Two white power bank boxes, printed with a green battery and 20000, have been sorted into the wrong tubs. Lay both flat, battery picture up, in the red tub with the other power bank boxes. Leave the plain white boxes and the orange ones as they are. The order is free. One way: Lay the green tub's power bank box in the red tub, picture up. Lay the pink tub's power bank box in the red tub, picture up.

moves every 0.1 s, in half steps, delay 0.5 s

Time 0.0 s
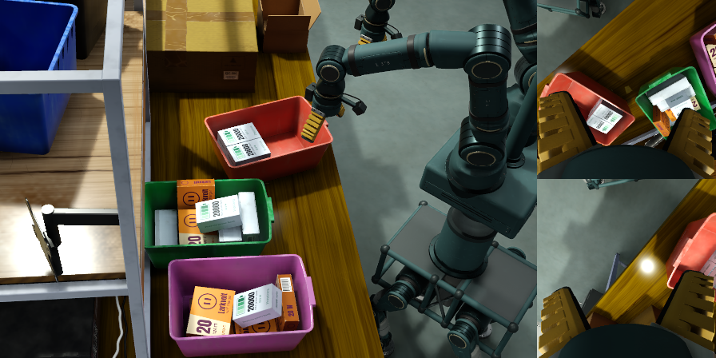C547 R599814675500600500439500421087e675729679 L557798575500600500438500421087e634721555

hold
L492506497500508500500
L477514491500522500500
L460524486499540501500
L446532480499554501500
L441536477497562503500
L435540474499568504500
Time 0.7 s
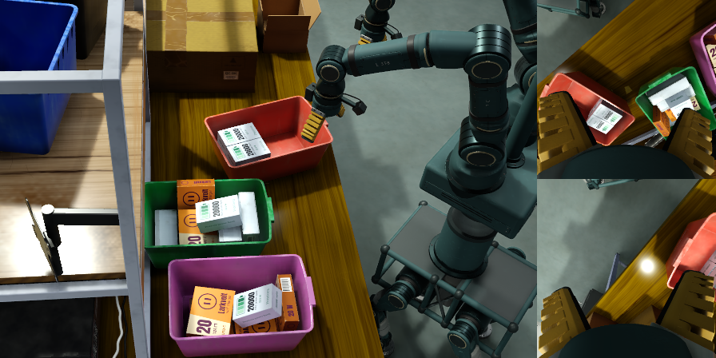C547 R599814675500600500439500421087e675729679 L556799575500600500437500422087e633721555

L437540476499568504500
L437540476499568501500
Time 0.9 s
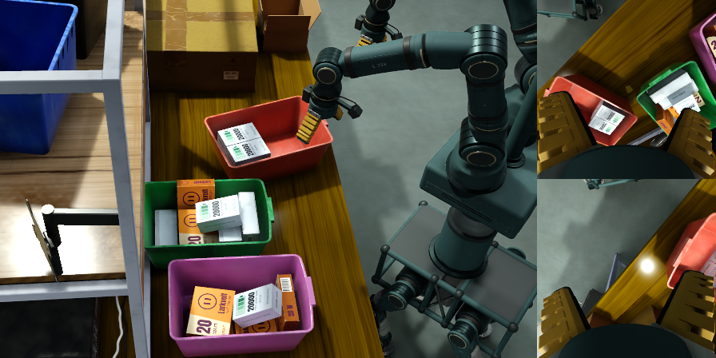C547 R599814675500600500438500421087e675729679 L554800574500600500431500428087e632721555

L435538474497568503500
L437538476499566504500
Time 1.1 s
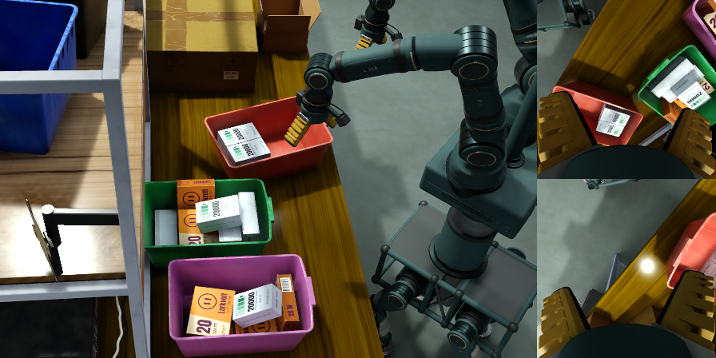C547 R599814675500600500439500421087e675729679 L548804572500600499418499443087e627723556

L437538476499568504500
L435540474497568503500
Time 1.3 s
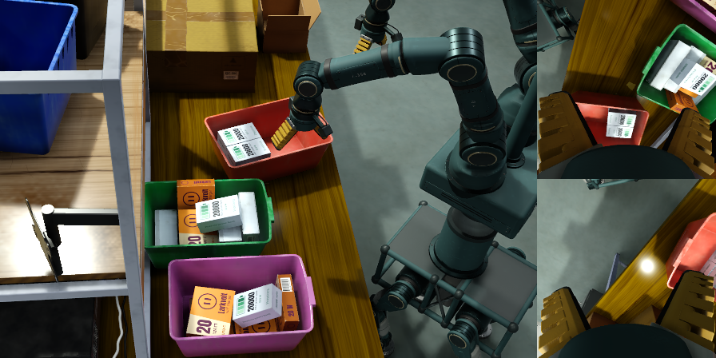C547 R599814675500600500439500421087e675729679 L540809568498600499405498470087e618727557

L437538476496566501500
L435540474494568503500
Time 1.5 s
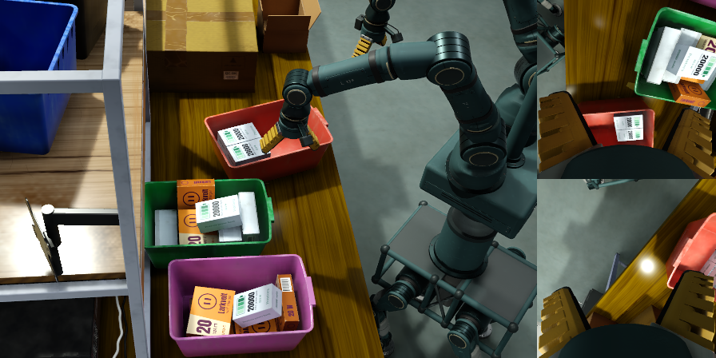C547 R599814675500600500439500421087e675729679 L533813566497600499400497494087e612730558

L434540476496568504500
L435540474496568504500
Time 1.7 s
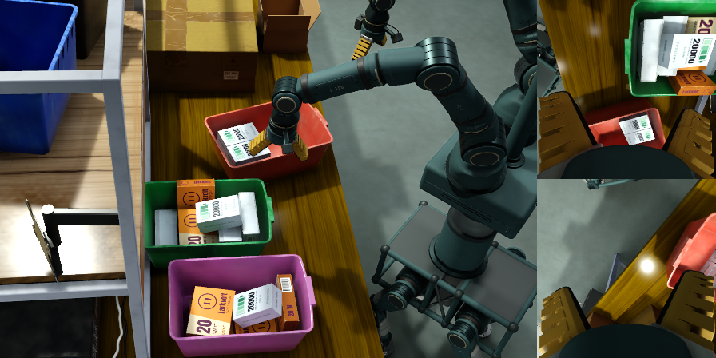C547 R599814675500600500439500421087e675729679 L528816564496600500401496512087e609732558

L435540474494568503500
L437540476494568503500
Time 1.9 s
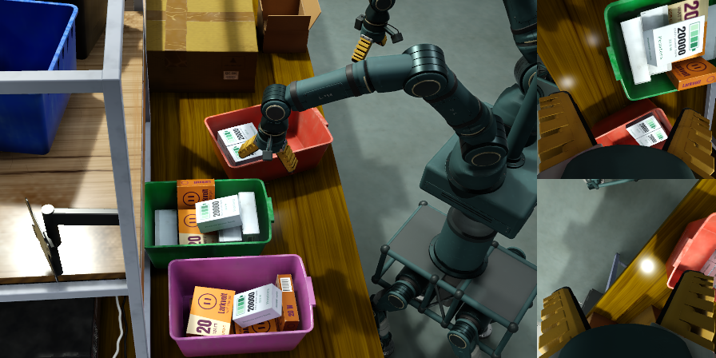C547 R599814675500600500439500421087e675729679 L522820561496600499406496535087e603737557

L438538477494566503500
L438538477496566504500
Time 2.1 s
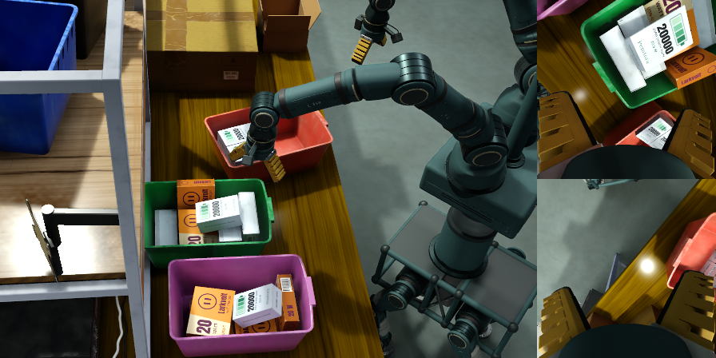C547 R599814675500600500439500421087e675729679 L515824559495600499417496556087e598743556

L448532478497556503500
L460524486497542503500
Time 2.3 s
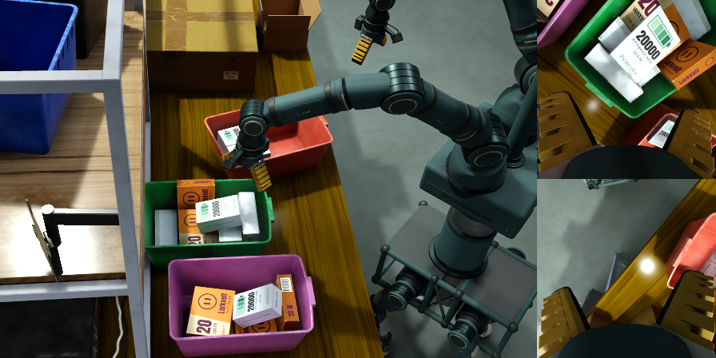C547 R599814675500600500439500421087e675729679 L508828556494600499433496574087e592749555

L475514491497526503500
Le493520496
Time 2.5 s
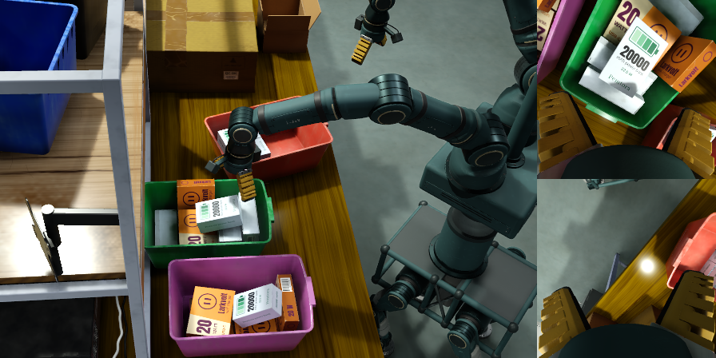C547 R599814675500600500439500421087e675729679 L500833553492600499458498591087e585760554

hold
hold
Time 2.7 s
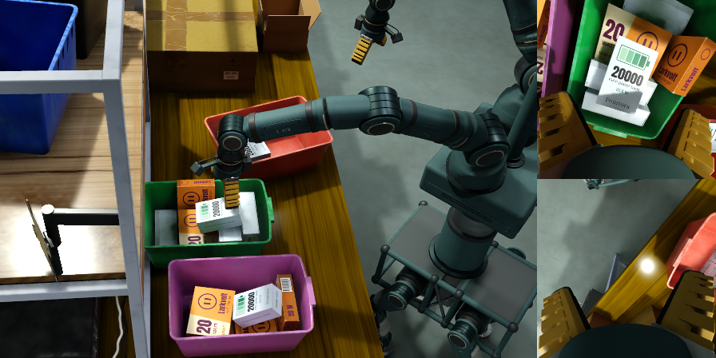C547 R599814675500600500439500421087e675729679 L495836551492600499478499597087e581768553

L501502501
L506520503
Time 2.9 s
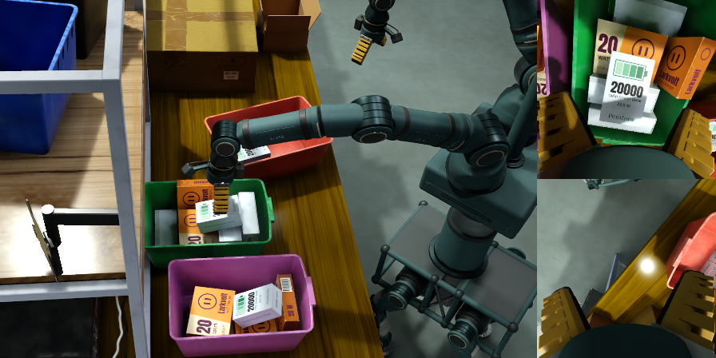C547 R599814675500600500439500421087e675729679 L492838550491600499486499599087e580771553

L510542504
L511560506
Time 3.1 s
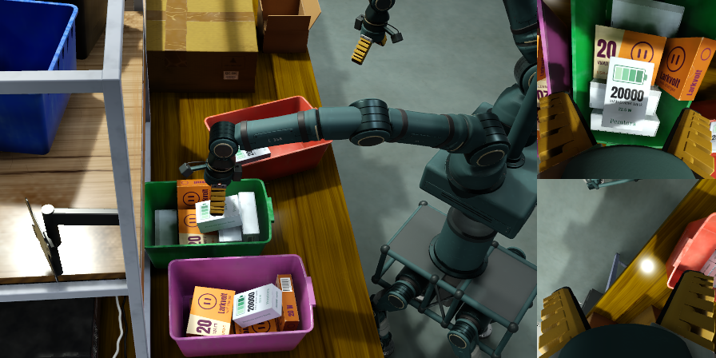C547 R599814675500600500439500421087e675729679 L491838549491600499489500599087e579773553

L510566504
L507556504500502500500
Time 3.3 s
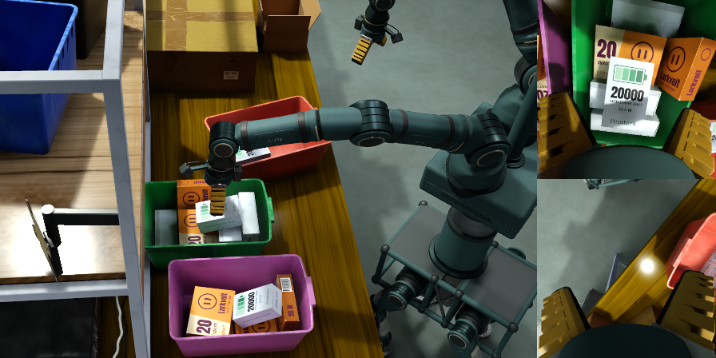C547 R599814675500600500439500421087e675729679 L491838549490600499489500599087e579773553

L503540500500502500460
L500522500500500500460
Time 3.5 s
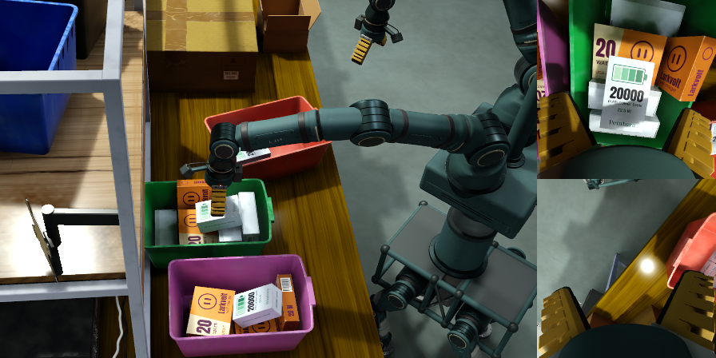C547 R599814675500600500439500421087e675729679 L492841550490600499489500599087e579773552

L500510500500500500460
L500502500500500500460
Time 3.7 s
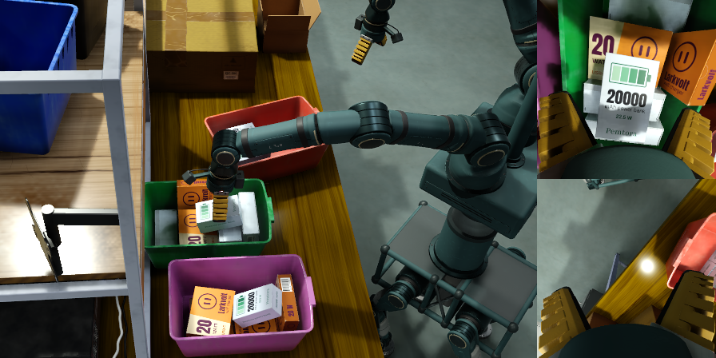C547 R599814675500600500439500421087e675729679 L493847550490600499489500599087e579774552

L500500500500500500460
L500500500500500500490
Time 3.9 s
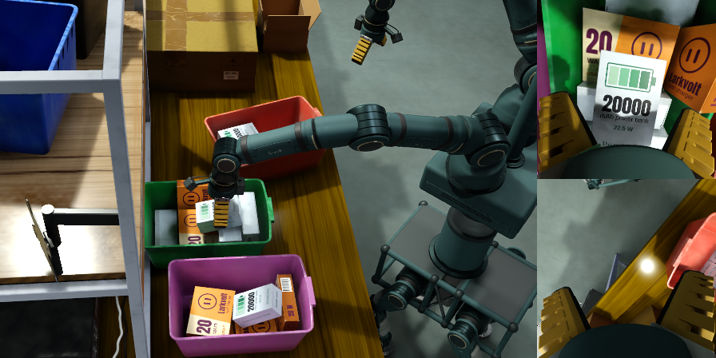C547 R599814675500600500439500421087e675729679 L494853551490600499490500599087e579776551

L500500500500500500490
L500500500500500500490
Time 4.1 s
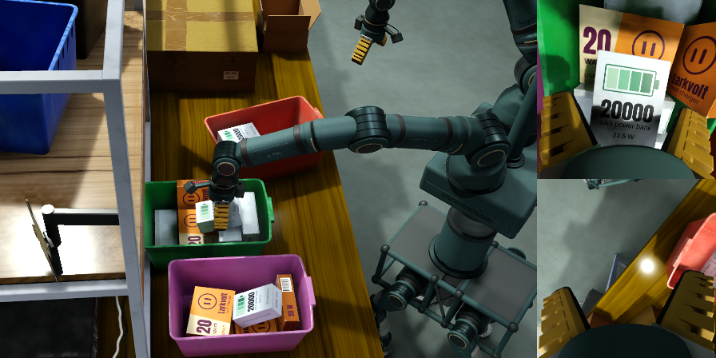C547 R599814675500600500439500421087e675729679 L494855551491600499489500599077e578777551

hold
hold
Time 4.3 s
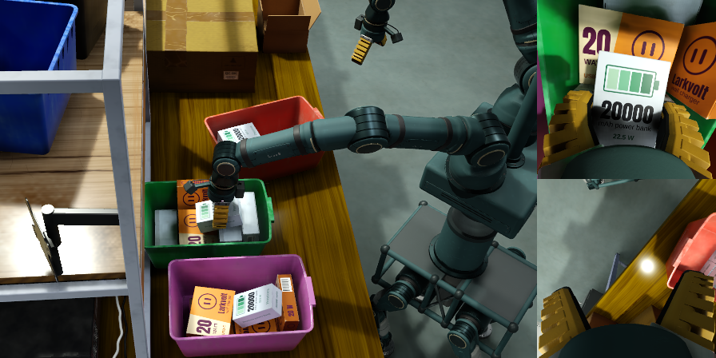C547 R599814675500600500439500421087e675729679 L494855551491600499490500599064e578778551

hold
hold
hold
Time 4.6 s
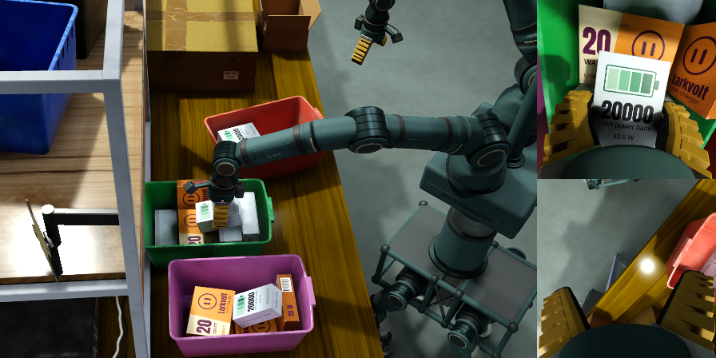C547 R599814675500600500439500421087e675729679 L494855551491600499490500599064e578778551

L500478500
L501452501
L506420511
L514408528500498503500
L529426558499494504500
L543462584497492506500
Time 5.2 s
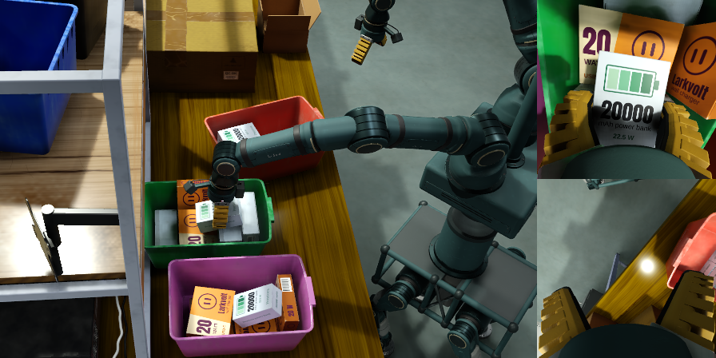C547 R599814675500600500439500421087e675729679 L494854550491600499490500599064e578777551

L553488599497490506500
L552498598497490506500
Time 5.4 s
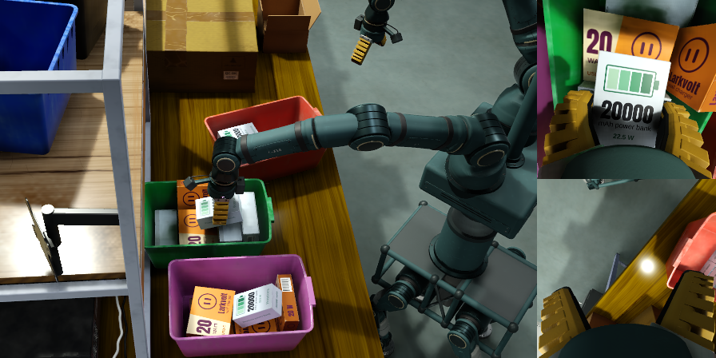C547 R598814675500600500438500421087e675729679 L494847551491600499490500599064e580773552

L553502599499490507500
L553504599497490508500
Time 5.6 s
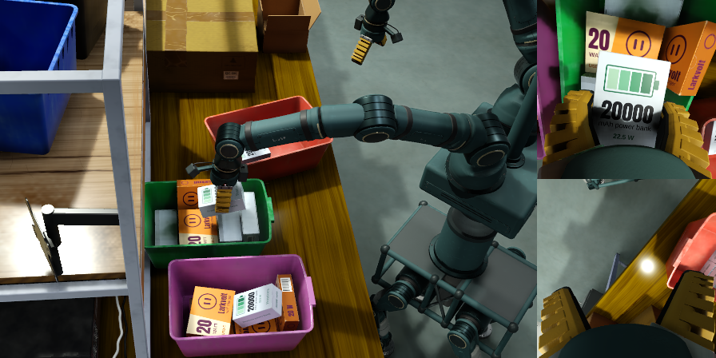C547 R599814675500600500438500421087e675729679 L496839556489599499488500599064e583765553

L553502599497490508500
L552502601497490506500
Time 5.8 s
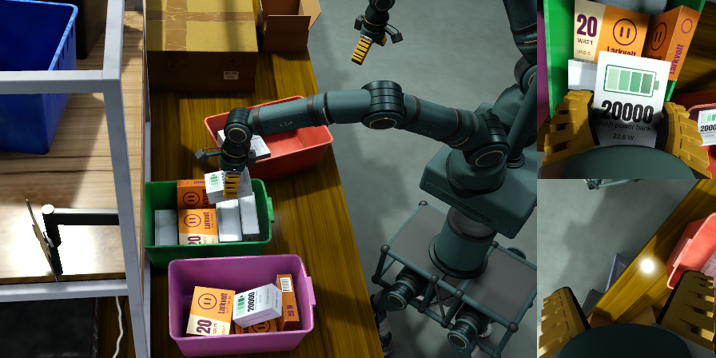C547 R599814675500600500439500421087e675729679 L502838566487599497484501599064e586757556

L552502598499490507500
L552502598499490507500
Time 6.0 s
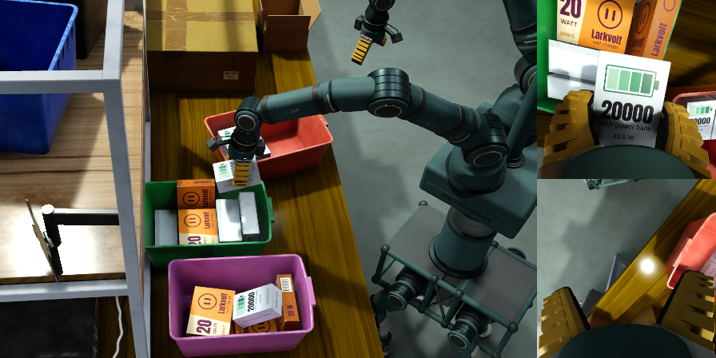C547 R599814675500600500439500421087e675729679 L507838576484599496481501598064e588752560

L554502601499490507500
L554502604499490507500
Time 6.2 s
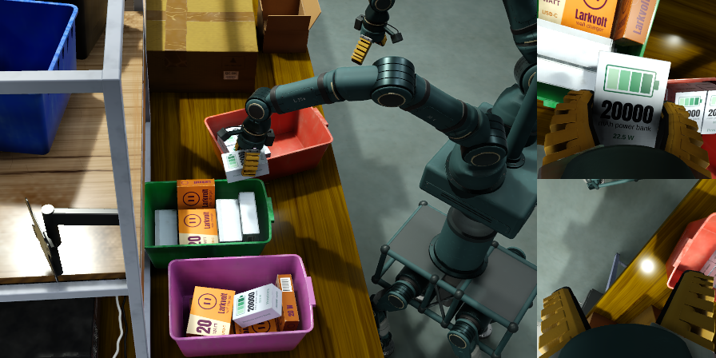C547 R599814675500600500438500421087e675729679 L513839587481598494477502597064e591748565

L553504599499490507500
L552504598499490507500
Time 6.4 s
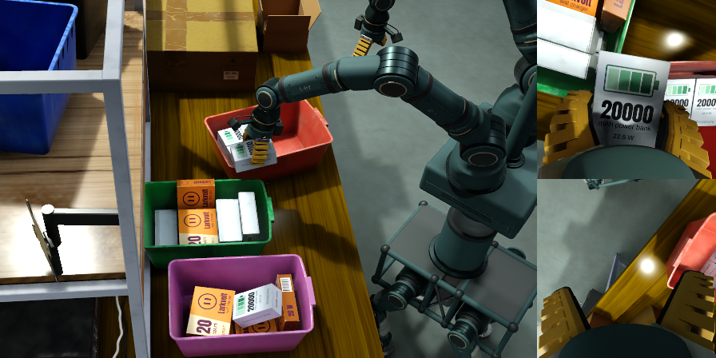C547 R599814675500600500439500421087e675729679 L518839597479597492474502596064e592745570

L553504599499490507500
L552508598500490508500
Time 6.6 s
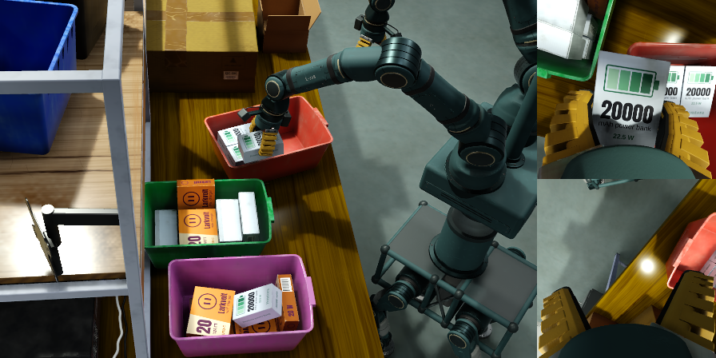C547 R599814675500600500438500421087e675729679 L522839604477597491471502596064e593744573

L546534587499492507500
L534556565499494507500
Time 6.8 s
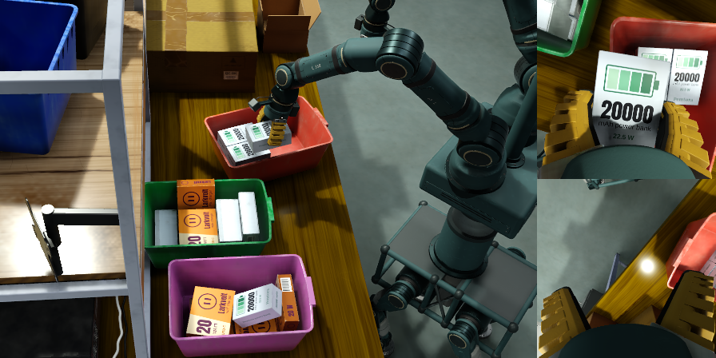C547 R599814675500600500438500421087e675729679 L529840618474596490467501594064e595742582

L520564537500496503500
L508550514
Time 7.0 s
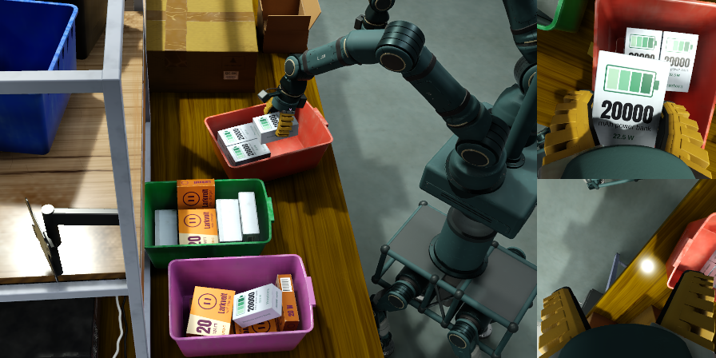C547 R599814675500600500439500421087e675729679 L534841628472595488463501593064e596742588

L501528501
L500508500
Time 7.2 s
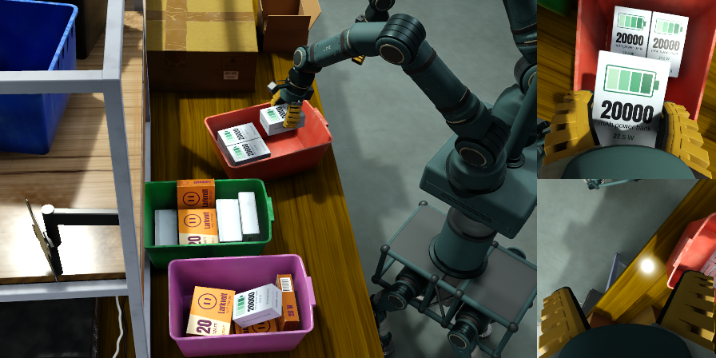C547 R599814675500600500439500421087e675729679 L538842635470595487461500592064e596742592

hold
hold
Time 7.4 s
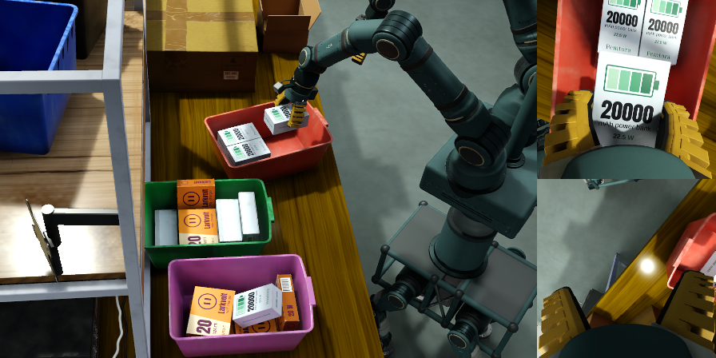C547 R599814675500600500439500421087e675729679 L541849641469594486459500591064e596744599

L501522499
L500550500
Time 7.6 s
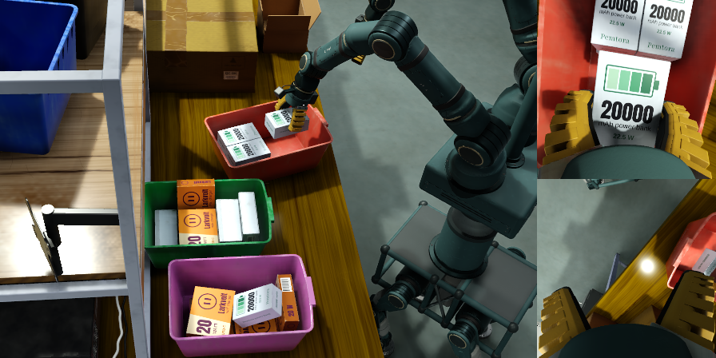C547 R599814675500600500438500421087e675729679 L541854642469594486459500591064e594748603

L500576500
L500584500
L501578499
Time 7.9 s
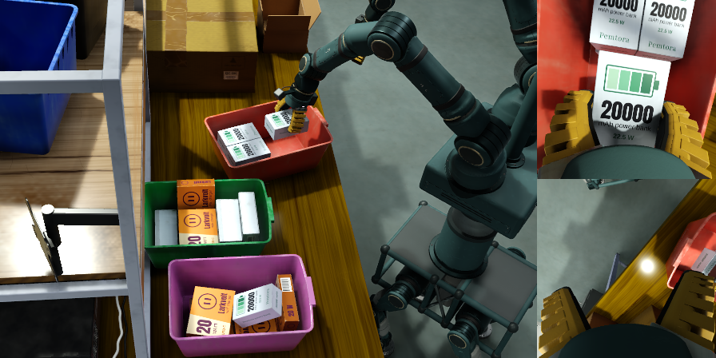C547 R599814675500600500438500421087e675729679 L541855642469594486459500591064e594748603

L501566499
L500548500
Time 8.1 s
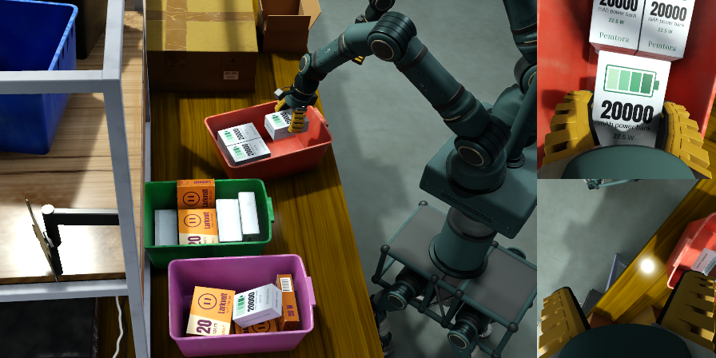C547 R599814675500600500438500421087e675729679 L541856642469594486459500591064e594749604

L501530499
L503518500
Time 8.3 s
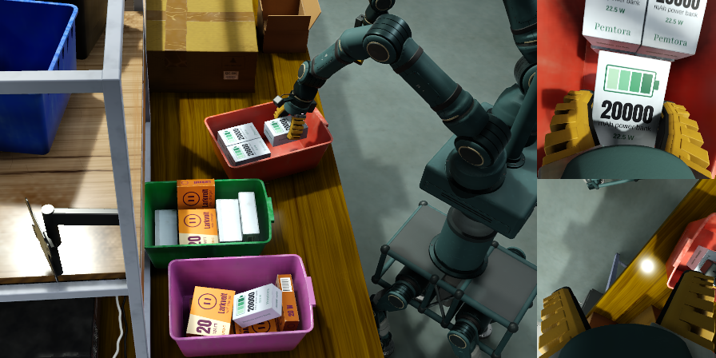C547 R599814675500600500439500421087e675729679 L541864642469594486459500591064e591753607

L503516500
L501510501
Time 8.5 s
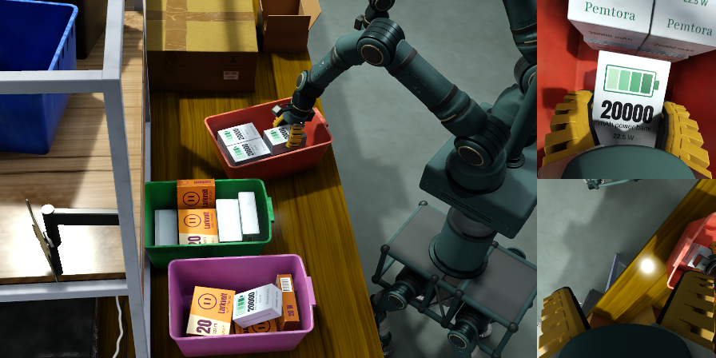C547 R599814675500600500439500421087e675729679 L541874642469594486459500591064e589761612

L500504500500500500500
hold
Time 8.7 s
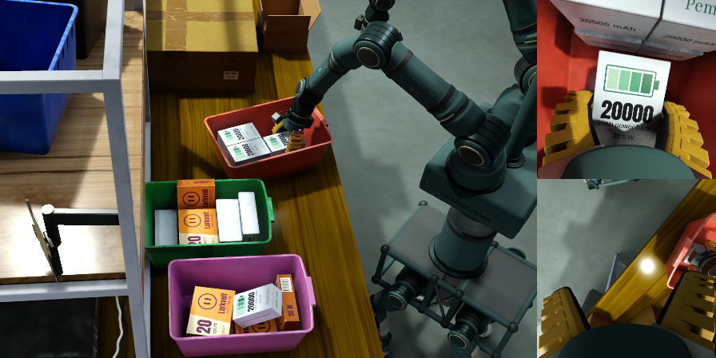C547 R599814675500600500439500421087e675729679 L541878642469594486459500591064e588762613

hold
L500504500500500500517
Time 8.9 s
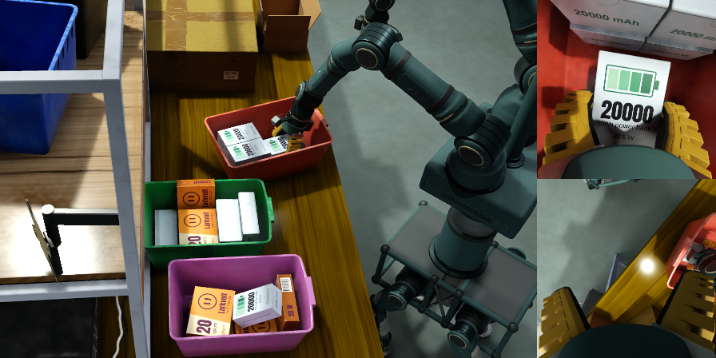C547 R599814675500600500438500421087e675729679 L541880642469594486459500591064e588764614

L500500500
hold
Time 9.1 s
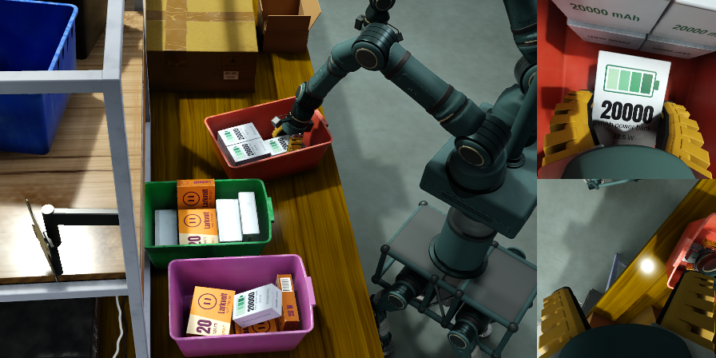C547 R599814675500600500439500421087e675729679 L541881642469594486459500591064e588765615

hold
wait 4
L500474500
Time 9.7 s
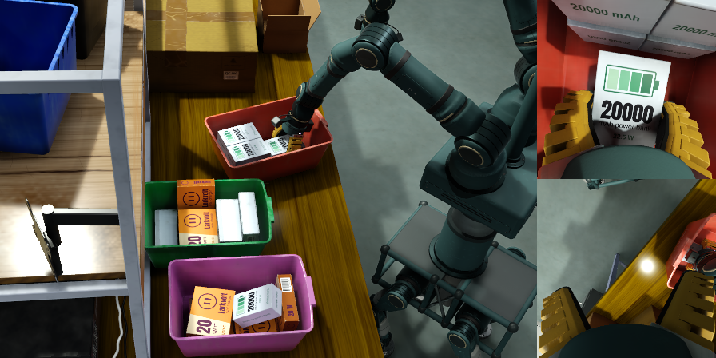C547 R599814675500600500439500421087e675729679 L541881642469594486459500591064e588764615

L500448500
L500418500
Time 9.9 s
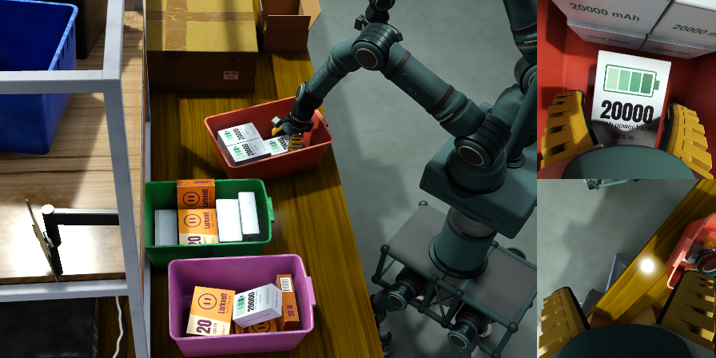C547 R599814675500600500439500421087e675729679 L541881642469594486459500591086e588764615

L501398499
L500388497500498500500
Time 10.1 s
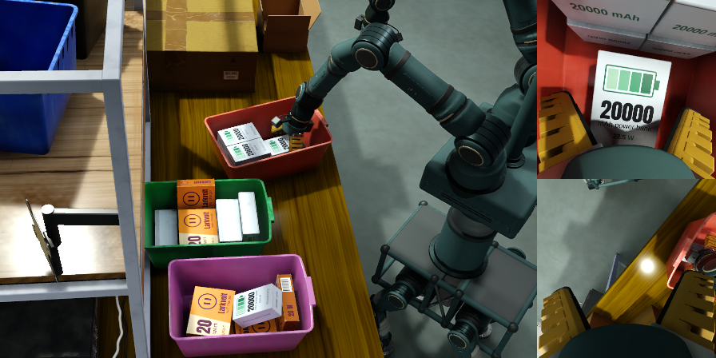C547 R599814675500600500439500421087e675729679 L541881642469594486459500591087e588764615

L499392487501494499500
L495412458504480499500
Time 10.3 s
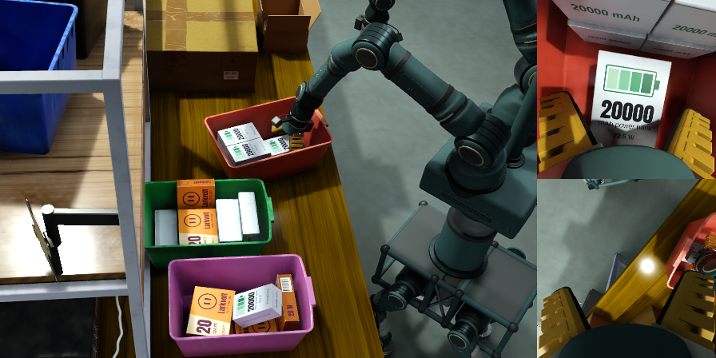C547 R599814675500600500439500421087e675729679 L541878642469594486459500591087e589761613

L489438424510464499500
L485468399514452497500
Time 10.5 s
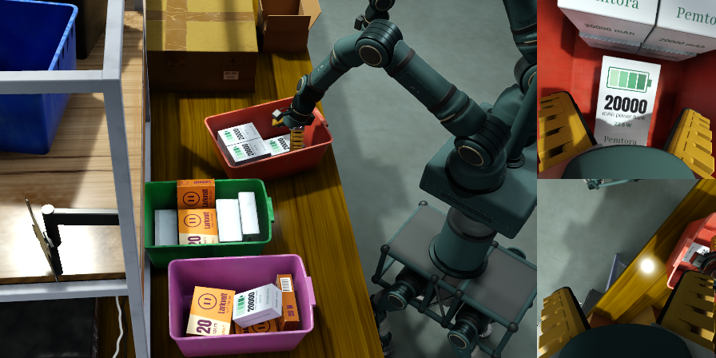C547 R599814675500600500439500421087e675729679 L541872642469594486459500591087e590758611

L484488390514446497500
L484502387514444497500
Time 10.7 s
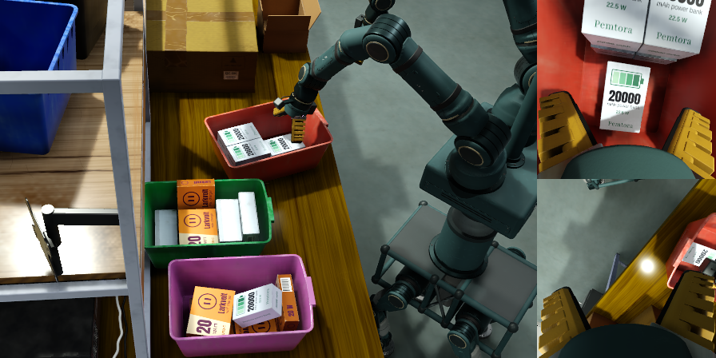C547 R599814675500600500439500421087e675729679 L541857642469594486458499591087e594748603

L484504387516444499500
L484502384516444499500
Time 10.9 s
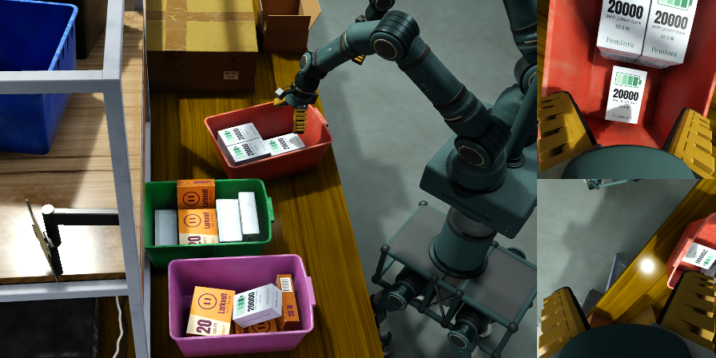C547 R599814675500600500439500421087e675729679 L541850639470594486454498589087e596745600

L485502388514446497500
L484502387516446496500
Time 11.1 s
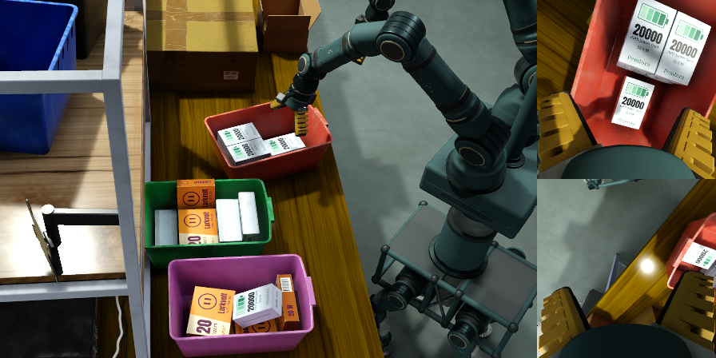C547 R599814675500600500438500421087e675729679 L540846629472595486440494580087e597741593

L484502387517444497500
L484502384516444499500
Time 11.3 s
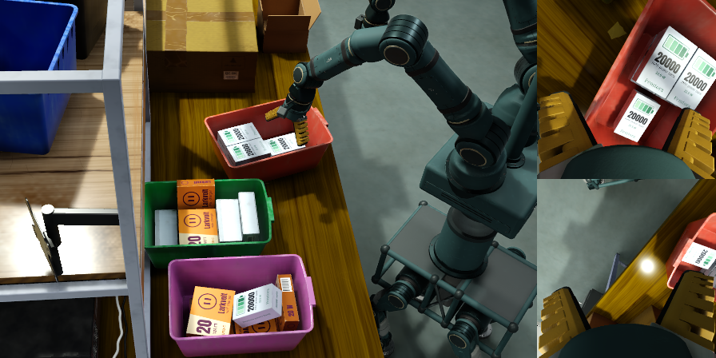C547 R599814675500600500439500421087e675729679 L538846617476596486425491566087e597740587

L485502388514446497500
L484500384514444497500
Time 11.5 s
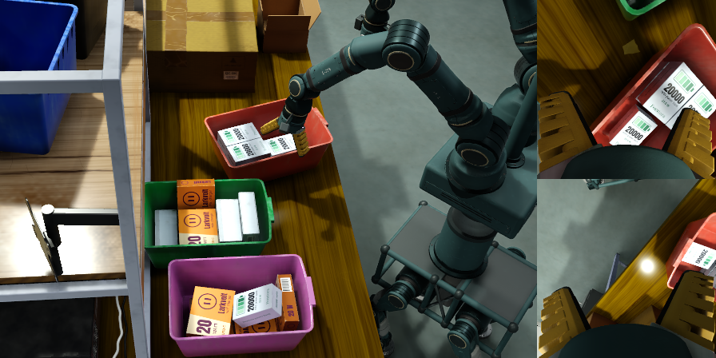C547 R599814675500600500439500421087e675729679 L536846602480597487411488545087e598739578

L485502385513444496500
L485502385509444494500
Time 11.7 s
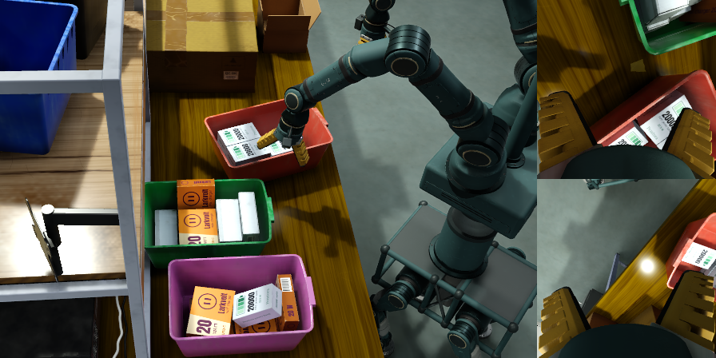C547 R599814675500600500439500421087e675729679 L535847594483598488406487531087e598739575

L485502388506444494500
L484502387503444494500
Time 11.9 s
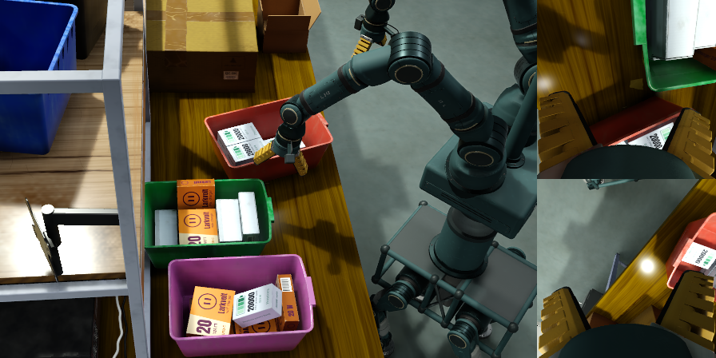C547 R599814675500600500439500421087e675729679 L534847582486599491402487511087e598739569

L484502387501444493500
L485502385503444492500
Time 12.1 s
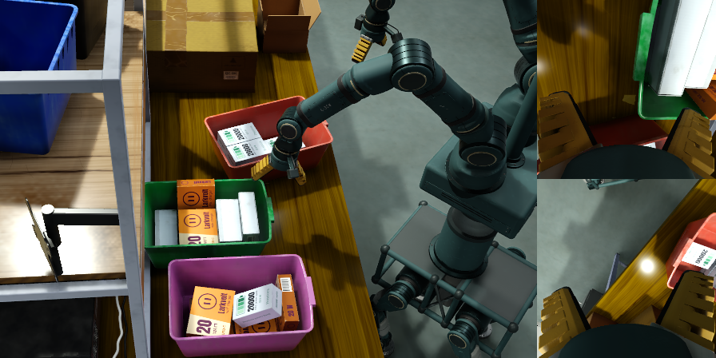C547 R599814675500600500439500421087e675729679 L532847567489599494402488486087e598741561

L484502387504444493500
L484502387504442493500
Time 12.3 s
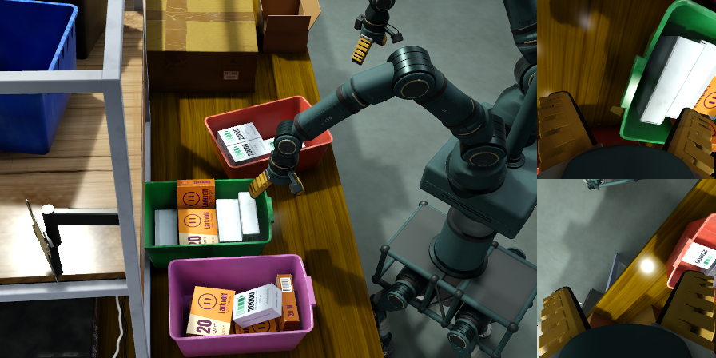C547 R599814675500600500438500421087e675729679 L531847559491599495405490471087e597742559

L485502388501444493500
L485502388501444493500
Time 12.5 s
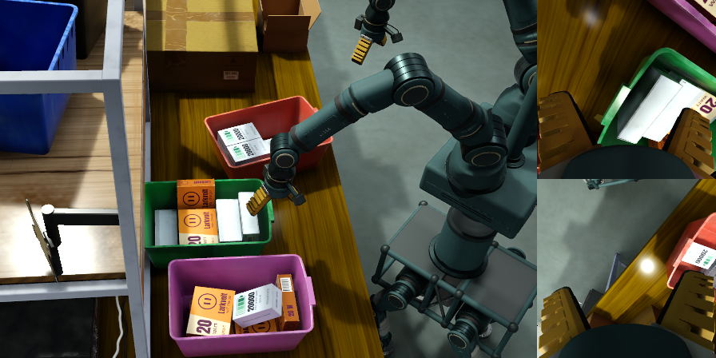C547 R599814675500600500439500421087e675729679 L529847544495600495415493448087e595746554

L485502391504446493500
L485504391504446493500
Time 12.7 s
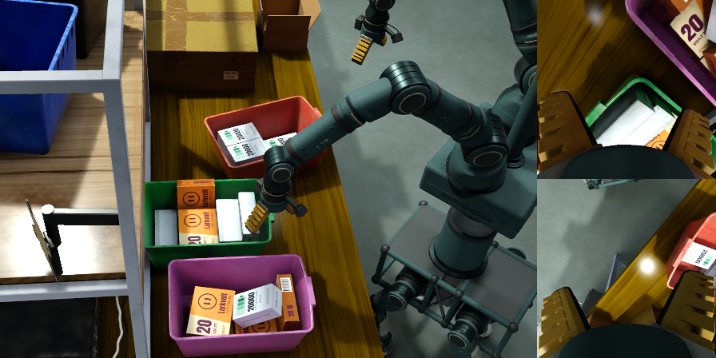C547 R599814675500600500439500421087e675729679 L527848535498600495424496436087e594748553

L485504394503448494500
L488502414501458496500
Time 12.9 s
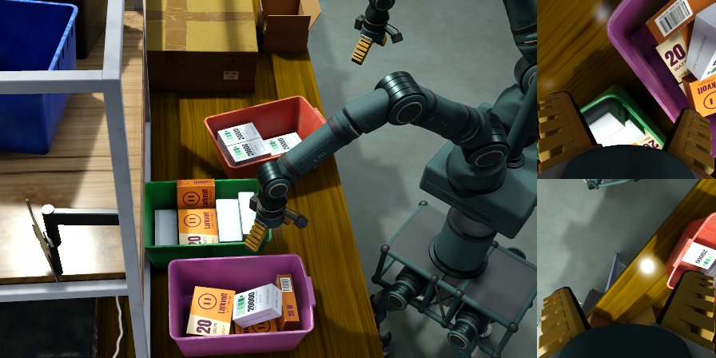C547 R599814675500600500439500421087e675729679 L525848521503600497443499418087e590756547

L492500438500468497500
L495500466501482499500
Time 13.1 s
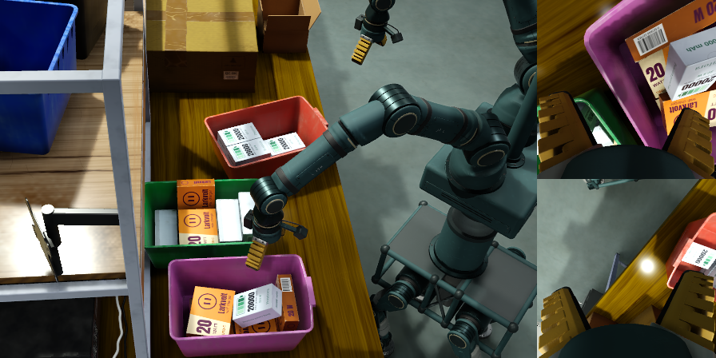C547 R599814675500600500439500421087e675729679 L524848512505600498456501410087e589759545

L497500489500494500500
hold
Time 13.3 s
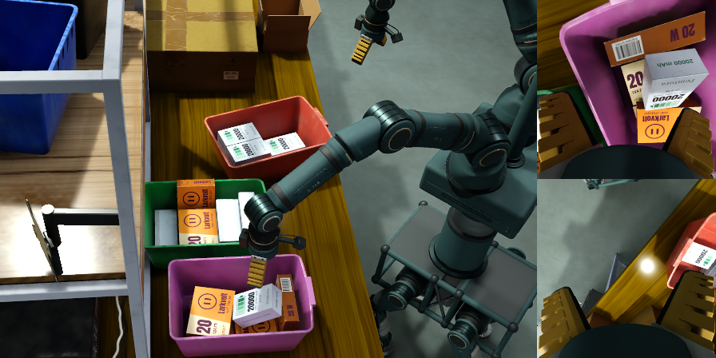C547 R599814675500600500438500421087e675729679 L523848501508600502474504404087e587768540

L499498501
hold
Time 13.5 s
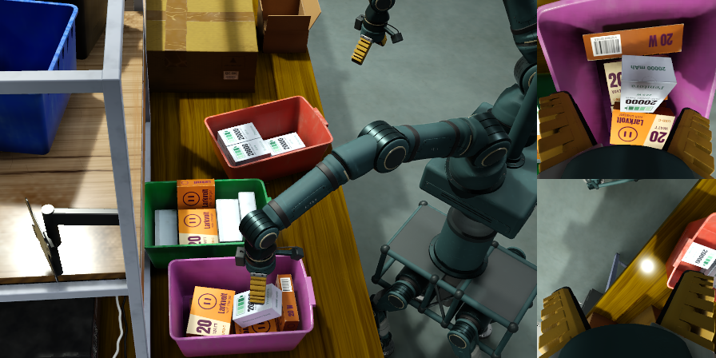C547 R599814675500600500438500421087e675729679 L522848491509599504490505401087e585778535

hold
L494520500
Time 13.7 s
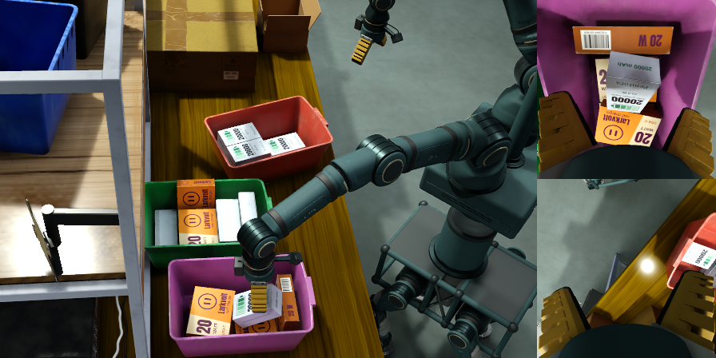C547 R599814675500600500438500421087e675729679 L521848487510599505498505400087e585784532

L487540501
L483562500500502500500
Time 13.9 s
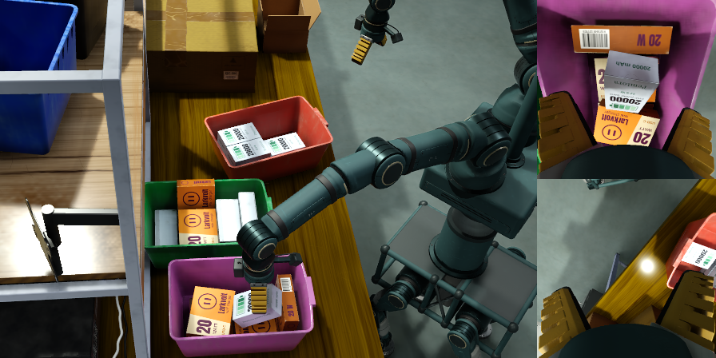C547 R599814675500600500439500421087e675729679 L521848487510599505498505400087e585784532

L483566500
L492556500
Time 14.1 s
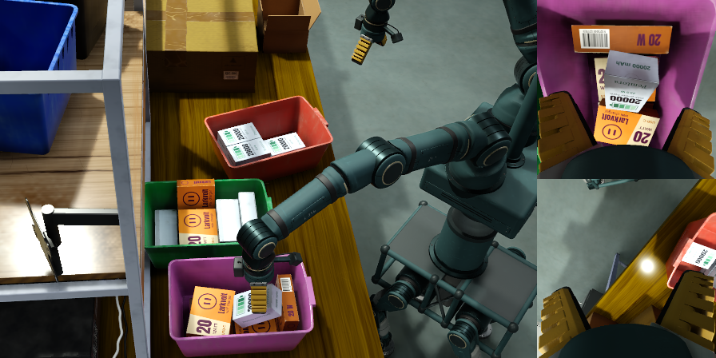C547 R599814675500600500439500421087e675729679 L521848487510599505498505400087e585784532

L496540501
L499520501
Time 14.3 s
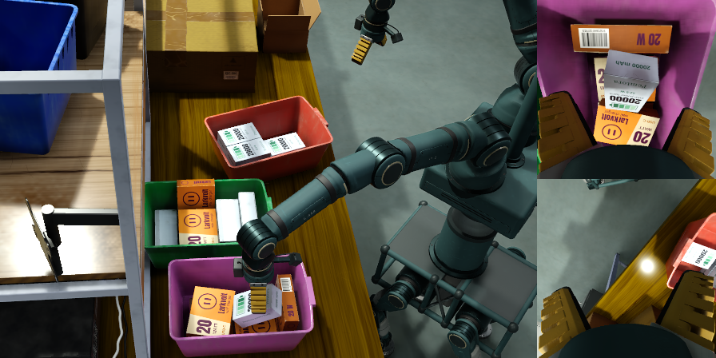C547 R599814675500600500439500421087e675729679 L521849487510599505498505400087e584786532

L500510500500500500460
L500502500500500500460
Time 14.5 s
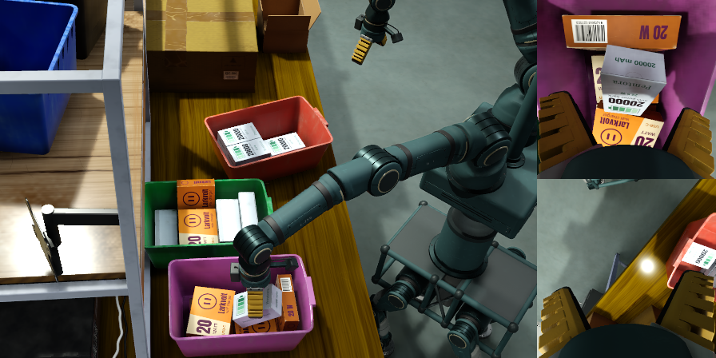C547 R599814675500600500439500421087e675729679 L519857487510599505497505400087e583797531

L500502500500500500460
L500500500500500500460
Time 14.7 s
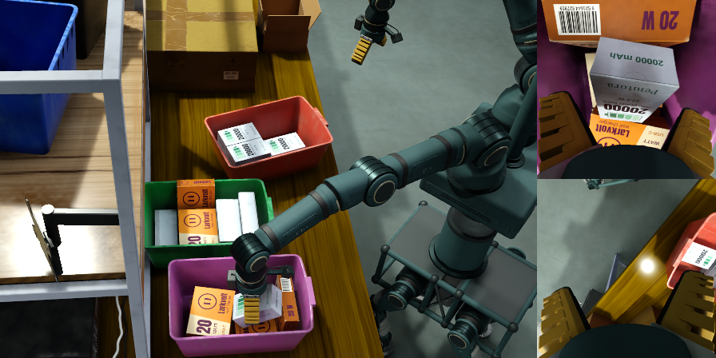C547 R599814675500600500439500421087e675729679 L518862487510599505497505400087e583801530

L500500500500500500490
L500500500500500500490
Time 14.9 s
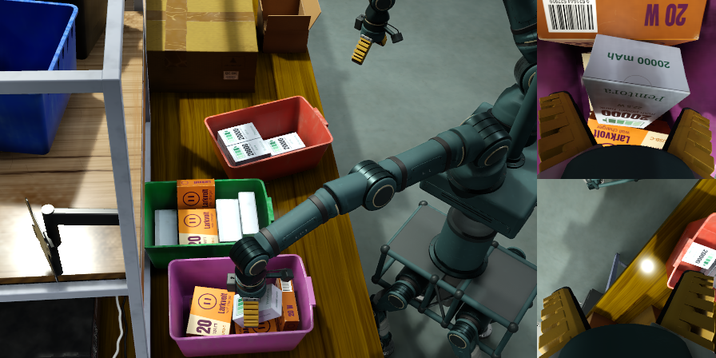C547 R599814675500600500438500421087e675729679 L518864487510599505497505400087e583802530

L500500500500500500490
hold
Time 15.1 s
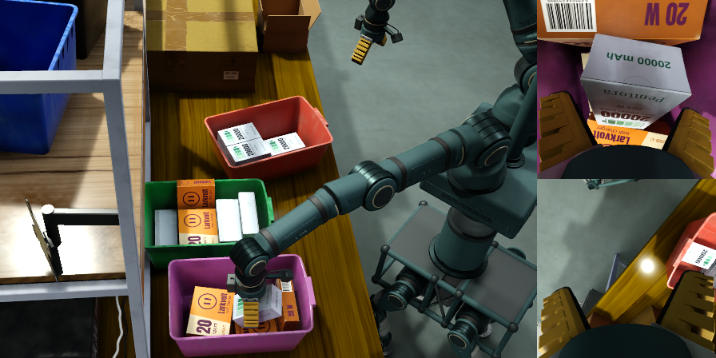C547 R599814675500600500438500421087e675729679 L518865487510599505497505400073e583803530

hold
hold
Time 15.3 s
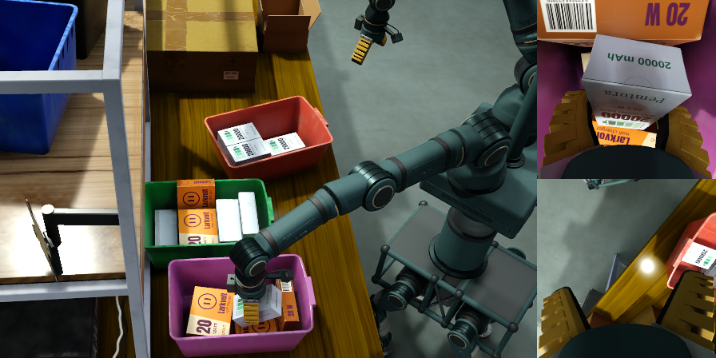C547 R599814675500600500438500421087e675729679 L518865487510599505497505400065e583803530

hold
hold
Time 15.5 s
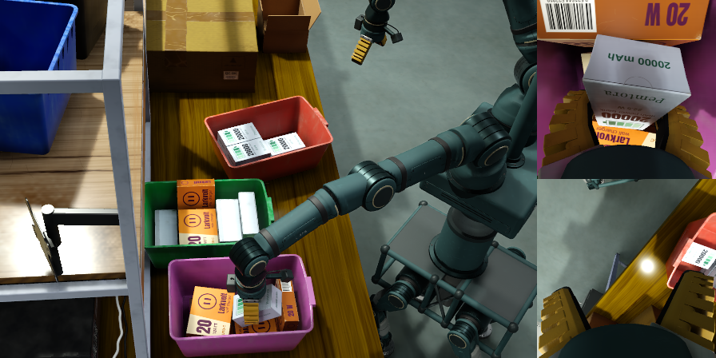C547 R599814675500600500438500421087e675729679 L518865487510599505497505400064e583803530

L500476500
L500448500
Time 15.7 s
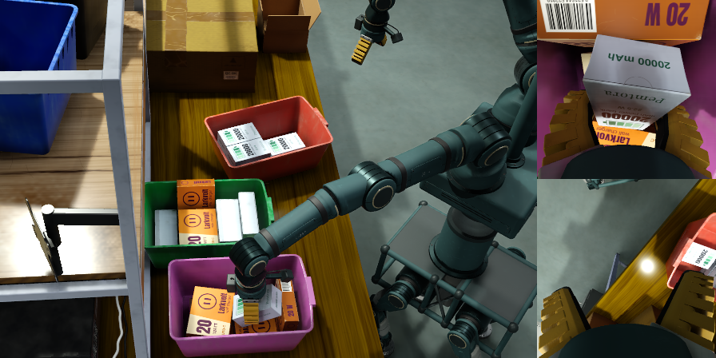C547 R599814675500600500439500421087e675729679 L518865487510599505497505400063e583803530

L500410500
L503388503
L501380510501504499500
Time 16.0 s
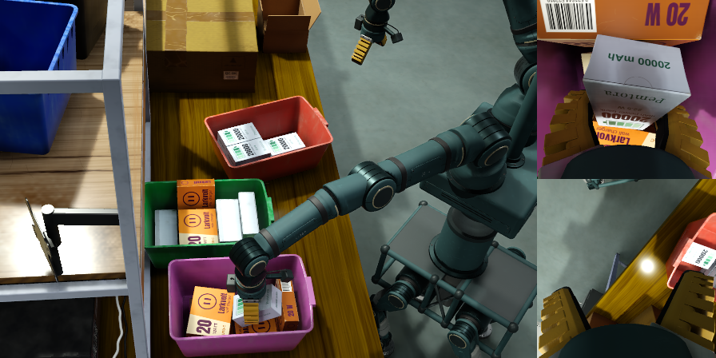C547 R599814675500600500439500421087e675729679 L518865487510599505497505400063e583803530

L503390523504512499500
L505422548507524499500
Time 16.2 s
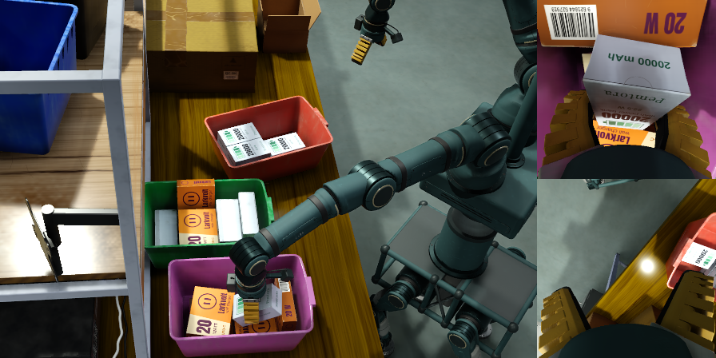C547 R598814675500600500439500421087e675729679 L518863487510599505497505400063e583802530

L512456572510534499500
L516480593511544497500
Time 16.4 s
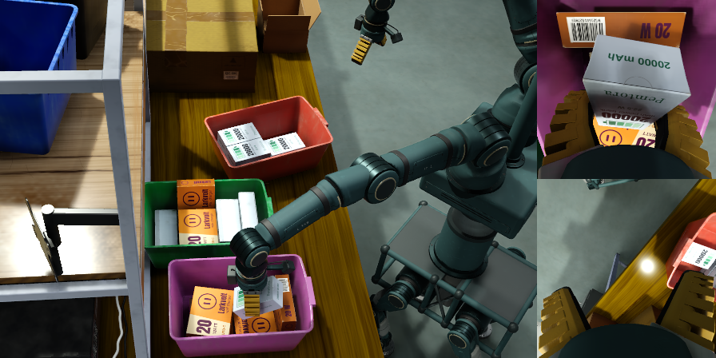C547 R599814675500600500438500421087e675729679 L518850487510599505497505400063e584792531

L519492605511550497500
L519502613514556497500
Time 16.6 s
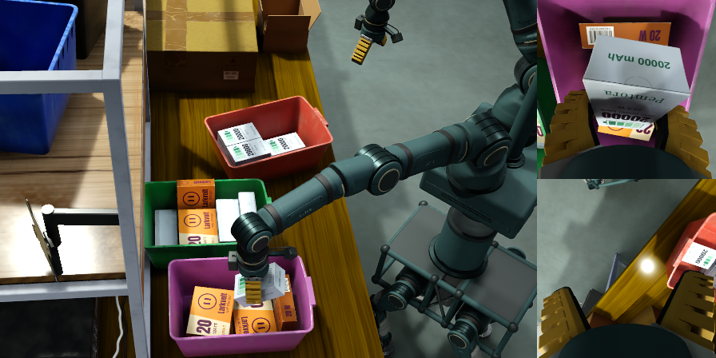C547 R599814675500600500438500421087e675729679 L518839489510599505493506400063e584786532

L520504618516558496500
L519504619517558497500
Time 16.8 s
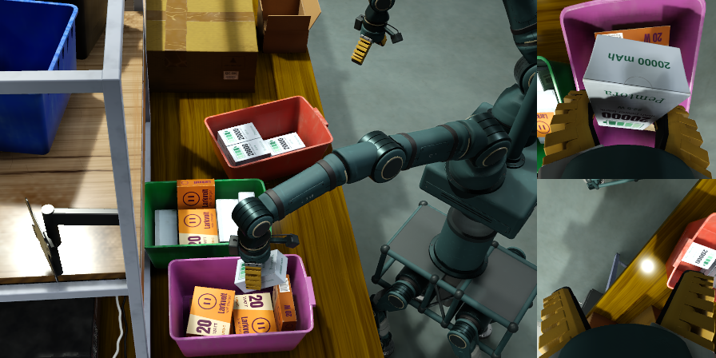C547 R599814675500600500439500421087e675729679 L518834494511599507485508401063e585781534

L519502616514556497500
L518502617514556497500
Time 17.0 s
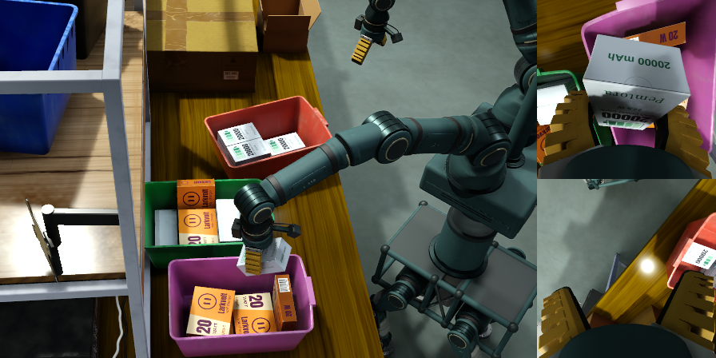C547 R599814675500600500439500421087e675729679 L521833506513599509465513407063e587766541

L518504617516556496500
L518504615517556497500
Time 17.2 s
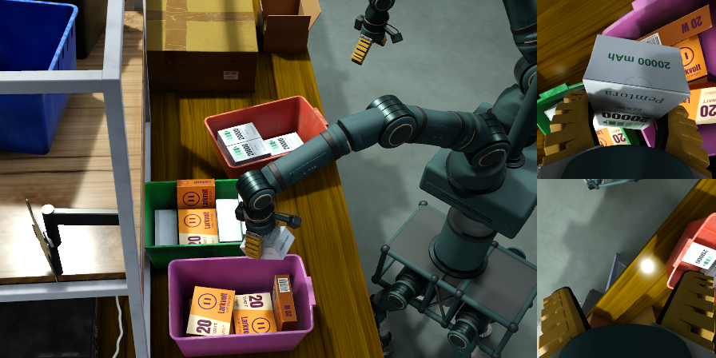C547 R599814675500600500439500421087e675729679 L523834519516598511447519418063e589760545

L519504613517556497500
L520502618516558499500
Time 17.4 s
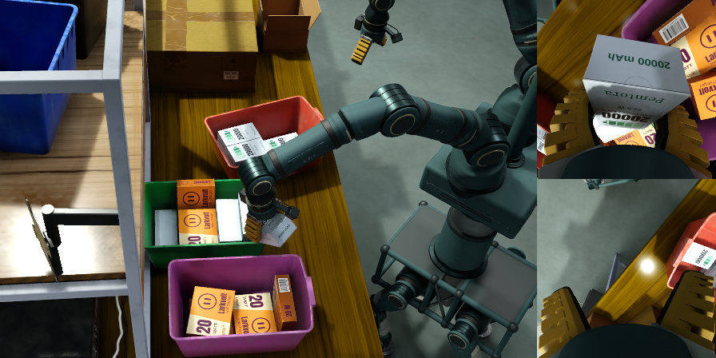C547 R599814675500600500438500421087e675729679 L525834530519597513432523431063e590756548

L519502616518554499500
L518504620523554500500
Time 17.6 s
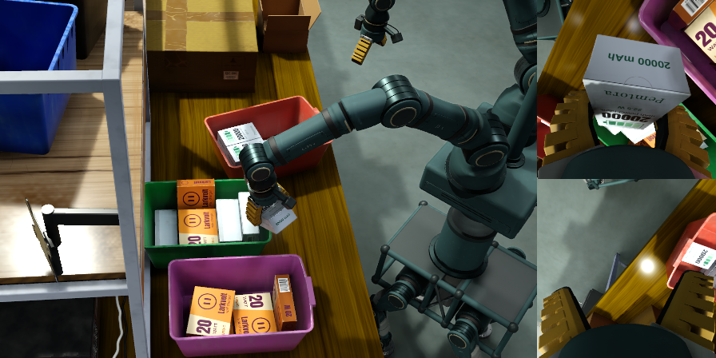C547 R599814675500600500439500421087e675729679 L526835540522597513422526443063e590754550

L518506617527552502500
L519504616527552502500
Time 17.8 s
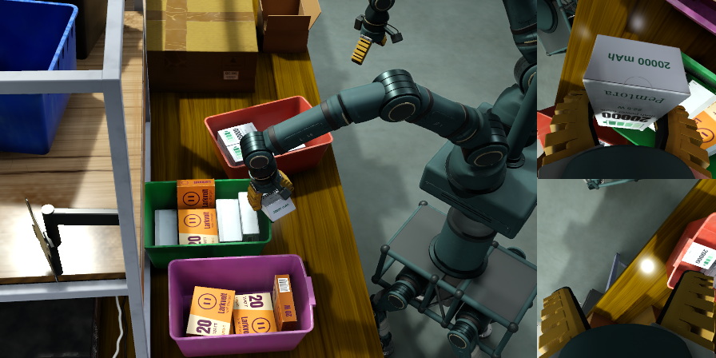C547 R599814675500600500438500421087e675729679 L528836552526596514412529462063e591752553

L520504618527554502500
L519504619527554504500
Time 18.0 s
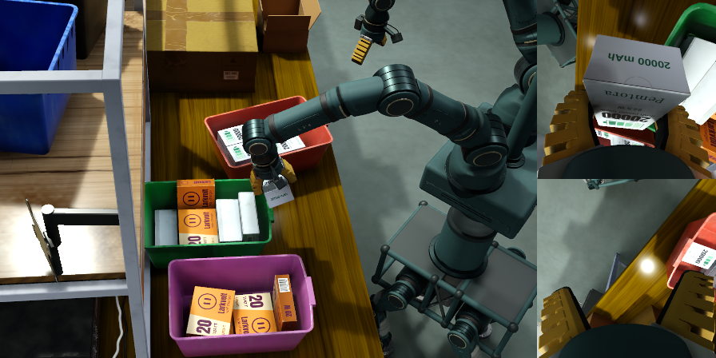C547 R599814675500600500439500421087e675729679 L530836567530594514406532487063e590751558

L519504616527552504500
L519504616527552502500
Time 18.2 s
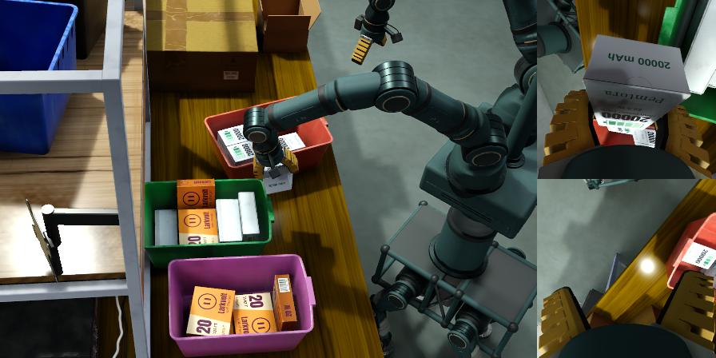C547 R599814675500600500439500421087e675729679 L532837579532593517405532508063e590751560

L518504615527552502500
L518504617527552502500
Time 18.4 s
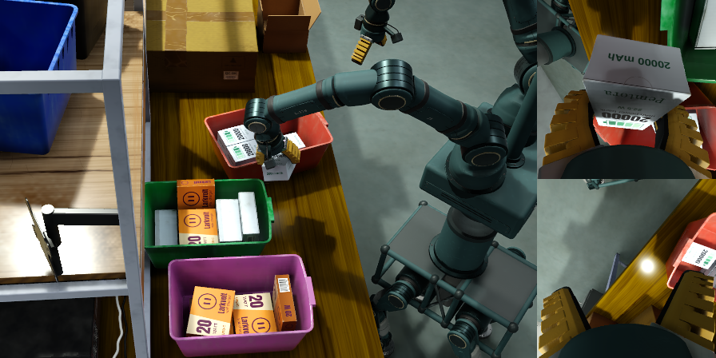C547 R599814675500600500439500421087e675729679 L534838591535592519409529529063e588752563

L518506617527552504500
L518518609525548503500
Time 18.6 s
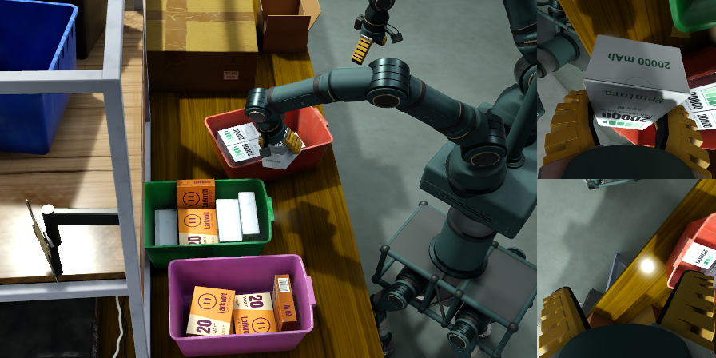C547 R599814675500600500438500421087e675729679 L535838600537591521414525544063e587752564

L518542595521542502500
L511560568516530502500
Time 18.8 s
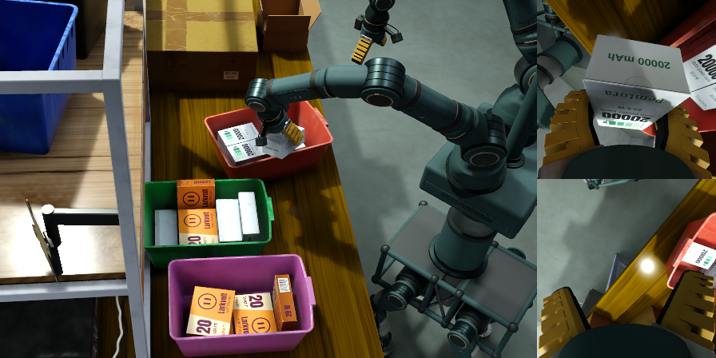C547 R599814675500600500438500421087e675729679 L537839612541589522423520561063e585755568

L507562535510516501500
L500546508
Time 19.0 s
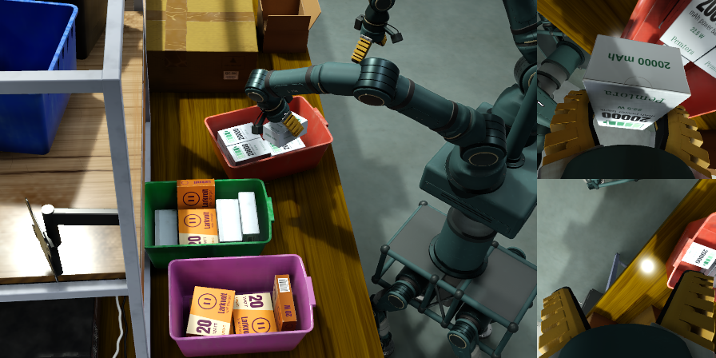C547 R599814675500600500438500421087e675729679 L539839624544587522436513576063e583758572

L501522499
L499504499
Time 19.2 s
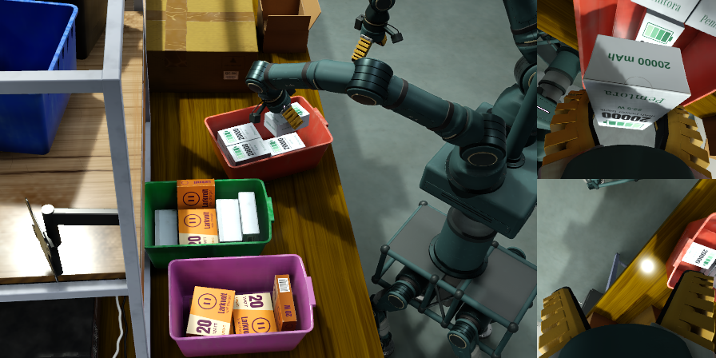C547 R599814675500600500439500421087e675729679 L541843637547585522453504588063e579766580

hold
hold
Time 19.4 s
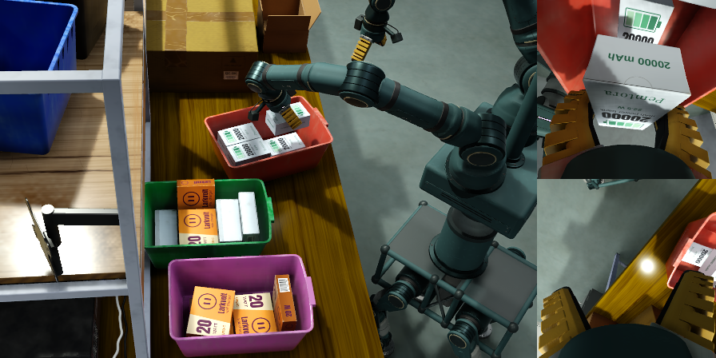C547 R598814675500600500439500421087e675729679 L542850642549585521459500591063e576771583

L500522497
L500544500
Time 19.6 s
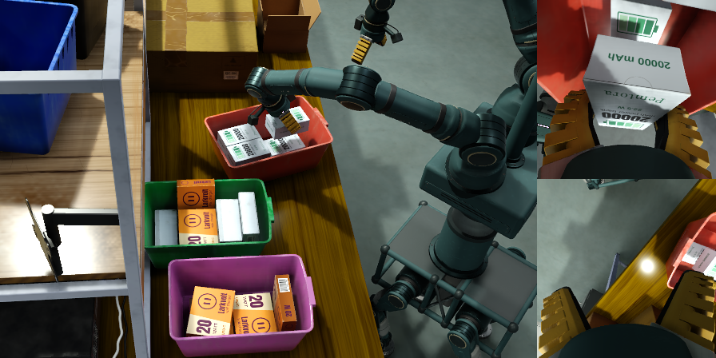C547 R599814675500600500438500421087e675729679 L542853642549585522459500591063e576772583

L500558500
L500552500
L500542497
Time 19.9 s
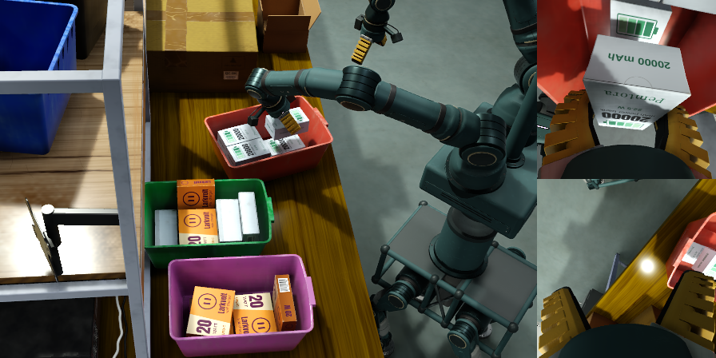C547 R599814675500600500438500421087e675729679 L542853642548585522459500591063e576773583

L501526499
L500518500
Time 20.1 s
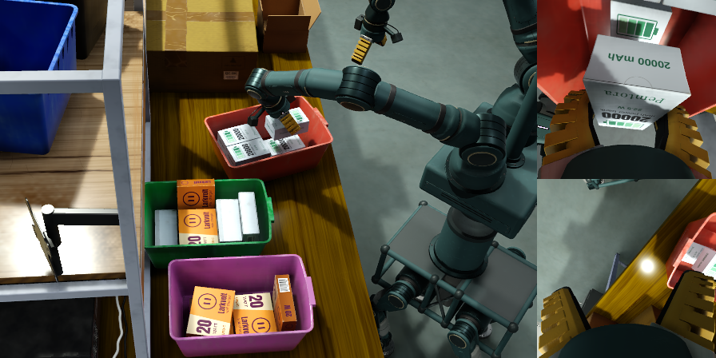C547 R599814675500600500439500421087e675729679 L542855642548585522459500591063e575773583

L500516500
L500510500
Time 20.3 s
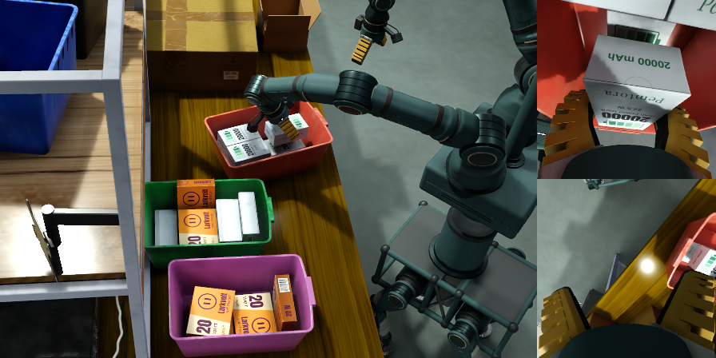C547 R599814675500600500439500421087e675729679 L542861642549585522459500591063e574777584

hold
hold
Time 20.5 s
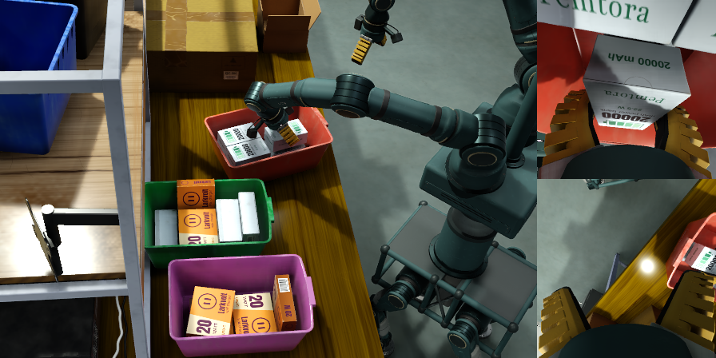C547 R599814675500600500439500421087e675729679 L542866642549585522459500591063e573780584

L500502500500500500519
L500500500
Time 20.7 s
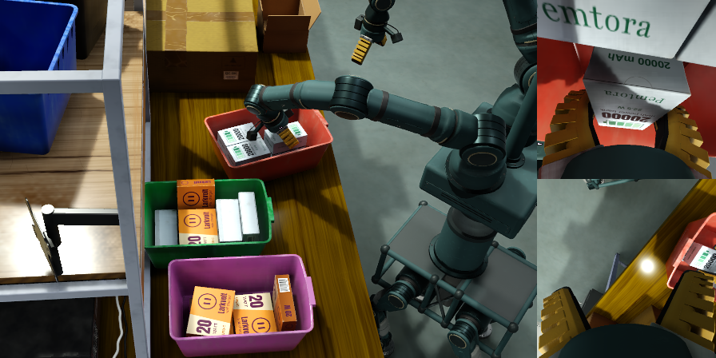C547 R599814675500600500439500421087e675729679 L542868642548585522459500591063e573782584

hold
hold
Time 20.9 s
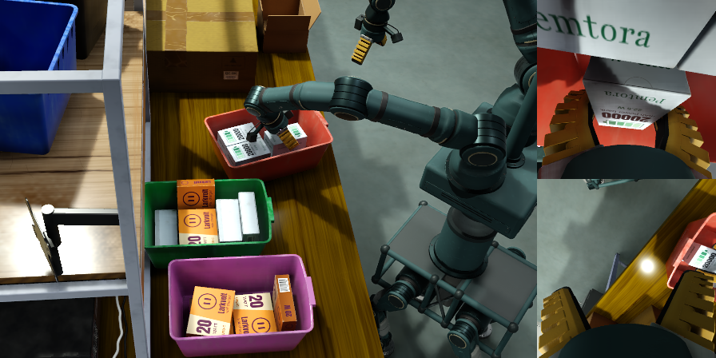C547 R599814675500600500439500421087e675729679 L542869642548585522459500591063e573783585

hold
hold
hold
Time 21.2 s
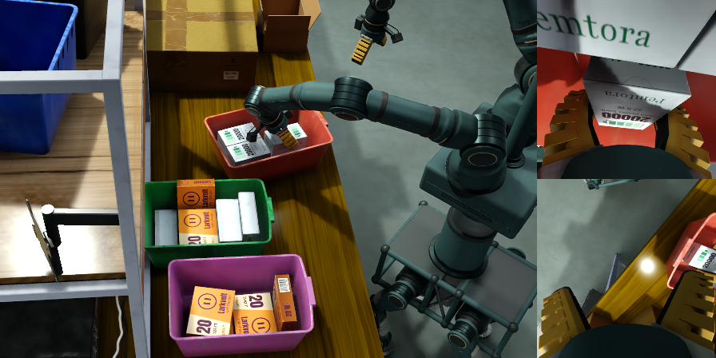C547 R599814675500600500439500421087e675729679 L542869642548585522459500591065e573782585

L500480500
L500456500
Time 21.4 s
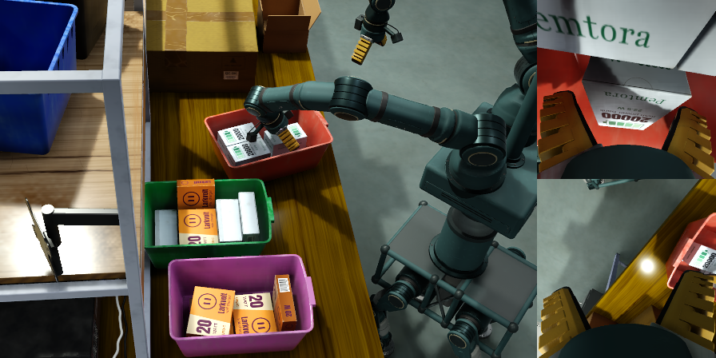C547 R599814675500600500439500421087e675729679 L542869642548585522459500591086e573782585

L500428500
L503414500
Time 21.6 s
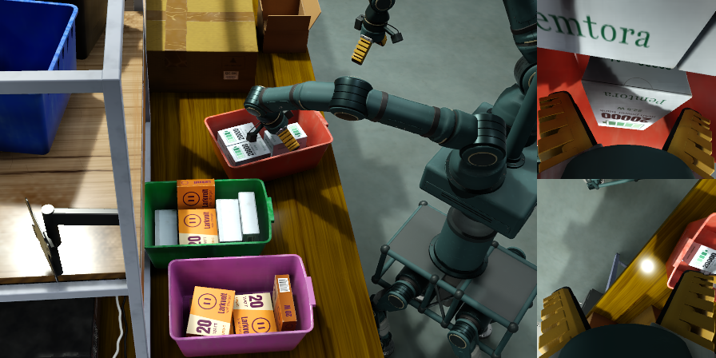C547 R599814675500600500439500421087e675729679 L542869642548585522459500591087e573782585

L510404496
L521406487
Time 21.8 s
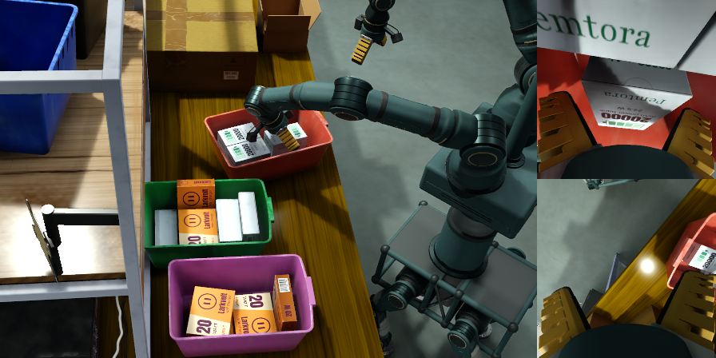C547 R599814675500600500439500421087e675729679 L542869642548585522459500591087e573782584

L537420478
L551434472
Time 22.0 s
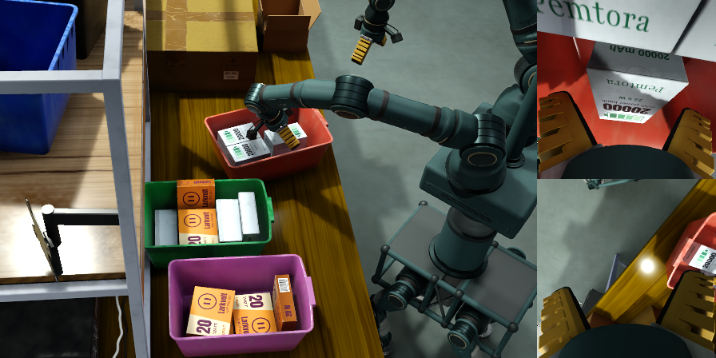C547 R599814675500600500439500421087e675729679 L542865642548585522459500591087e573780584

L550454473
L538470479
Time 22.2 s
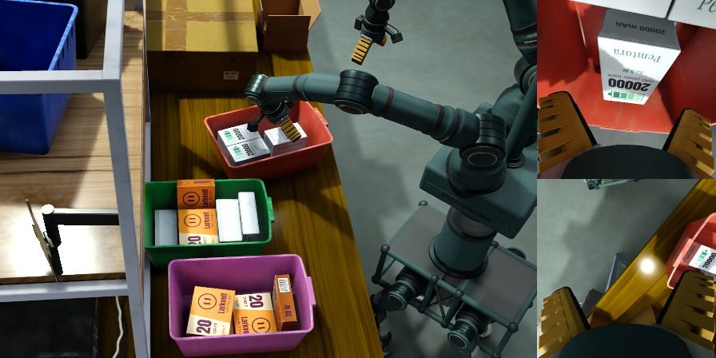C547 R599814675500600500439500421087e675729679 L542854642548585522459500591087e576771582

L520486489
hold
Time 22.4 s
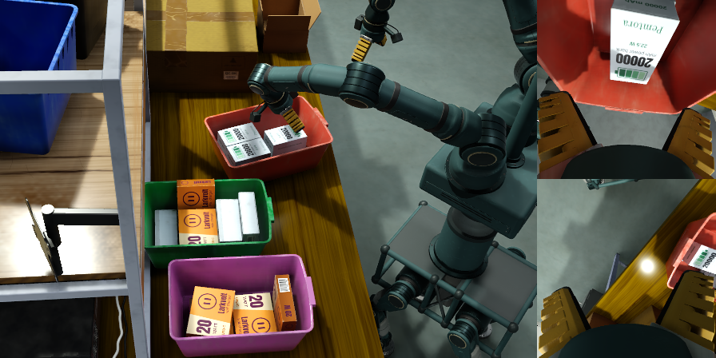C547 R599814675500600500439500421087e675729679 L545844640548585522459500591087e580763579

hold
hold
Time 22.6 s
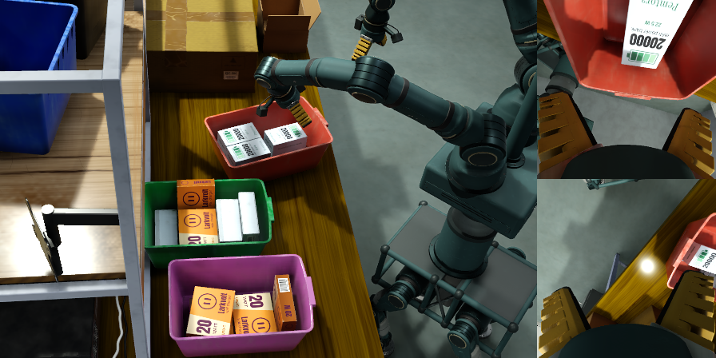C547 R599814675500600500439500421087e675729679 L549840638548585522459500591087e582760577

hold
hold
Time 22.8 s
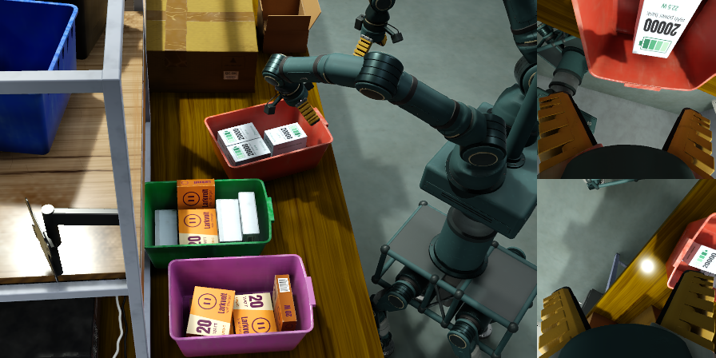C547 R599814675500600500438500421087e675729679 L553836636548585522459500591087e584755574

hold
hold
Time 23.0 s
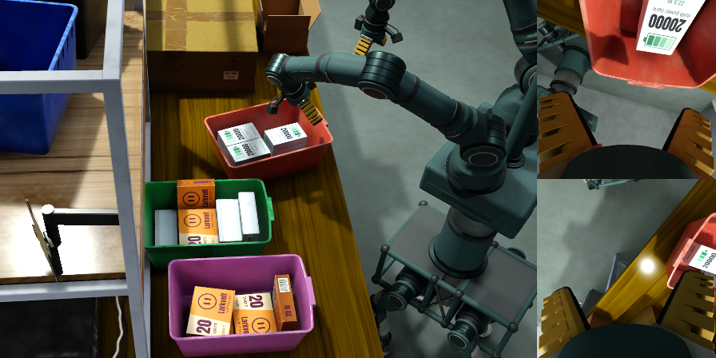C547 R599814675500600500439500421087e675729679 L554835635548585522459500591087e585754573

hold
hold
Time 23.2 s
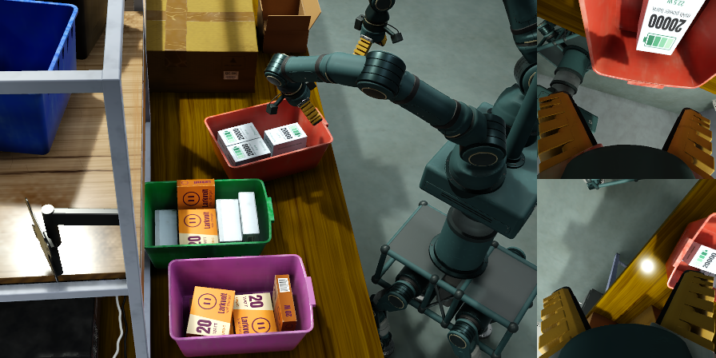C547 R599814675500600500439500421087e675729679 L554835635548585522459500591087e585754573

hold
hold
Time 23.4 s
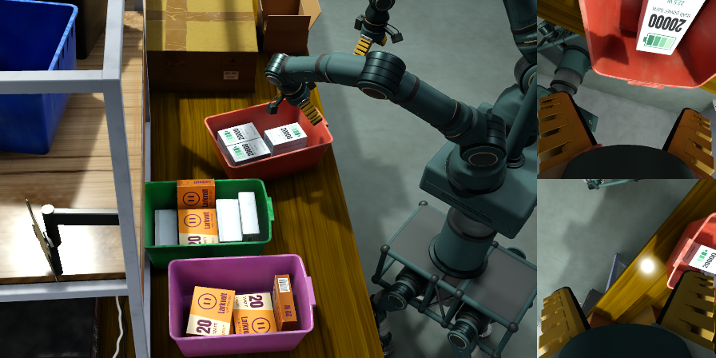C547 R599814675500600500439500421087e675729679 L554835635548585522459500591087e585754573

hold
hold
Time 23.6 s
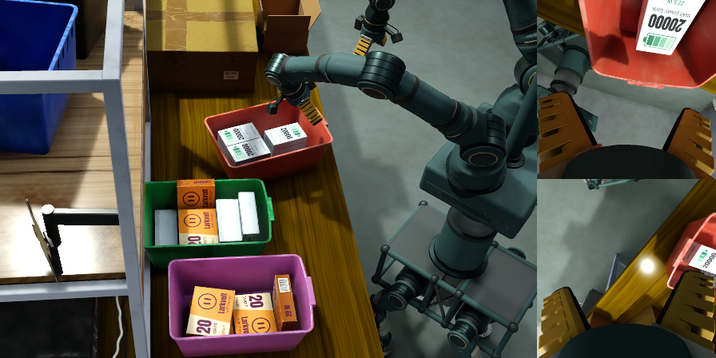C547 R599814675500600500439500421087e675729679 L554835635548585522459500591087e585754573

done
